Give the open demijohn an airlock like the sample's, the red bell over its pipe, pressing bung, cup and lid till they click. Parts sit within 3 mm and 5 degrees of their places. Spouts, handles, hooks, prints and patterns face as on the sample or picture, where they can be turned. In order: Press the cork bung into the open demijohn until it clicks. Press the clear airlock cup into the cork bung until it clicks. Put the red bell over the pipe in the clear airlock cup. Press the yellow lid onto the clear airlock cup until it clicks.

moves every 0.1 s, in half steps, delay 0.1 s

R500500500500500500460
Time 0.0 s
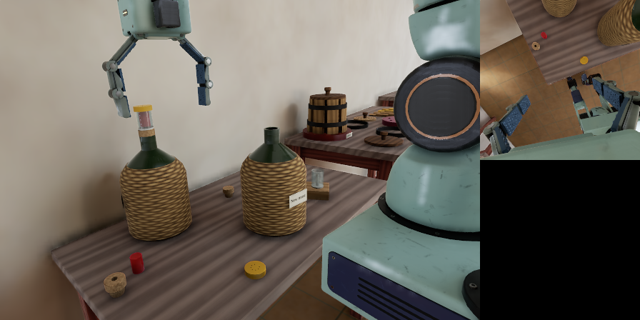C517 R467517379500600499578500563138e548425352

R492514503500500500460
R480534506500500500460
R465560509502502500460
R451580511502504502460
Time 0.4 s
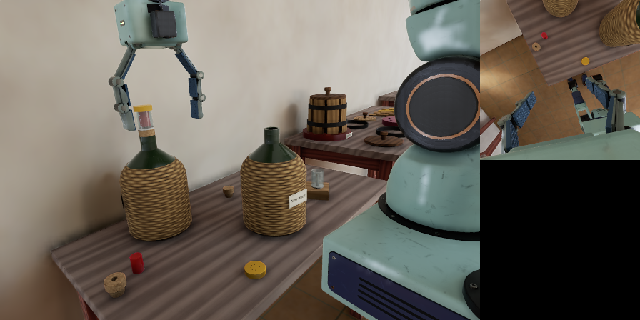C517 R463524380500600500578500562102e543427357

R445592511504506504500
R443596513505508506500
R443592513507510507500
R443592515509512507500
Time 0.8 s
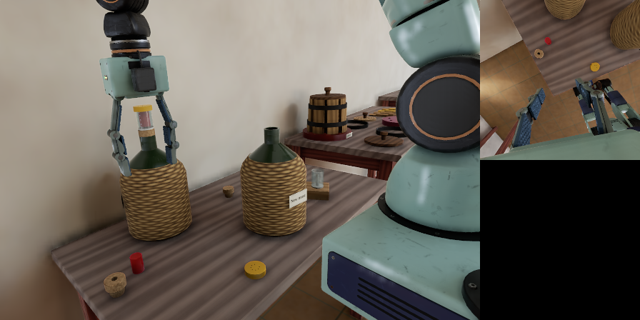C517 R449547383498600504582500557076e529434366

R441594513509512507500
R441596513509512507500
R441594513509510507500
R443592513509510507500
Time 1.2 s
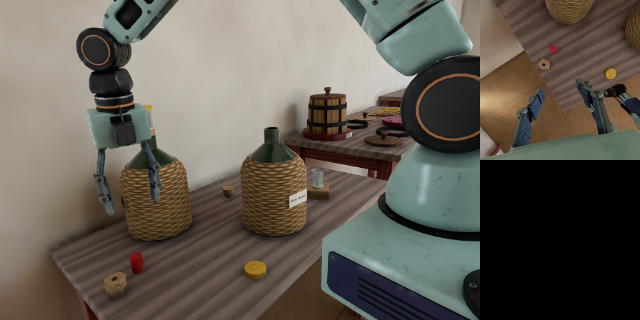C517 R439565386496599509586499550076e513445371

R443594513507510507500
R441594513507510505500
R443590515507508505500
R449580513
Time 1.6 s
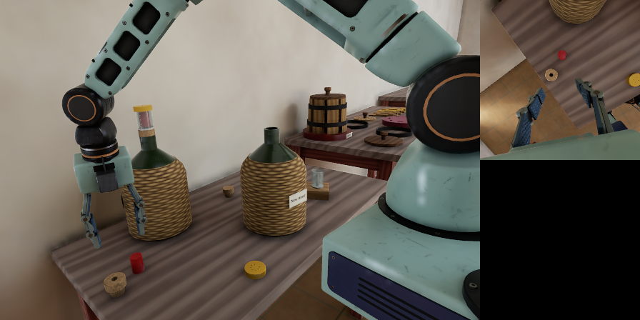C517 R426586389494599514590499544076e498460371

R461564510502502504500
R472544507e474542506
R484524505
hold
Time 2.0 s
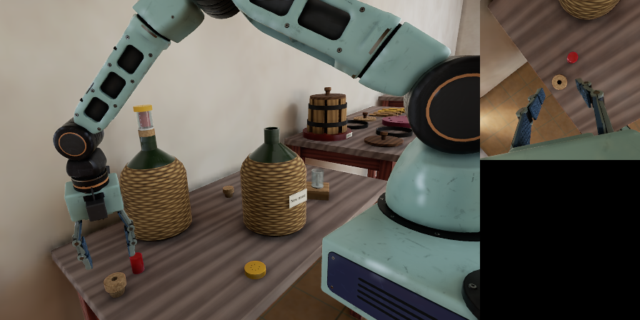C517 R420596391493599515590500543076e492470372

R498500500
hold
hold
R500508500
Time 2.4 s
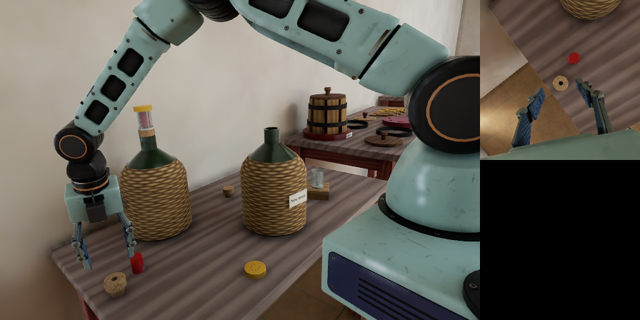C517 R420596391492599515590500543076e492470372

R500522500
R498536500
R498542502
R498544500
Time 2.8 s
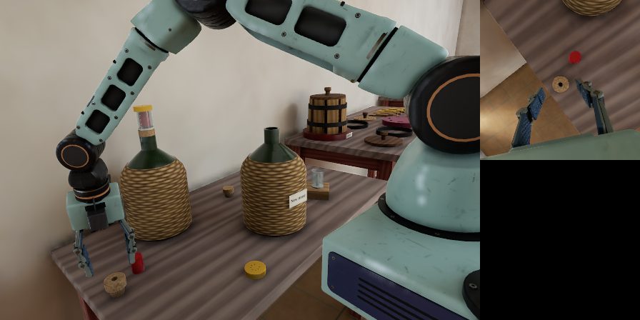C517 R420604391493599515590500543076e489474372

R500542500
R500536500
R498528500500500500460
R498516500500500500460
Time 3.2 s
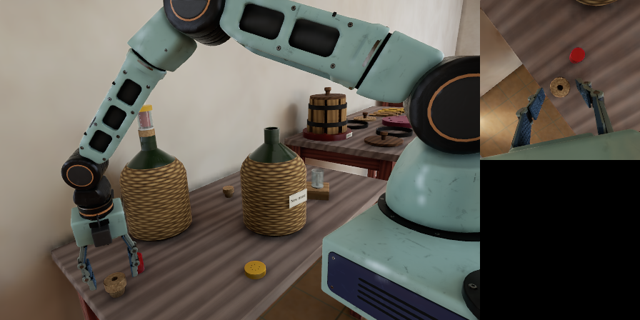C517 R420611391493599515590500543074e487479372

R500510500500500500460
R500502500500500500460
R500500500500500500460
R500500500500500500490
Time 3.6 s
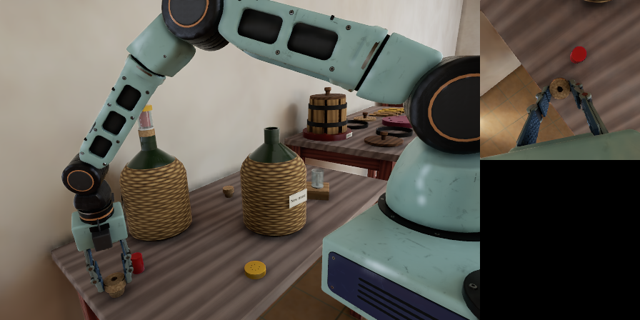C517 R420612391493599515590500543046e486480372

R500500500500500500490
R500500500500500500490
hold
hold
R502478500
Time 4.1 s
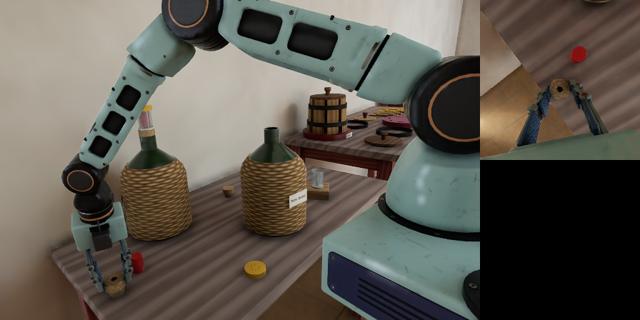C517 R420612391493599515590500543046e486480372

R508452503
R523428514
R539420527
R553420535500502500500
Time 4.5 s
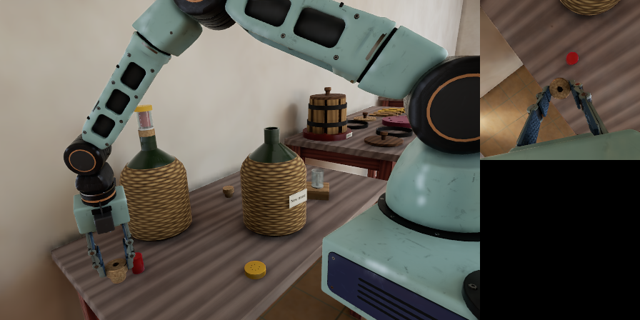C517 R424599394492598516590500543046e493468373

R562426541e560432525
R566432546500502498500
R571434548
R571436548500502498500
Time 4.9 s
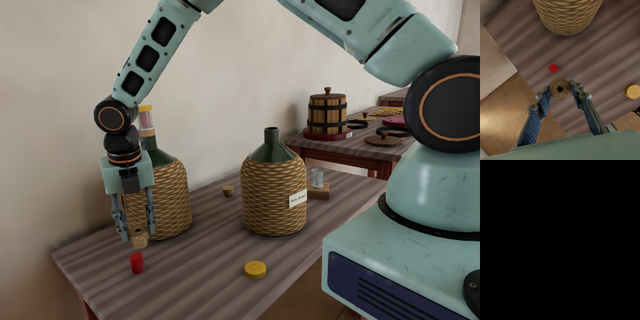C517 R438583403492598516591501542046e507454377

R571436550500504498500
R571438550
R569440548500502498500
R569438548500504498500
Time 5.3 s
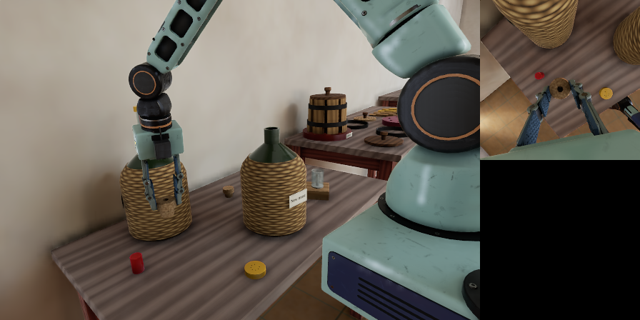C517 R456568414493598516592500540046e522443378

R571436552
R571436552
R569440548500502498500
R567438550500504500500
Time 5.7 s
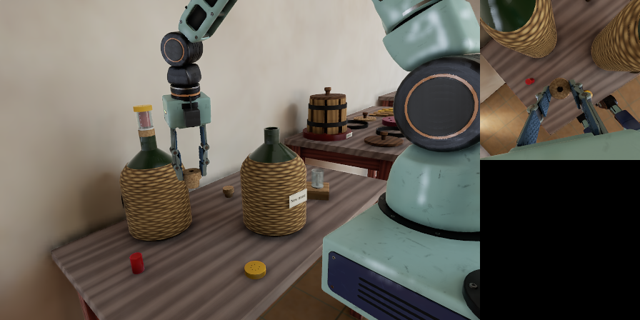C517 R471554425493598516592500538044e536435376

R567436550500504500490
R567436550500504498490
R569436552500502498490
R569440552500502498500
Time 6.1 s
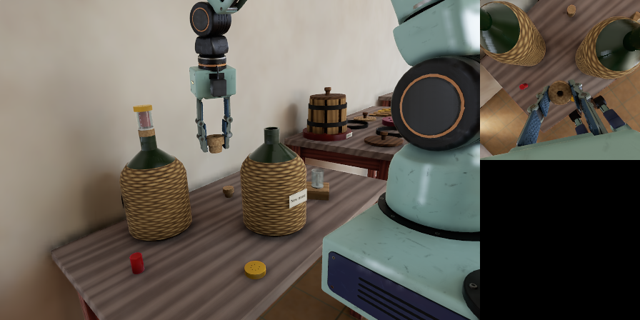C517 R484542434493598516593500537043e546430371

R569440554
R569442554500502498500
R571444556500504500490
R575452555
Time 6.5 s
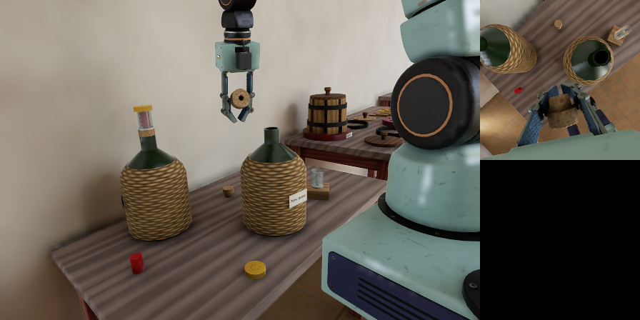C517 R502527447493598516594501535031e553428368

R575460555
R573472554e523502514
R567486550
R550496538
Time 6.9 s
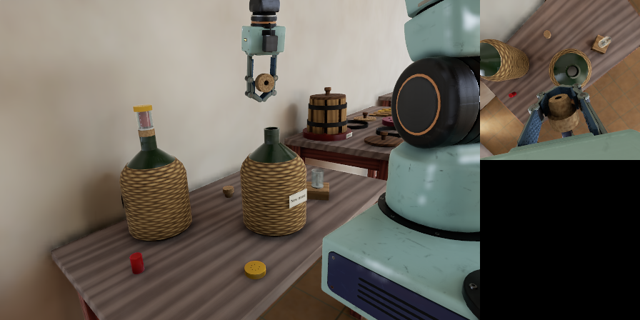C517 R516522457493599516594501535028e558429370

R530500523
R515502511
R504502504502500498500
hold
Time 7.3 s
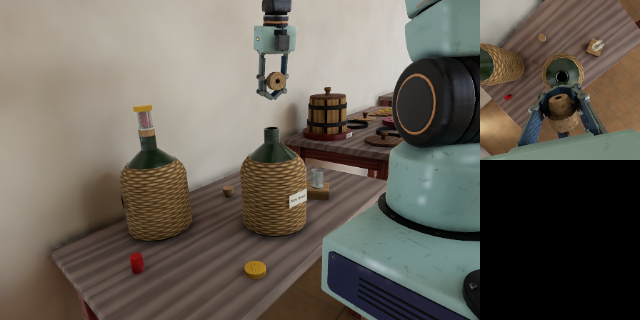C517 R520523460494598516594500534028e559429371

hold
R486506479498500500500
R470516459496496498500
R457526442491486495500
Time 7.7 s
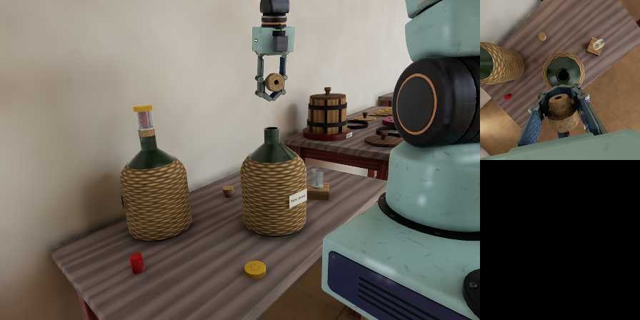C517 R517524456494599515593500536028e558428370

R452534434487478493500
R454538440483474493500
R461538449481472492500
R468538459481472490500
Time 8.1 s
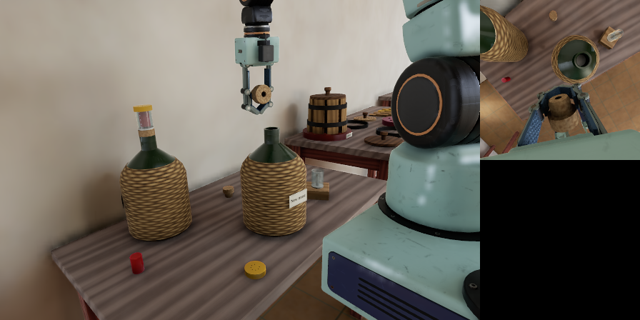C517 R506533442499600502584500555028e554430373

R473538466483472488500
R475536470485472487500
R478536474487474487500
R480534478487472487500
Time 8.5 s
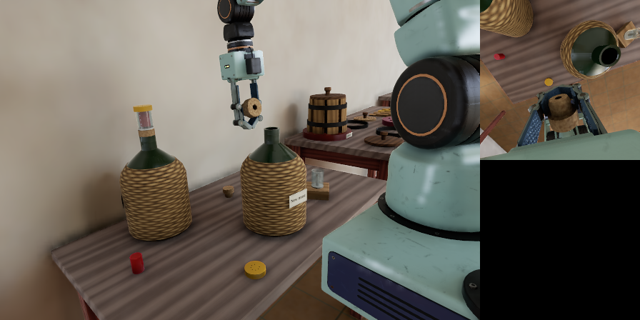C517 R501540437508599492572500569028e549435382

R482536480487472485500
R482534482489472485500
R484534483489472485500
R486534483490472483500
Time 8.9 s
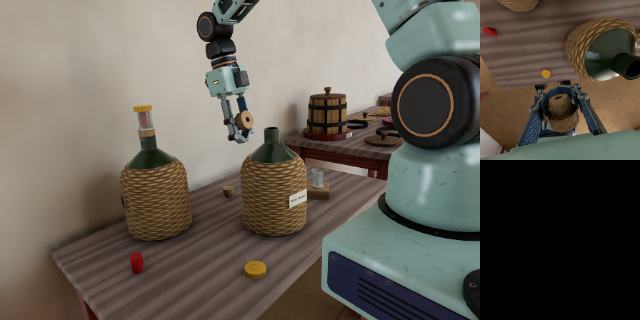C517 R497548432524596485553500585028e542441390

R487534485490472483500
R487534485492472483500
R487534487492474483500
R487534489494472482500
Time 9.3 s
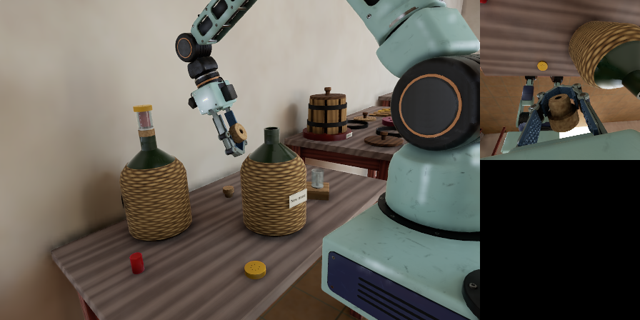C517 R495555429537592485537500593028e532449395

R489534489494472482500
R489534489496472480500e455540514
R487534489498472480500
R487534489498472480500
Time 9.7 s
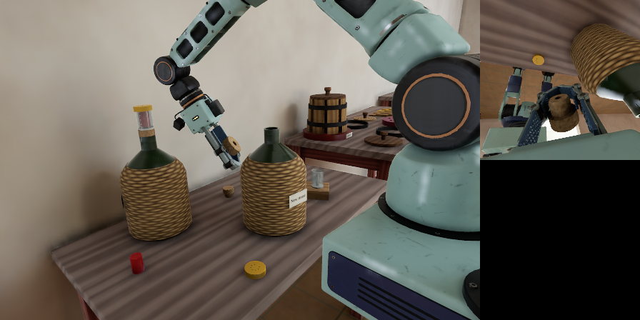C517 R492562427553585491517500599028e522458398

R489534489498472480500
R489534491500472482500
R489536491500472482500
R489534491502472480500
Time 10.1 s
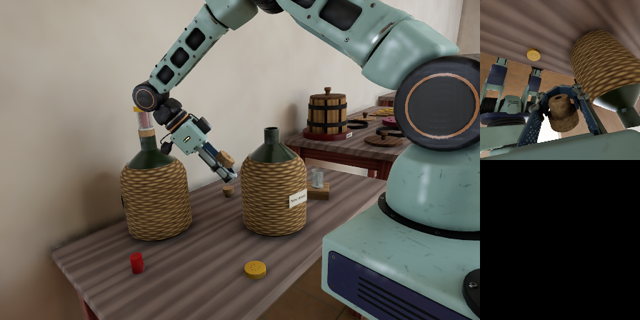C517 R489571425566575505493500600028e512466397

R489534493504472482500
R489536491504470482500
R489536491504470482500
R487538491506472481500
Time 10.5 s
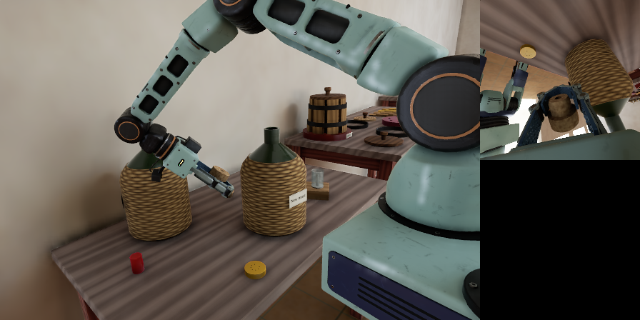C517 R487578423573565520473500596028e501474393

R487540491508472481500
R487540491509472483500
R487540491509472483500
R487542491509472483500
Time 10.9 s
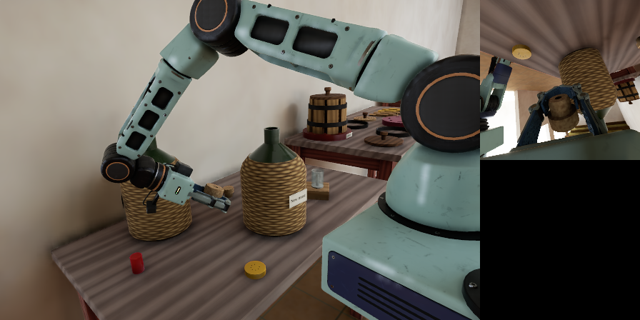C517 R484588421575552541452500588028e492484386

R485546489510472483500
R483550488513472485500e464560463
R483556486513470485500e466566461
R481562486511470485500
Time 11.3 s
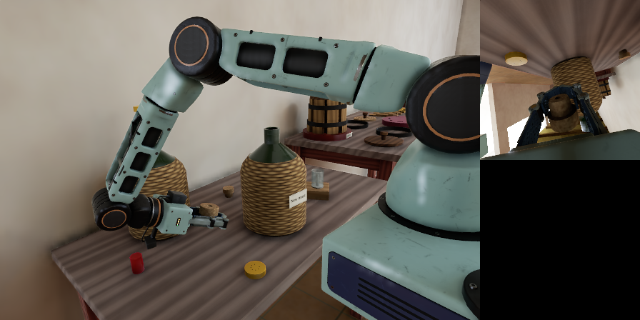C517 R481599419570538561434500575028e483498379

R476568484513472487500
R476576482511476491500
R476576480509480493500
R483560486506488497500
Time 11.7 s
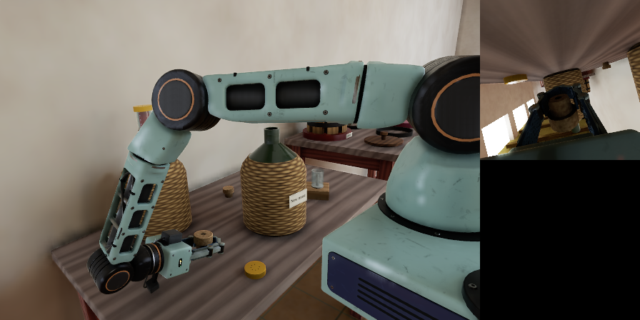C517 R476613415562528573424500565028e478517368

R489542491502494500500
R494526497
R498514498
R500506500
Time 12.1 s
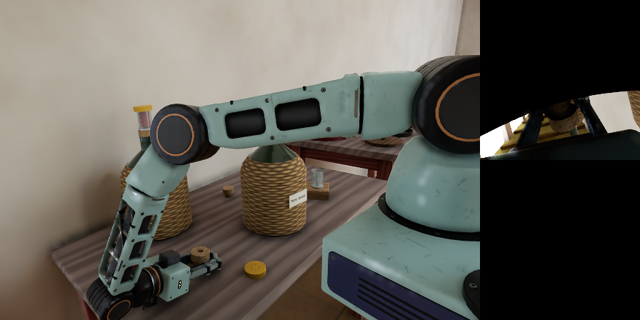C517 R475620414560527575422500563028e477525365

hold
hold
R500500500500500500512
hold
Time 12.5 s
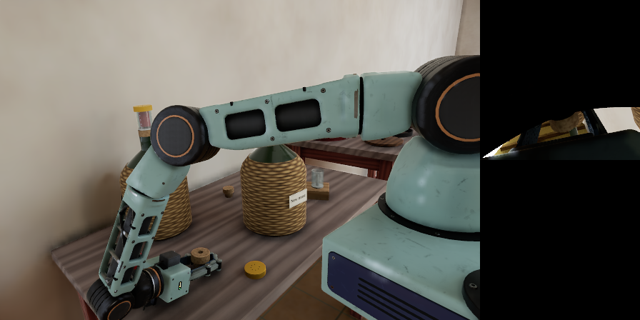C517 R475620414560527575422500563045e477525365

hold
hold
hold
hold
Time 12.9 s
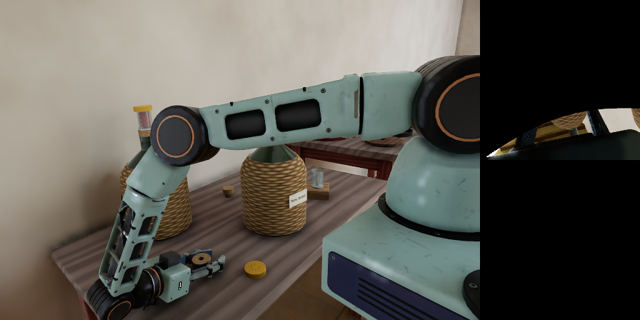C517 R475620414560527575422500563050e477525365

hold
R500470500500500500523
R500444500498502500500
R502448500491508507500e505430530
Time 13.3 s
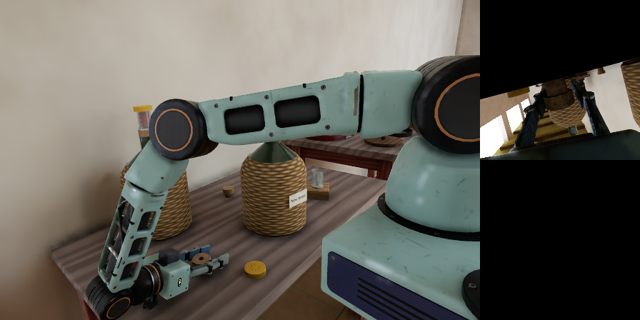C517 R475614414560528575422500563066e477518366

R504470498483514514500e514432543
R504482498478518518500e518436549
R504490496478518520500
R504492498478518522500
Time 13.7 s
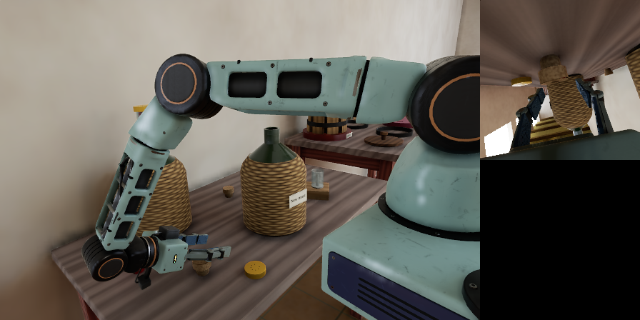C517 R475609414563546562430500571077e481504375

R504494496480518522500
R502492496480520522500
R502494496480518522500
R500494496482518524500
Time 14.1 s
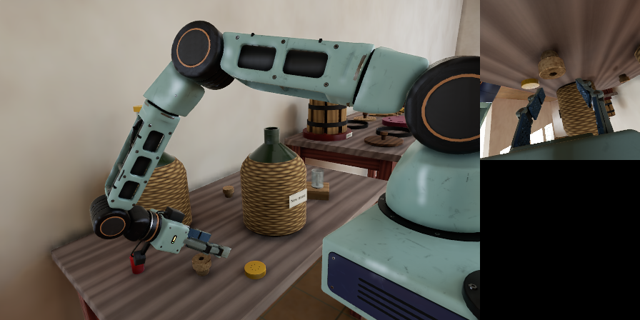C517 R476607413561565546440500580077e488493384

R502494496482518524500
R500494496482518524500
R500494496484518526500
R499494494484518526500
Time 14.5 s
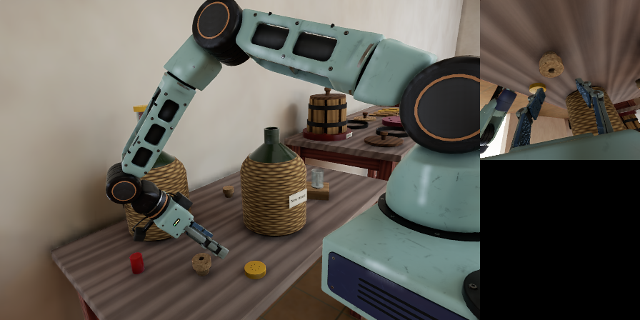C517 R476606411552580529452499588077e496483392

R499494494486518525500e552464541
R498494496486518527500
R498494496486518527500
R497494494488518527500
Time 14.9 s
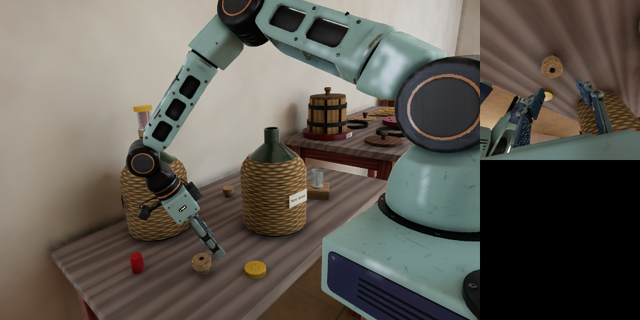C517 R475605410538591515464500593077e508475400

R495496494488516527500
R493496495491518529500
R493496495491518529500
R491496493491518529500
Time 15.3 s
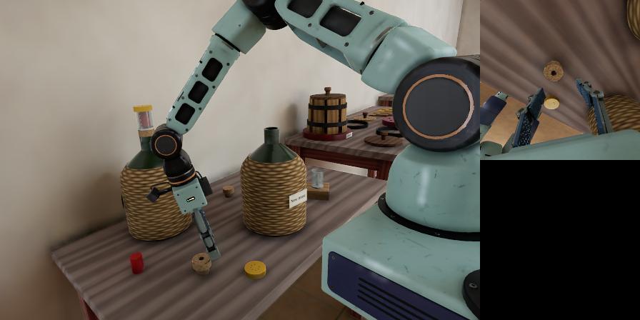C517 R474604409518598505477499597077e519468404

R491496493493516529500
R489498493495516529500
R487498491494516527500
R487500493496512520500
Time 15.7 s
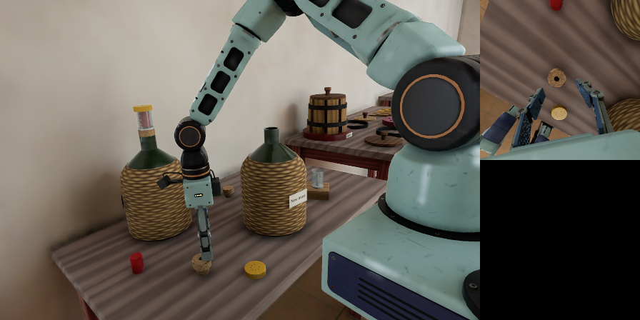C517 R471603407497600500489500599077e527463405

R487500493497508512500
R491500495499504506500
hold
hold
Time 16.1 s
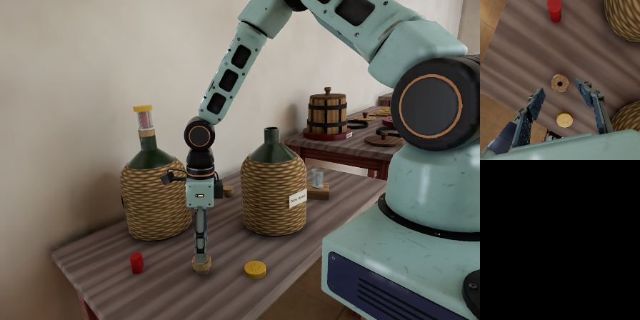C517 R469603406491600499493500600077e528462405

R498512500
R494526499
R494534499
R498534498
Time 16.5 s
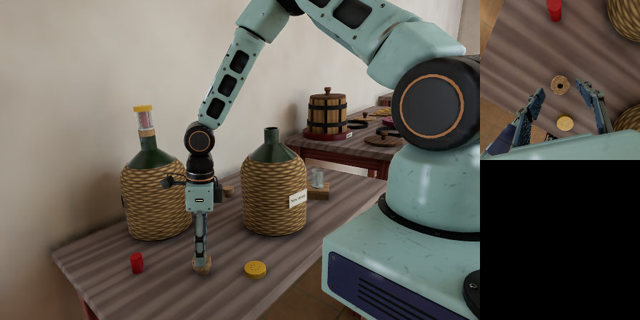C517 R469608406491600499493500600077e525465406

R500528500
R500520500502500500460
R498510500502500500460
R500506500500500500460
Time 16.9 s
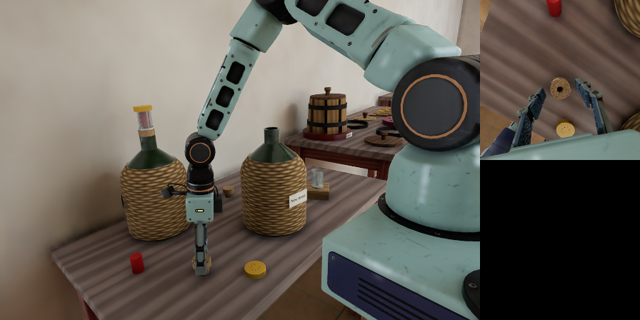C517 R468612406491600500493500600063e522468406

R500504500500500500460
R500500500500500500460
R500500500500500500490
R500500500500500500490
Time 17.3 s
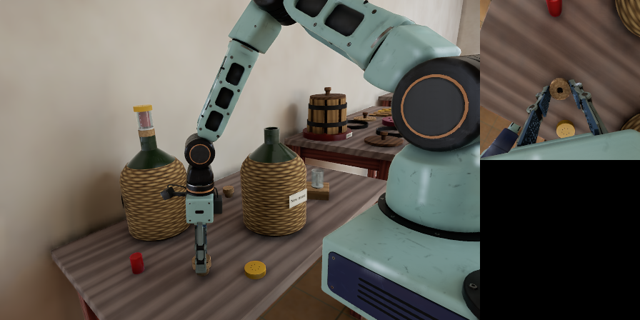C517 R468613406491600500493500600046e522468406

R500500500500500500490
hold
hold
R502478502
R505452506500502500500
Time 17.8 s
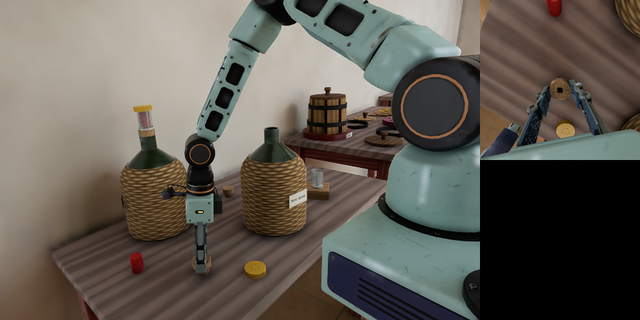C517 R469611406491600500493500600046e522467406

R516428517500506500500e554456501
R526416526498512500500
R534408537498520500500
R536412539500526498500
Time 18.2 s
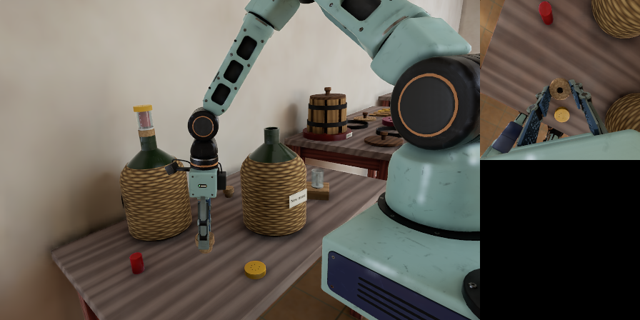C517 R474593412491600500502500600046e536456404

R536418539500528498500
R536424541500532500500
R536430539498534500500
R531434535498534500500
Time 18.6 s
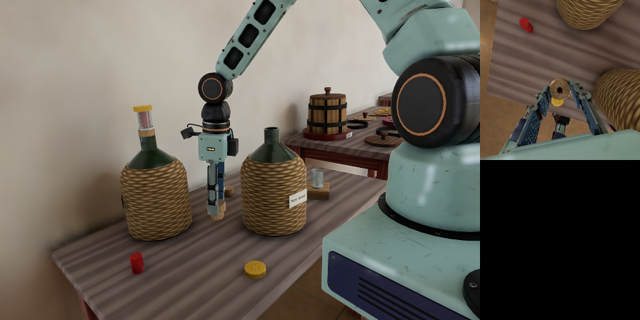C517 R481576420491600502525500597046e547445397

R531438533500532500500e538472472
R529442533500532500500
R529442533500534498500
R527442534500534498500
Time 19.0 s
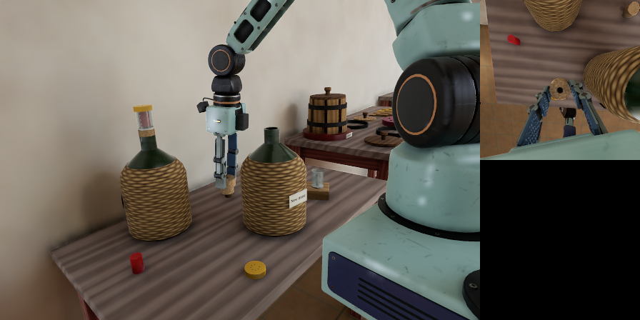C517 R488563427492600504549500587046e554439391

R527444532500532500500
R529442531500532500500
R531442531500532500500
R529442531500532500500
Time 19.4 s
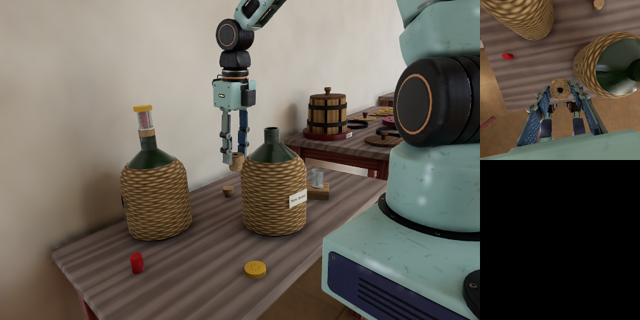C517 R494550434493600506569500573046e558434383

R531438535500532500500
R534436537500532498500
R538432541500534498500
R540430545500534500500
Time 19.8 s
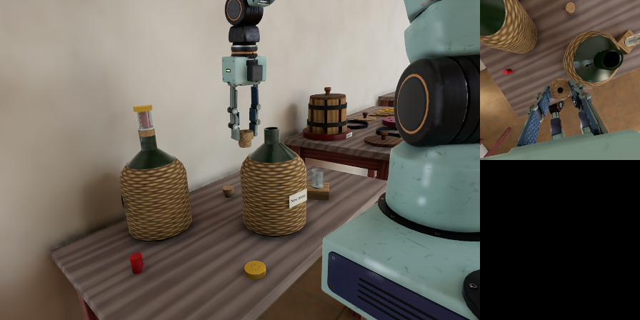C517 R502536442495600507584500554046e560431377

R549432552500530500500
R556440559500524500500e518500504
R556460561500518500500e518506518
R554482559500512498500e514510525
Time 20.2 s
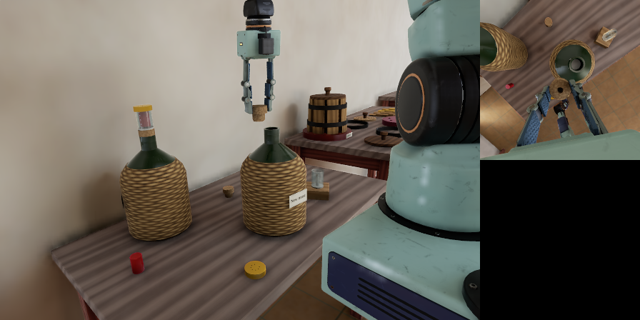C517 R513524454496600508593501537046e563431378

R540496547502506498500e510512521
R527502532
R513502513
hold
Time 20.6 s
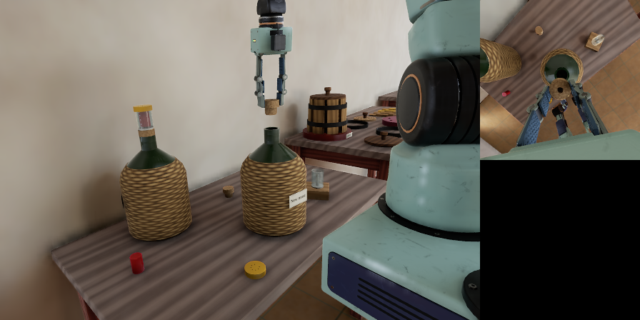C517 R520523461497600508594500534046e565433381

R498500500
hold
R500504502
R501526514
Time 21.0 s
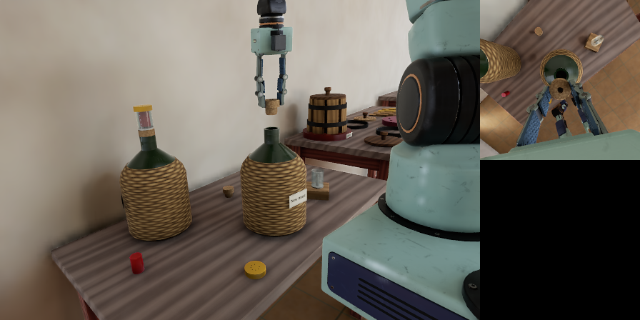C517 R520524461497600508594500534046e565433381

R500548526
R500550524
R501538508
R500528498
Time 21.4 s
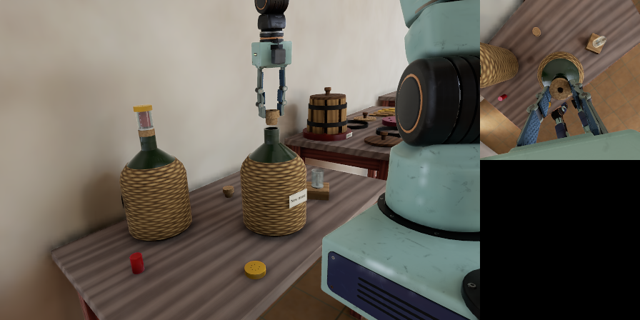C517 R520534465497600508594500534046e565437387

R500524498
R500524500
R500524500
R500526498
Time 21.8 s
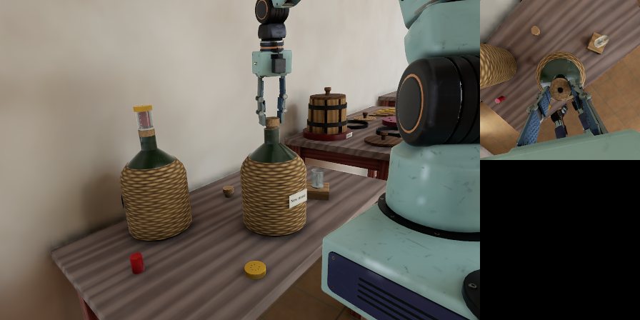C517 R520539465498600509594499534046e565437388

R500526498
R500524498
R500530498498500500500
R500532498
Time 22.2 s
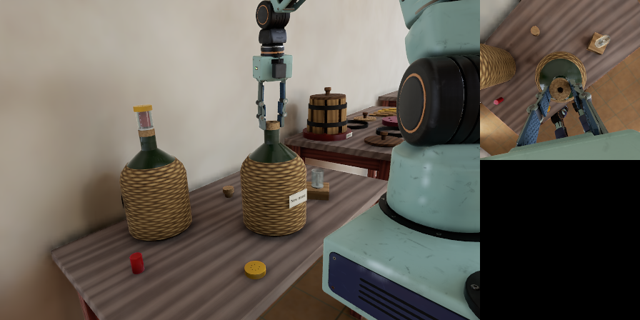C517 R520541465497599510594500534046e565438389

hold
hold
hold
R500508498
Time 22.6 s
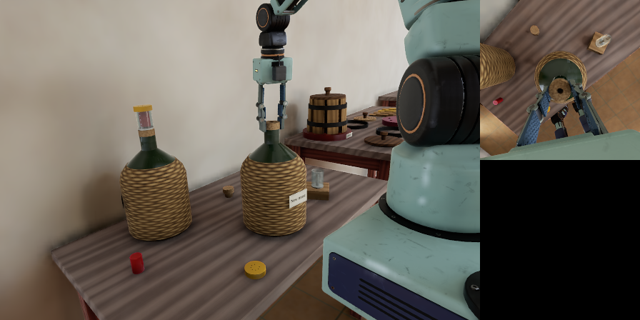C517 R520542465497599510594500534046e565438390

R500498498
hold
R500496498
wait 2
R500500500500500500500
hold
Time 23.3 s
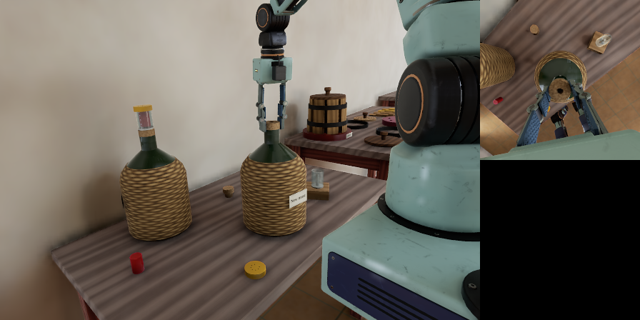C517 R520542465497600509594500535046e565438389

hold
hold
R500500500500500500515
hold
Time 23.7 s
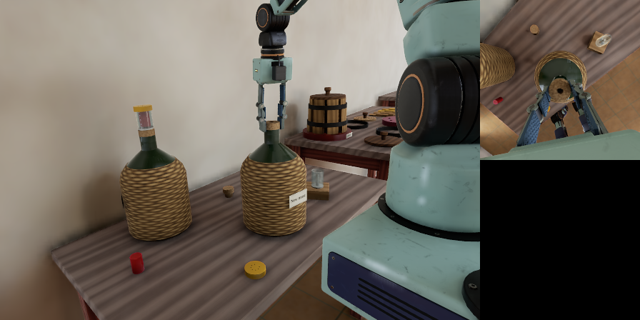C517 R520542465497600509594500535048e565438389

hold
hold
hold
hold
R500466498
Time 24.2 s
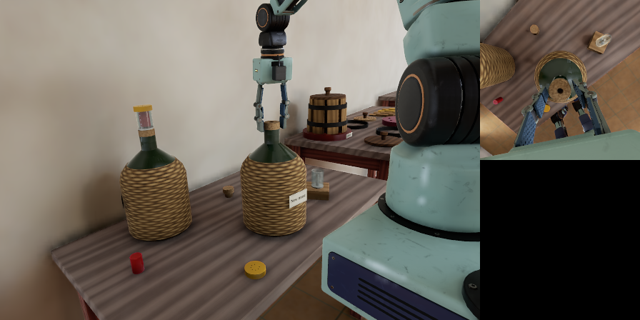C517 R520541465497600508594500535061e565438389

R502434500498500500508
R511426513500502500500
R525442534
R543470556500504500500
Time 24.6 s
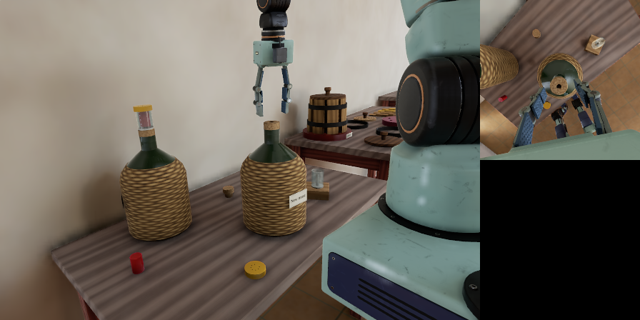C517 R523528468497600509594500534069e565436387

R557494571500508500500
R563524573502510500500
R560546567504512502500
R555562557504514502500e522534540
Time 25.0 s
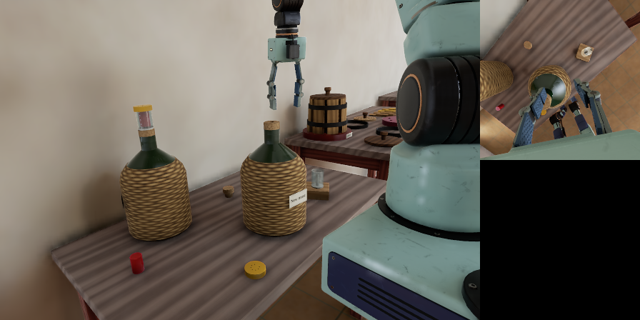C517 R535531483497599510596500527069e569442396

R553572551504516500500e522536540
R546578546506516499500
R546582542506516501500
R546586538504516502500
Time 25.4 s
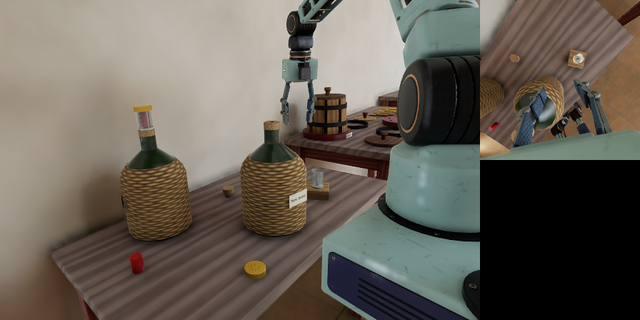C517 R546548493498599513599500515069e573451404

R543584536504516500500
R541584534506514499500
R541586536506514499500
R543586536504512500500
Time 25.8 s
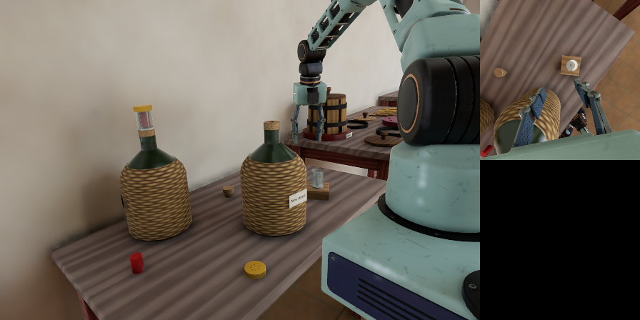C517 R557569501500599516600500503069e575460412

R541584534504510500500
R539576533
R533562529502504500500
R526544522
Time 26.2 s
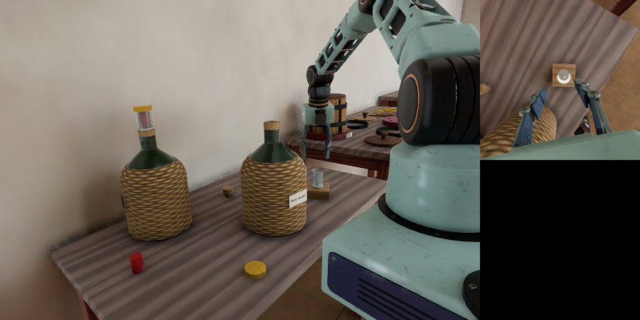C517 R565585508500599516600500498069e577472419

R517528514
R509514507
hold
hold
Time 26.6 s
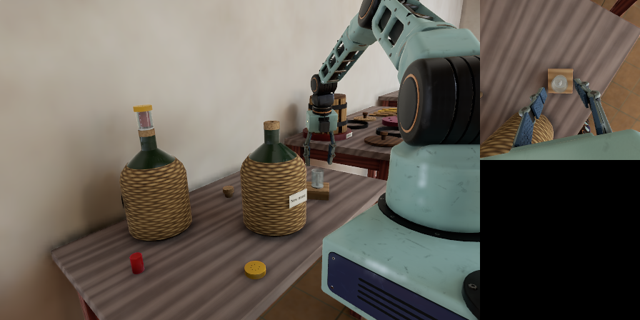C517 R567587509500599517600500498069e578476421

hold
R496520504
R495540507
R496556504e503536514
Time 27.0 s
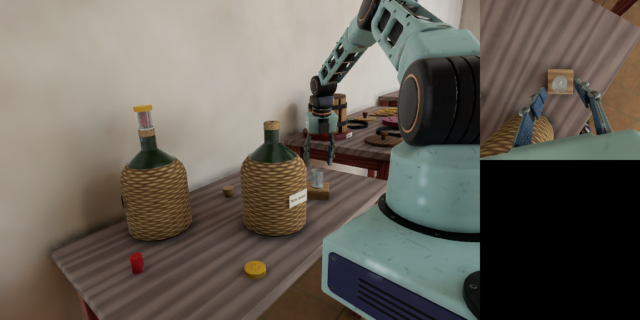C517 R566593510501599517600500498069e577479422

R500554504
R500544502
R498532500500500500460
R500518500502500500460
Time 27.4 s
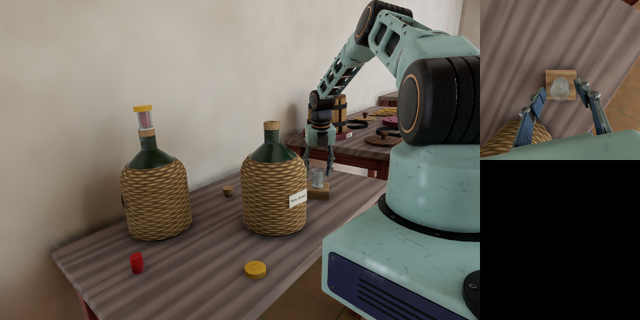C517 R566601510501599517600500498067e578485425

R500508500502500500460
R500502500500500500460
R500500500500500500460
R500500500500500500490
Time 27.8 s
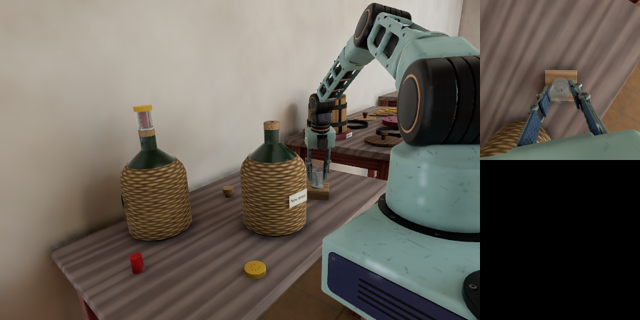C517 R566602510501598517600500498043e577486425

R500500500500500500490
R500500500500500500490
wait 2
R500484500
R500466500
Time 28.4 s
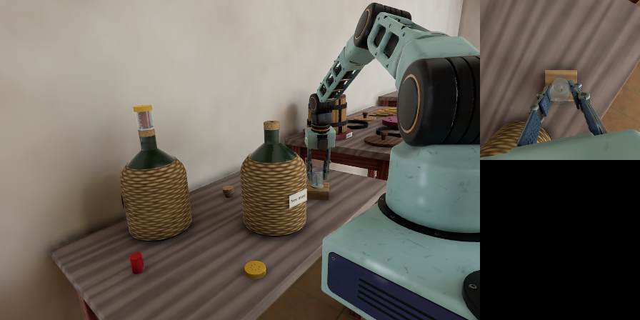C517 R566602510501598517600500498043e577485425

R500452500
R500448498
R493430493
R482412484498498500500
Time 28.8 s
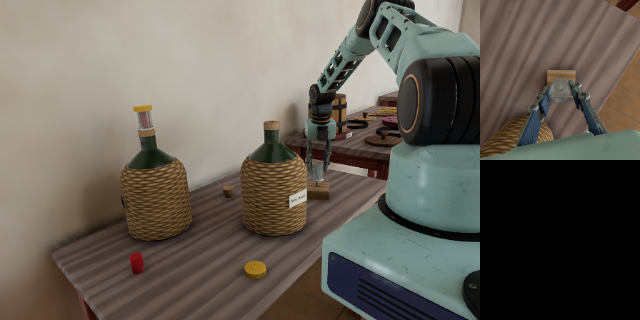C517 R566589510501598518600500498043e577477421

R471404470498494500500
R462404461500492500500
R460408457500490500500e498432456
R458406458498488500500
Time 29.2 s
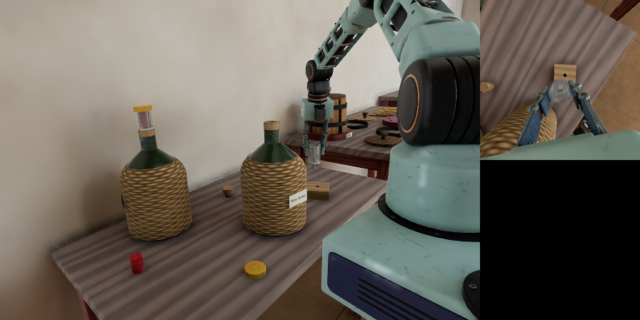C517 R558568502500598518600500504043e576461412

R460408457498488500500
R460408457498486500500
R458406458498484500500
R460406457498484500500
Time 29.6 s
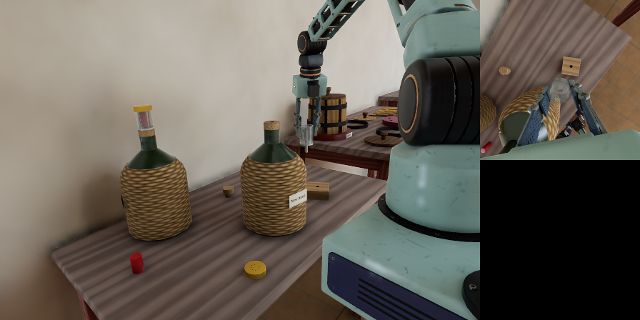C517 R549548493498598518599499514043e574448402

R458406458498486500500
R458408458498486500500
R456410456498486500500
R454414454500486500500e492470457
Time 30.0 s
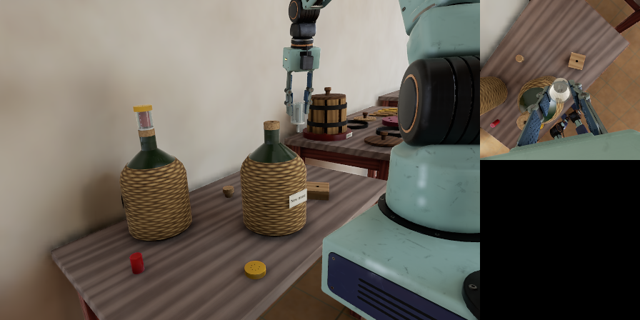C517 R541530485496598517597500524043e571439391

R447422447500488500500
R442434441498490500500
R438456437498494500500
R440478441498496500500
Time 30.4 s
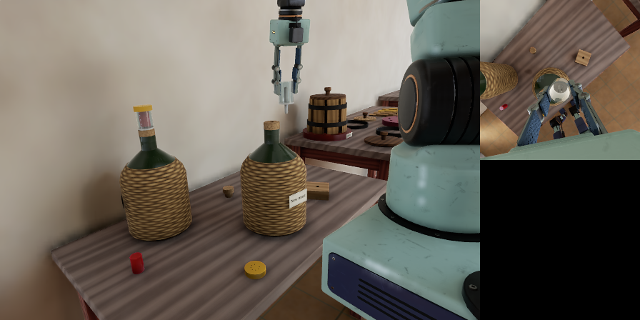C517 R529514474495598517595499532043e567433381

R454496454
R469504471
R487504487
R495500494500500502500
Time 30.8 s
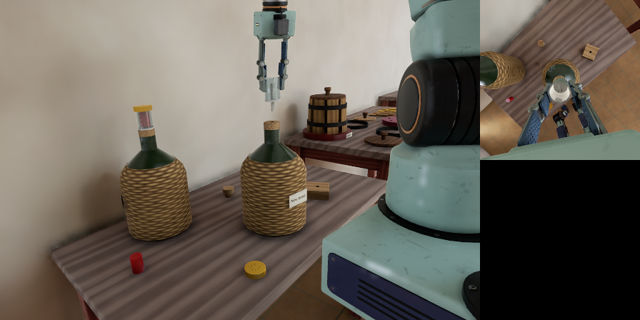C517 R520513465495599516594499533043e565431377

hold
hold
R500518502
R502534504
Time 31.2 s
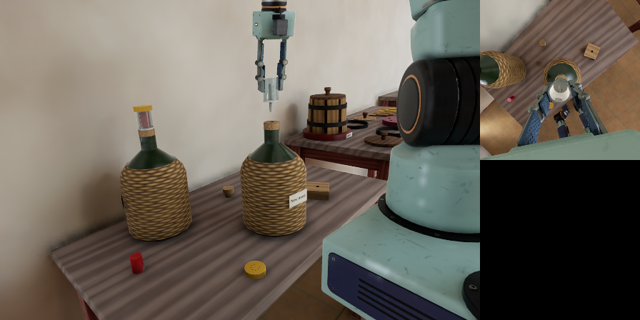C517 R520514465494598517594500533043e565431376

R500536504
R500532500
R500528500
R500526500
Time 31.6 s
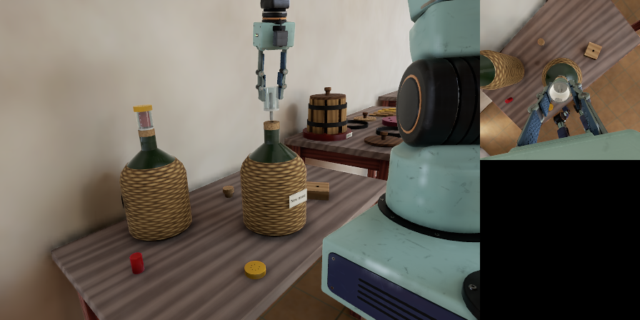C517 R520521465494598516594500533043e565432378

R500526500
R500526500
R502526500
R502526500
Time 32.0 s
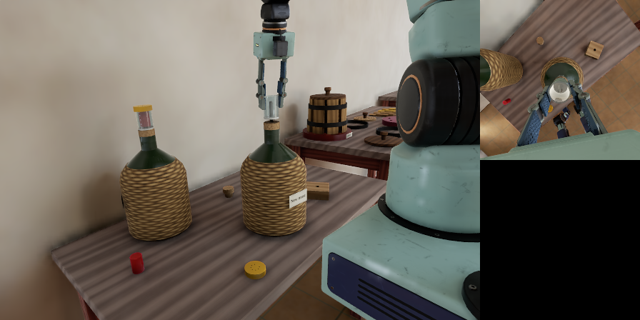C517 R520528465494598516594500533043e565433380

R500526500
R500530500e507506513
R500532500
hold
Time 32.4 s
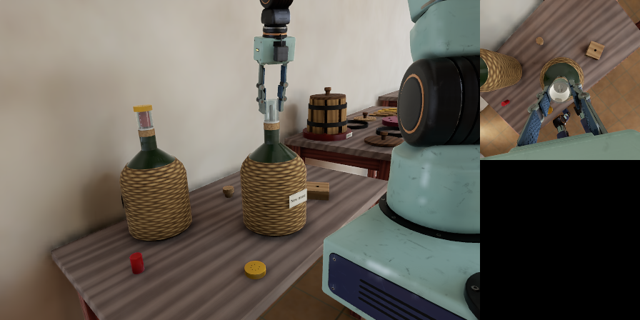C517 R520528465494598518594500533043e566433380

hold
R500514500
R500500500
R500498500
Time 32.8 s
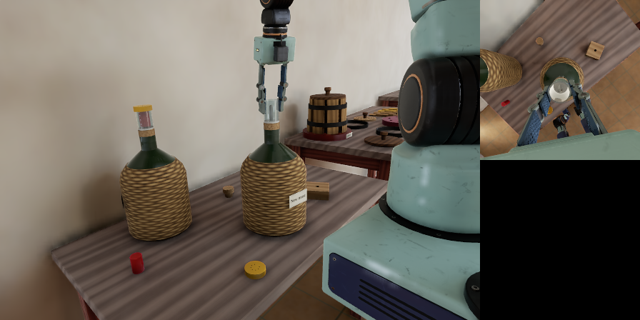C517 R520528465494598517594500533043e566433380

hold
hold
R500496500498500500515
hold
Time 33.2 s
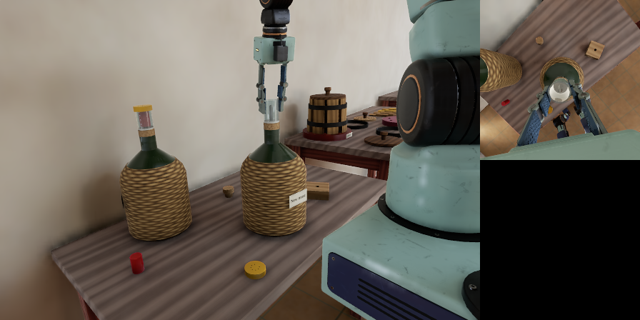C517 R520528465494598517594500533050e566433380

hold
hold
hold
hold
R500482500
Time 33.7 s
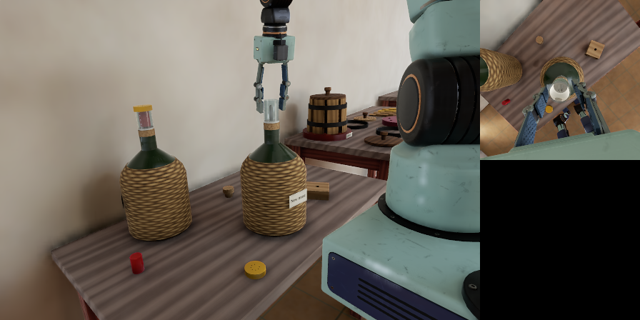C517 R520528465494598516594500533058e566433380

R500462500
R500448498
R498446496500500500495
R483442490
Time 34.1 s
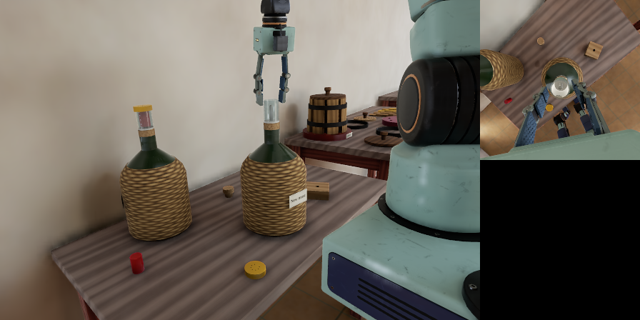C517 R520518465494598516594500533058e565431377

R460444476500498498500
R434466460498494498500
R417494451498492500500
R415524450498490500500
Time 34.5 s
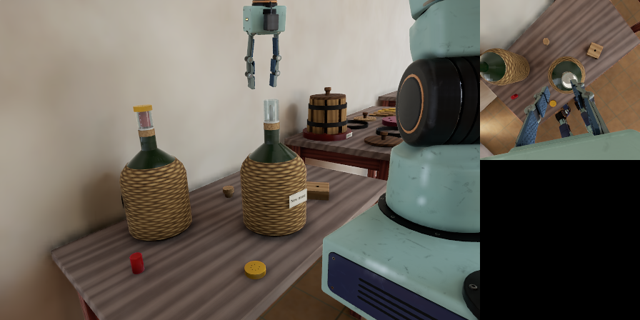C517 R507510457494599515593500536053e561430375

R419544451498486498500
R423558453496484498500
R428566456496484498500e481516532
R430572460496482498500
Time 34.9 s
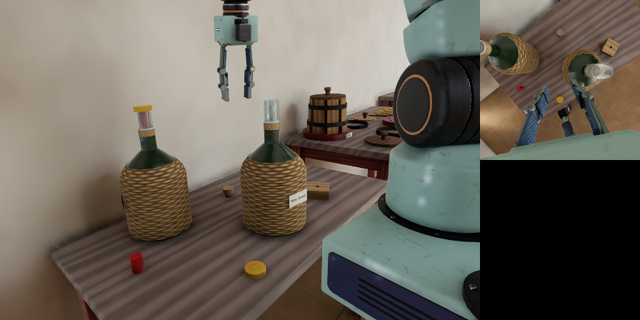C517 R492520448494599513589499545053e556433379

R434576460496478498500
R436578462496478498500
R438578463496478498500
R441580465496478498500
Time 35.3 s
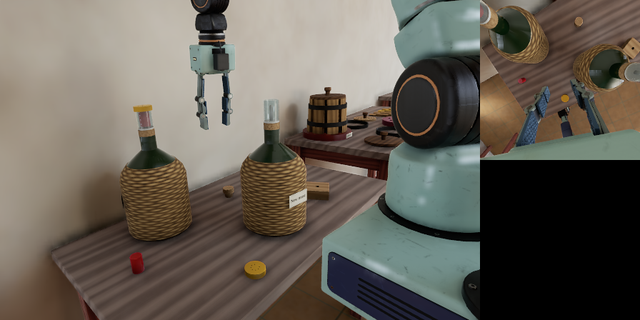C517 R478537440495599509581499558053e548439388

R440580463496476498500
R440580463496476498500
R438582463496478498500
R439582465498478496500
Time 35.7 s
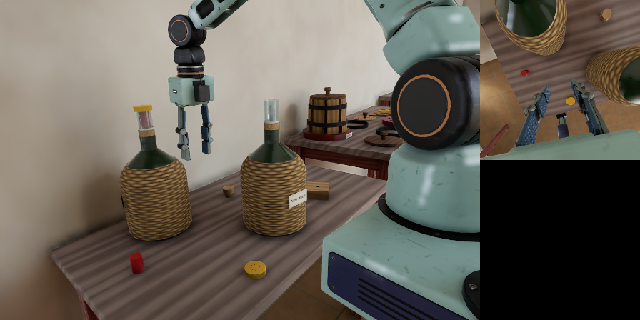C517 R464554432496600505570500572053e538448396

R439580465498478496500e442556529
R440578463498480498500e444558525
R440578463498482498500
R438578463498482498500
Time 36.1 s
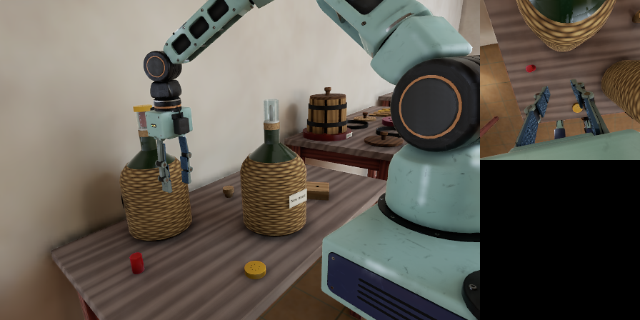C517 R451572425498600502558500582053e524461402

R436578464500484498500
R436578462500488498500
R438574461500490500500
R443568465500492502500
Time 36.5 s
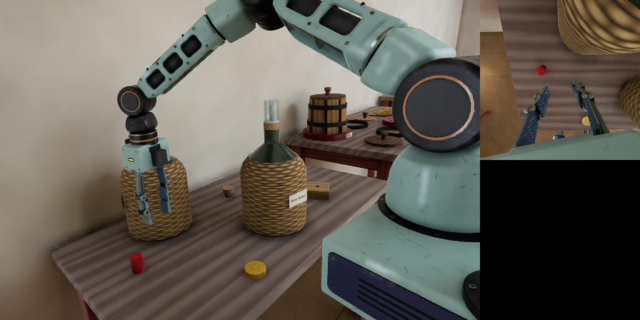C517 R437589417501600500549500587053e509475401

R449558469500496502500
R460542478500498500500
R475528486
R487514493
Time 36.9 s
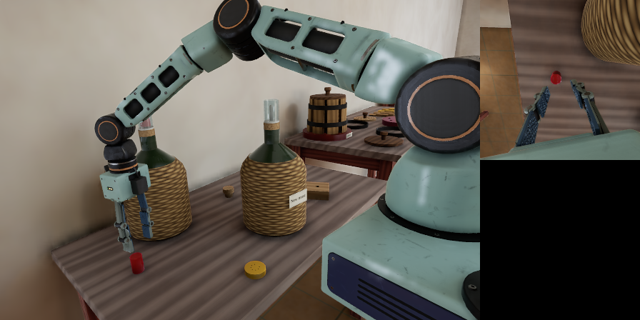C517 R427600411501600500545500589053e501486398

hold
hold
hold
R500518500
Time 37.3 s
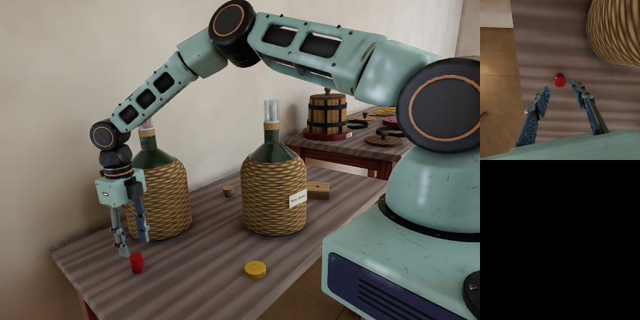C517 R426602411501600500546500589053e500486398

R498534502e497526508
R496538502
R496528502500500502472
R498518498
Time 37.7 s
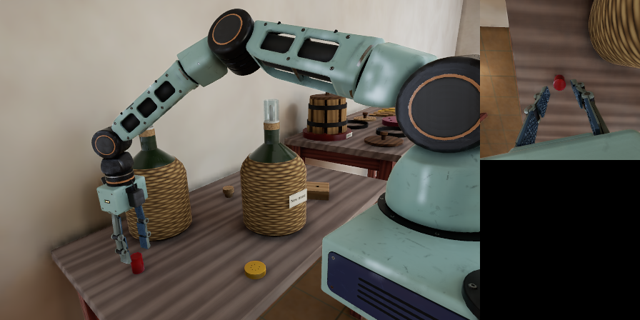C517 R426608411501600500546500589053e499491399

R500510500
hold
R500500500
hold
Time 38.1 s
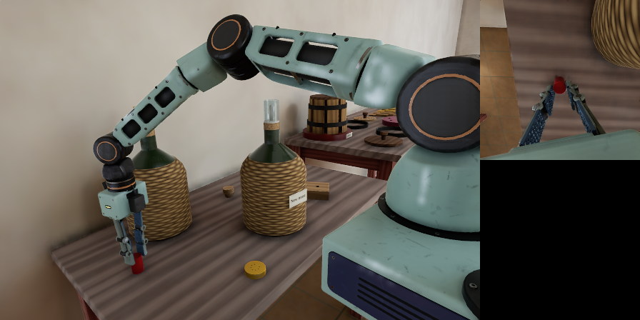C517 R426610411500600500546500589029e499492399

hold
R500500500500500500495
hold
hold
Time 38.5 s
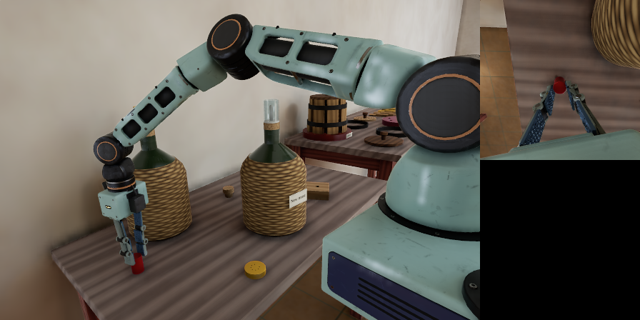C517 R426610411500600500546500589029e499492399

R502478502
R507452505
R521428514500502500500
R538420523500506498500
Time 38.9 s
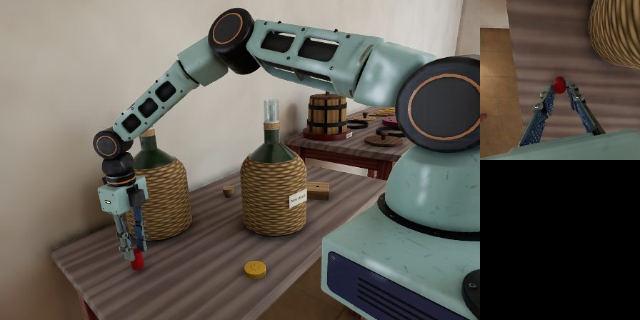C517 R428601412499600501546500589029e502484400

R553418529498508498500
R559420535498510498500
R564422538500512500500e564438514
R564426538500514498500
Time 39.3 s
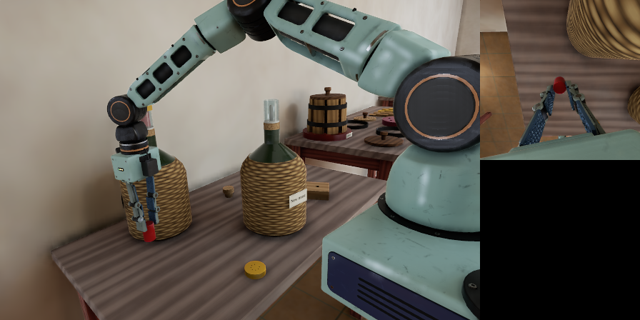C517 R438585418500600500551500586029e515469402

R564428536498516498500
R564424538498518498500
R562426539500520498500
R564426538500520498500
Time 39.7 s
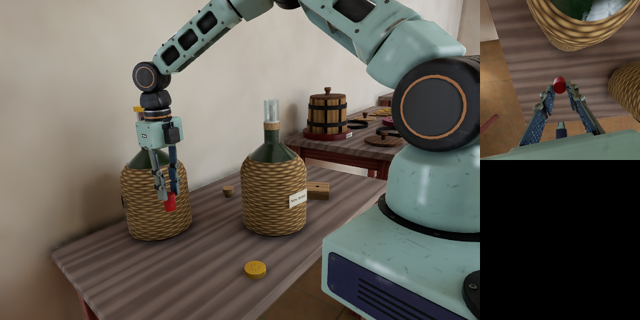C517 R452569426500600500562500579029e528457401

R564424538500522500500
R564424538500522500500
R562422537500522498500
R561424535500522498500e547468482
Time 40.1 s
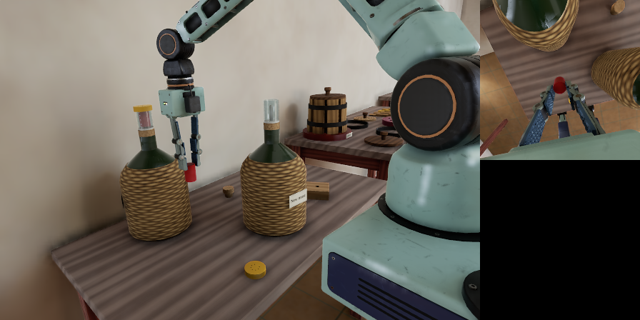C517 R468550435500600500575500566029e540447396

R560424537500522498500
R560424539498522500500
R562424537498522500500
R562426537500520498500
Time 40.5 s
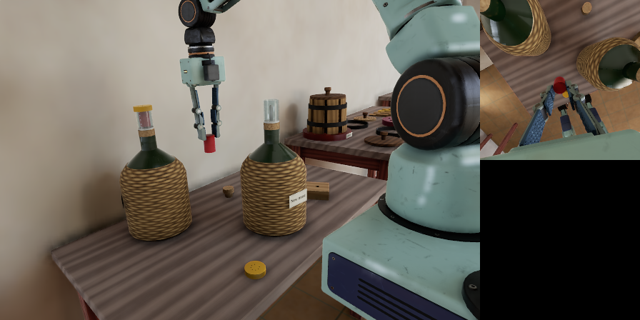C517 R481533443499600500585501553029e549441391

R562426537500518498500
R564426538500518498500
R568430540500516500500
R570434542500514500500
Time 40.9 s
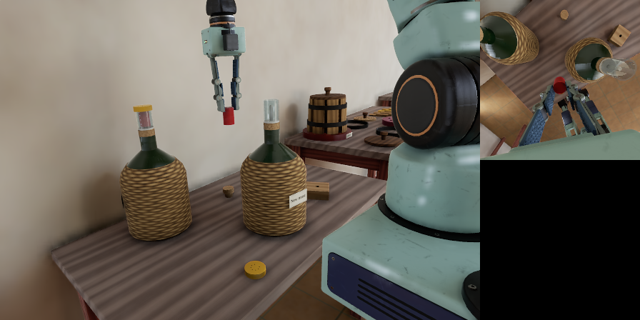C517 R493519450500600500591500542029e555437386

R574444543500512498500
R576452545500510498500e527500506
R576468545500508498500
R570486540
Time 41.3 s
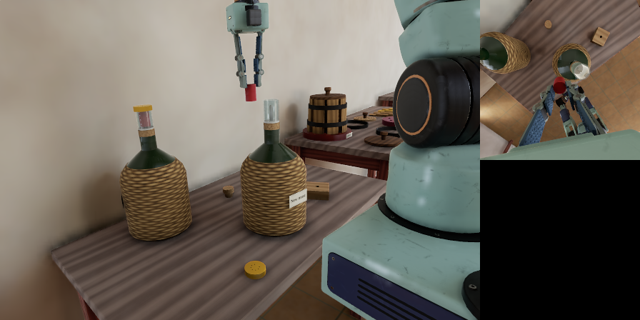C517 R512507460500600500594500534029e560436387

R551498529500502500500
R532502519
R517502510
hold
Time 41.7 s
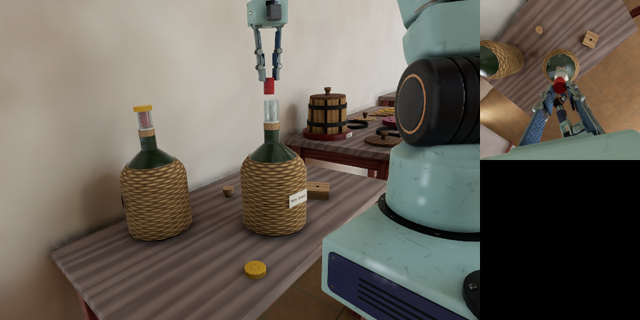C517 R520506465500600500594501533029e563437388

hold
hold
R500514500
R500528498
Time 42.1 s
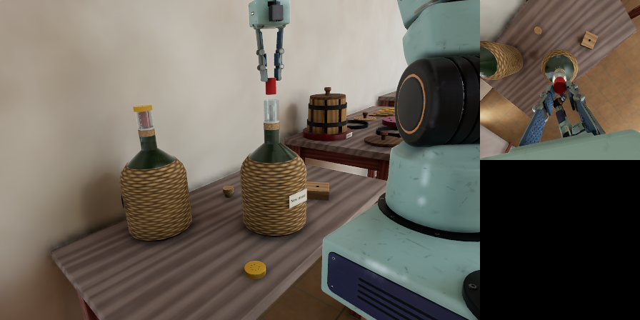C517 R520507465500600500594500533029e563437388

R500532498
R498528500
R500528500
R500528500
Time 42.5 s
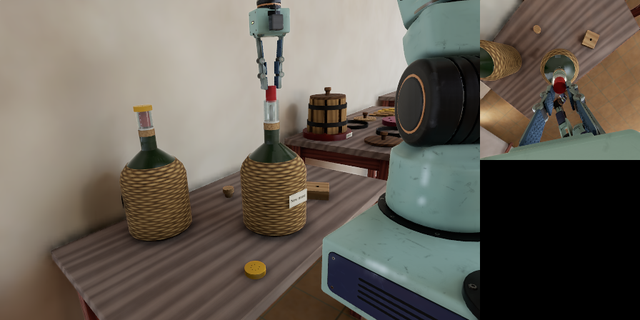C517 R520514465500600500594500533029e563437388

R500526500
R500524500
R500516500
hold
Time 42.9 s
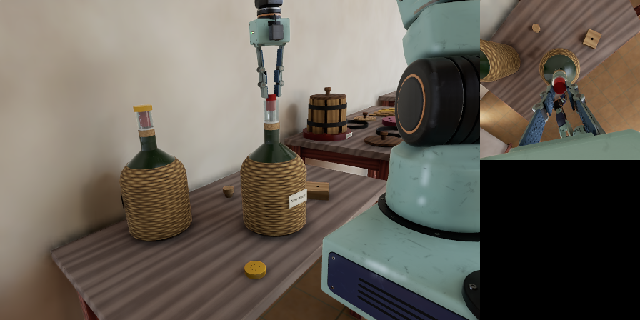C517 R520519465500600500594500533029e563438389

hold
hold
R500500500500500500531
hold
hold
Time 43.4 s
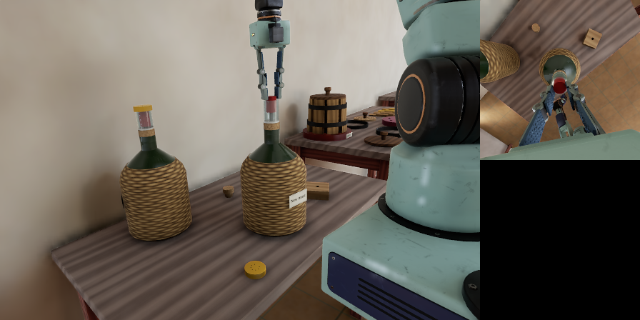C517 R520519465500600500594500533031e563438389

hold
hold
hold
hold
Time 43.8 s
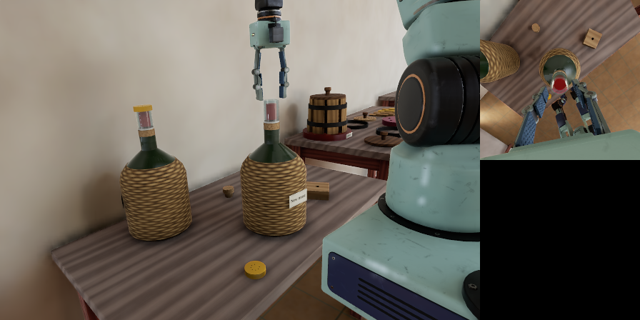C517 R520519465500600500594500533060e563438389

hold
R501478492
R500458480500500500517
R500464452500498500500
R499488424500496498500
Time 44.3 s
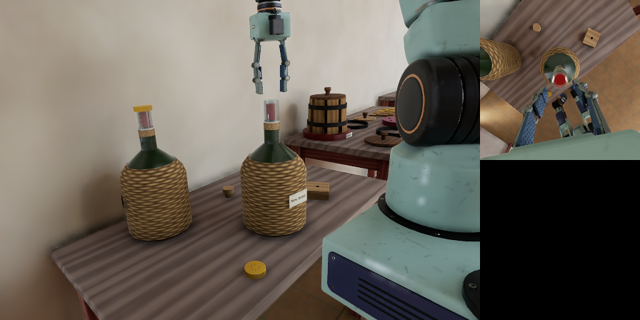C517 R520513457500600500594500534077e563434383

R496524412500494500500
R492556414500492500500
R489580427498490500500e503486464
R486588437498488500500e503494484
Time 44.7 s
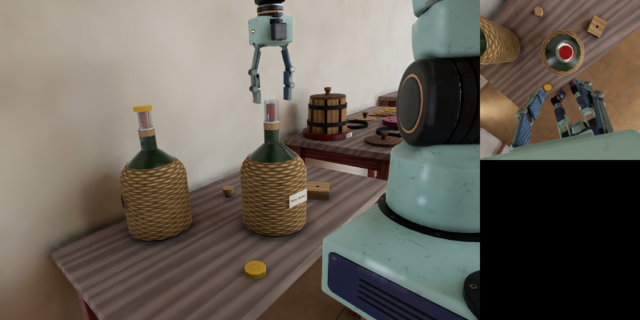C517 R518524441500600500592500539077e563428370

R485594445500486500500
R483598449500484500500
R482600453498484500500
R484600457498484500500
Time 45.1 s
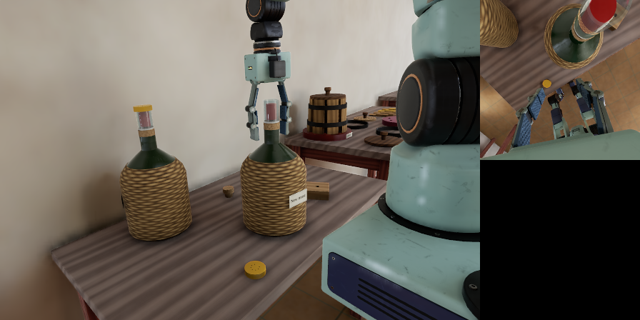C517 R514548429500600500586500550077e562429372

R482600457500482500500
R482600459500484500500
R482602459500484502500
R482602461500484502500e471534557
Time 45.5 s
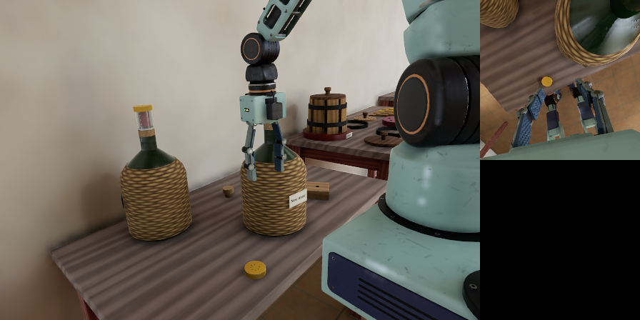C517 R510570420500600500579500561077e558434383

R480602460500486500500e459540558
R478602460500488500500e444542551
R480602458502490502500e430544543
R482598459502490502500e421546531
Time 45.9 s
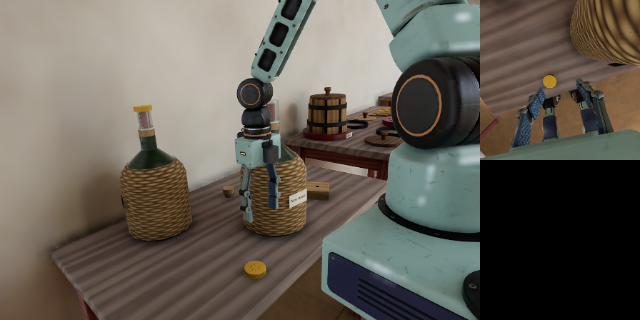C517 R506593411500600500574500567077e546444395

R482588459
R482580461500496500500
R487558469
R492536481
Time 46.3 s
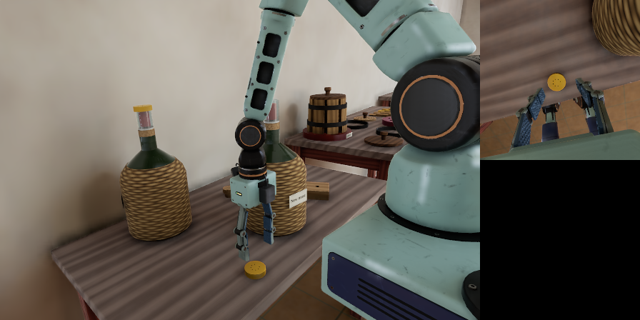C517 R503607404500600500572500570077e529453397

R497516490
hold
hold
hold
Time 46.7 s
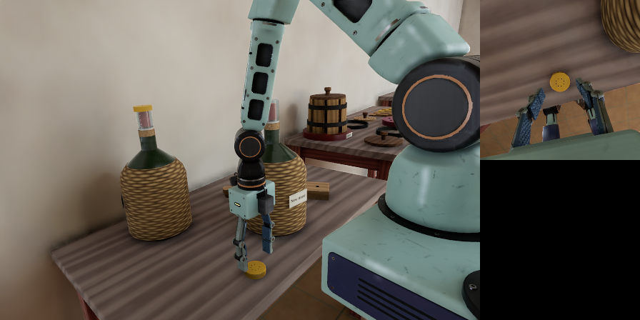C517 R502609403500600500572500569077e525455397

R498518502
R498536504
R496540504
R498530502500498500460
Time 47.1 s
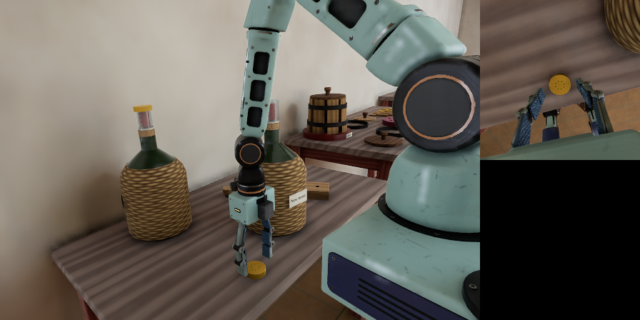C517 R502615404500600500572500569077e520459398

R498516502500498500460
R500508500500500500460
R500502500500500500460
R500500498500500500460
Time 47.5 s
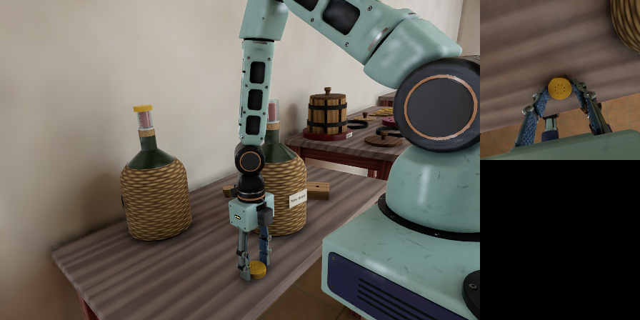C517 R502618404500600500571500570052e519461398

R500500500500500500490
R500500500500500500490
R500500500500500500490
hold
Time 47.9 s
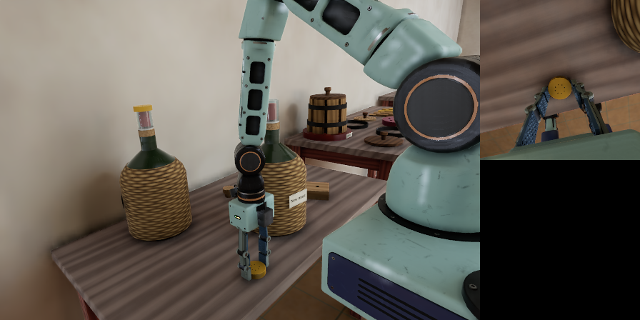C517 R502618404500600500571500570052e519461398

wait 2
R500478502
R502452504
R505426514500502500500
R508412525
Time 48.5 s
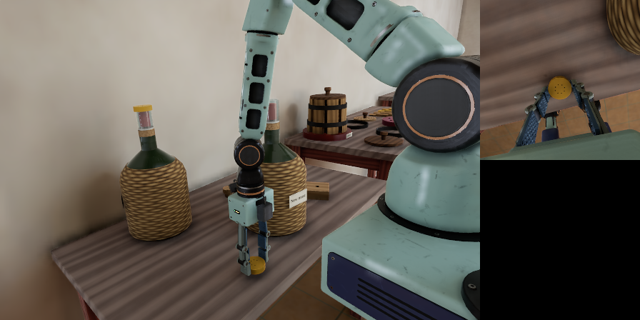C517 R502611404500600500572500570052e527454397

R511402535500502500500
R514404539500504500500
R514404541e589456480
R514406543498504500500
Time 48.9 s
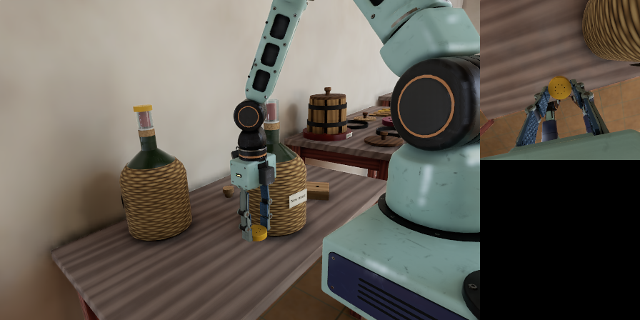C517 R504590412500600501573499568052e547443393

R514404543498506500500
R512402543500506500500
R512404541500506500500
R512402541500508498500
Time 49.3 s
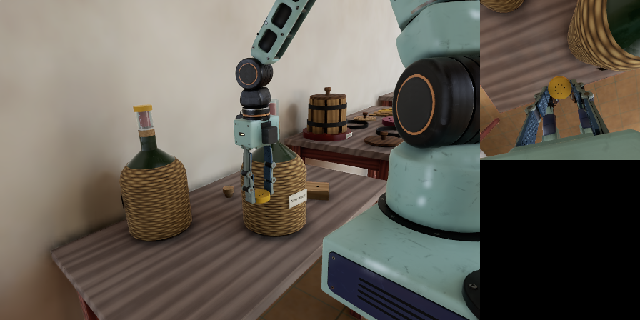C517 R508569421500600501576500566052e559435384

R512404541498508498500
R512404541498506500500
R512400541500506500500e519486468
R512400541500506500500
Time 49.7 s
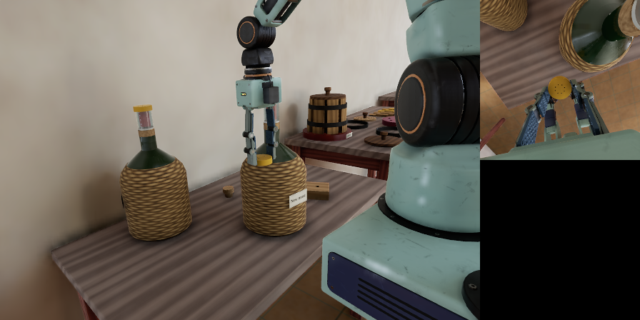C517 R510548429500600500579500562052e563430375

R512404543500506500500
R512406545500506500500
R513406551500506500500
R515410557500506500500
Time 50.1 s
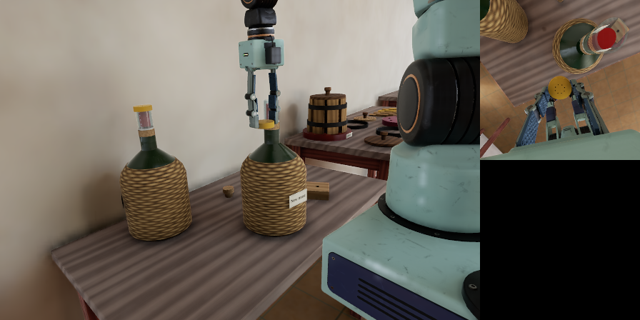C517 R513524440500600500582500558052e564429372

R516424569
R519438579500504498500
R520462585
R517484581500502500500
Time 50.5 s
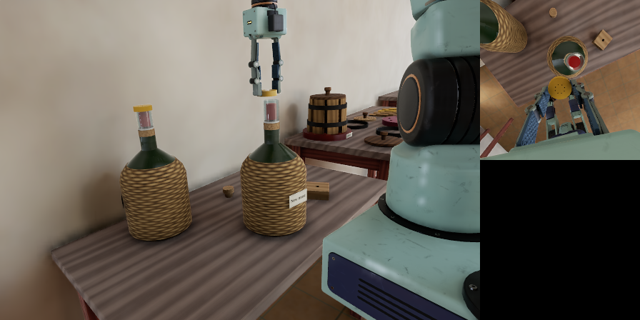C517 R518511455500600499583500556052e564434382

R514500563
R510506541
R504504520
hold
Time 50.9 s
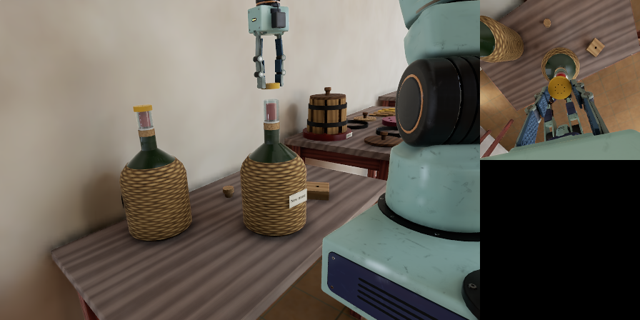C517 R520511465500600499583500555052e564438389

hold
hold
R500516502
R500530502e509504507
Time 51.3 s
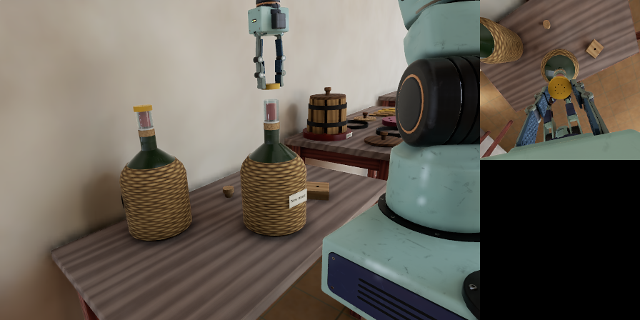C517 R520511465500600500583500555052e564438389

R500534500
R502528500
R500524500
R500520500
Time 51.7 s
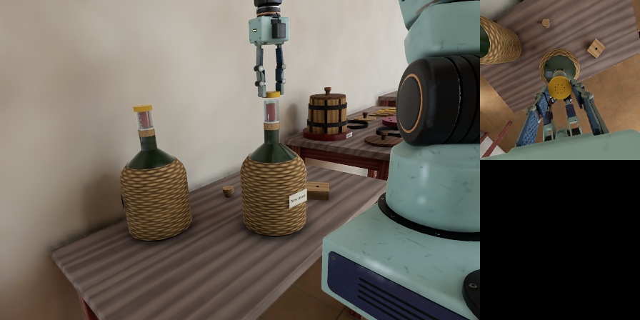C517 R520518465500600500583500555052e566439391

R500520500
R500520500
R500518500
R500522500
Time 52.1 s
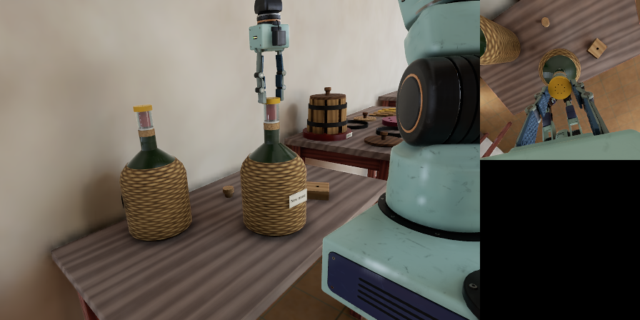C517 R520521465500600500583500555052e566439391

R500524500
hold
hold
R500510502
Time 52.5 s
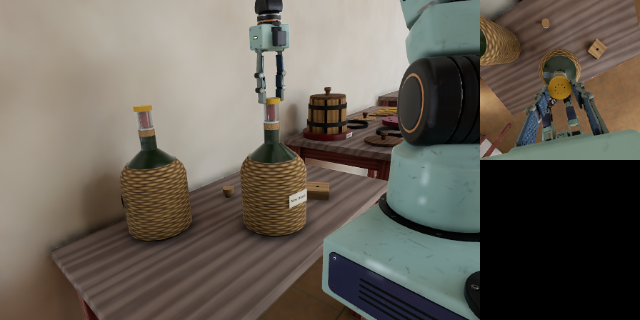C517 R520521465500600501583500555052e566439391

R500500500
R500496500
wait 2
R500500500
hold
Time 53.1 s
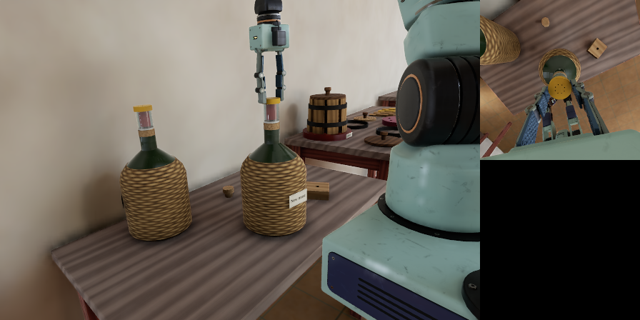C517 R520521465500600500583500555052e566439391

hold
hold
R500500500500500500515
hold
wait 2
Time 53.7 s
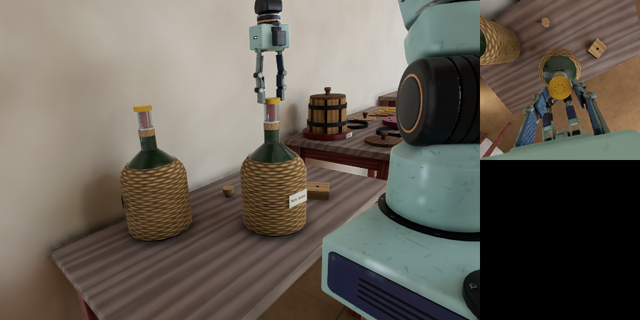C517 R520521465500600500583500555067e566439391

hold
hold
R500480500
R500460498
R501454494
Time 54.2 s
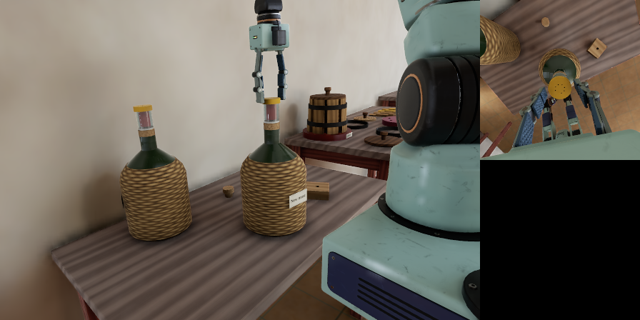C517 R520517465500600500583500555067e565438390

R505462488
R513476467
R521488446500500500523
R524492438
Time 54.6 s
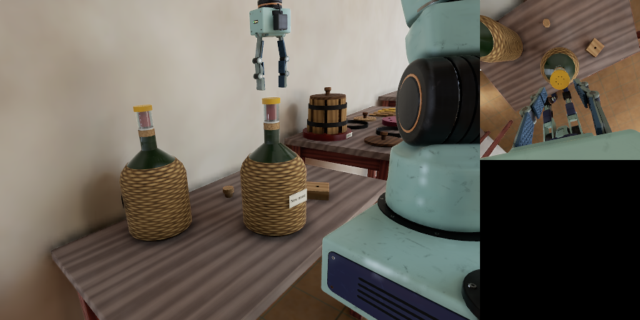C517 R522512460500600500583500555067e566434382

R521496442
R516498454
R511498471
R507500485
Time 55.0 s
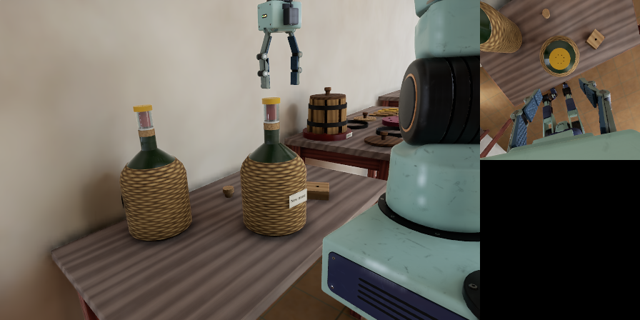C517 R526510448500600501583500555090e566428370

hold
hold
hold
hold
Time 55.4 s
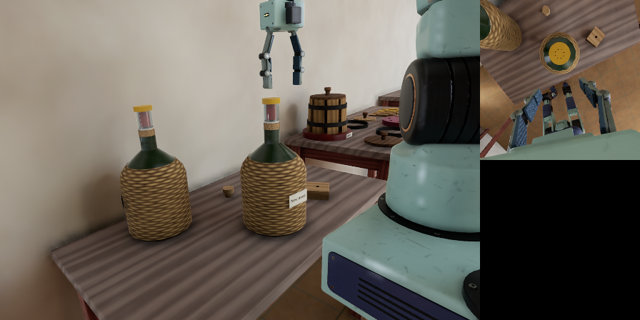C517 R526511448500600500583500555090e566428370

hold
hold
hold
hold
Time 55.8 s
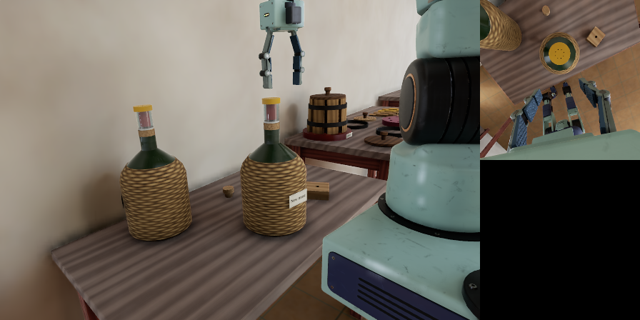C517 R526511448500600500583500555090e566428370

hold
hold
hold
hold
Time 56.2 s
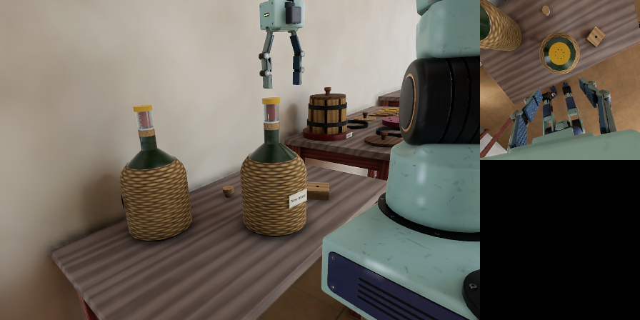C517 R526511448500600500583500555090e566428370

done
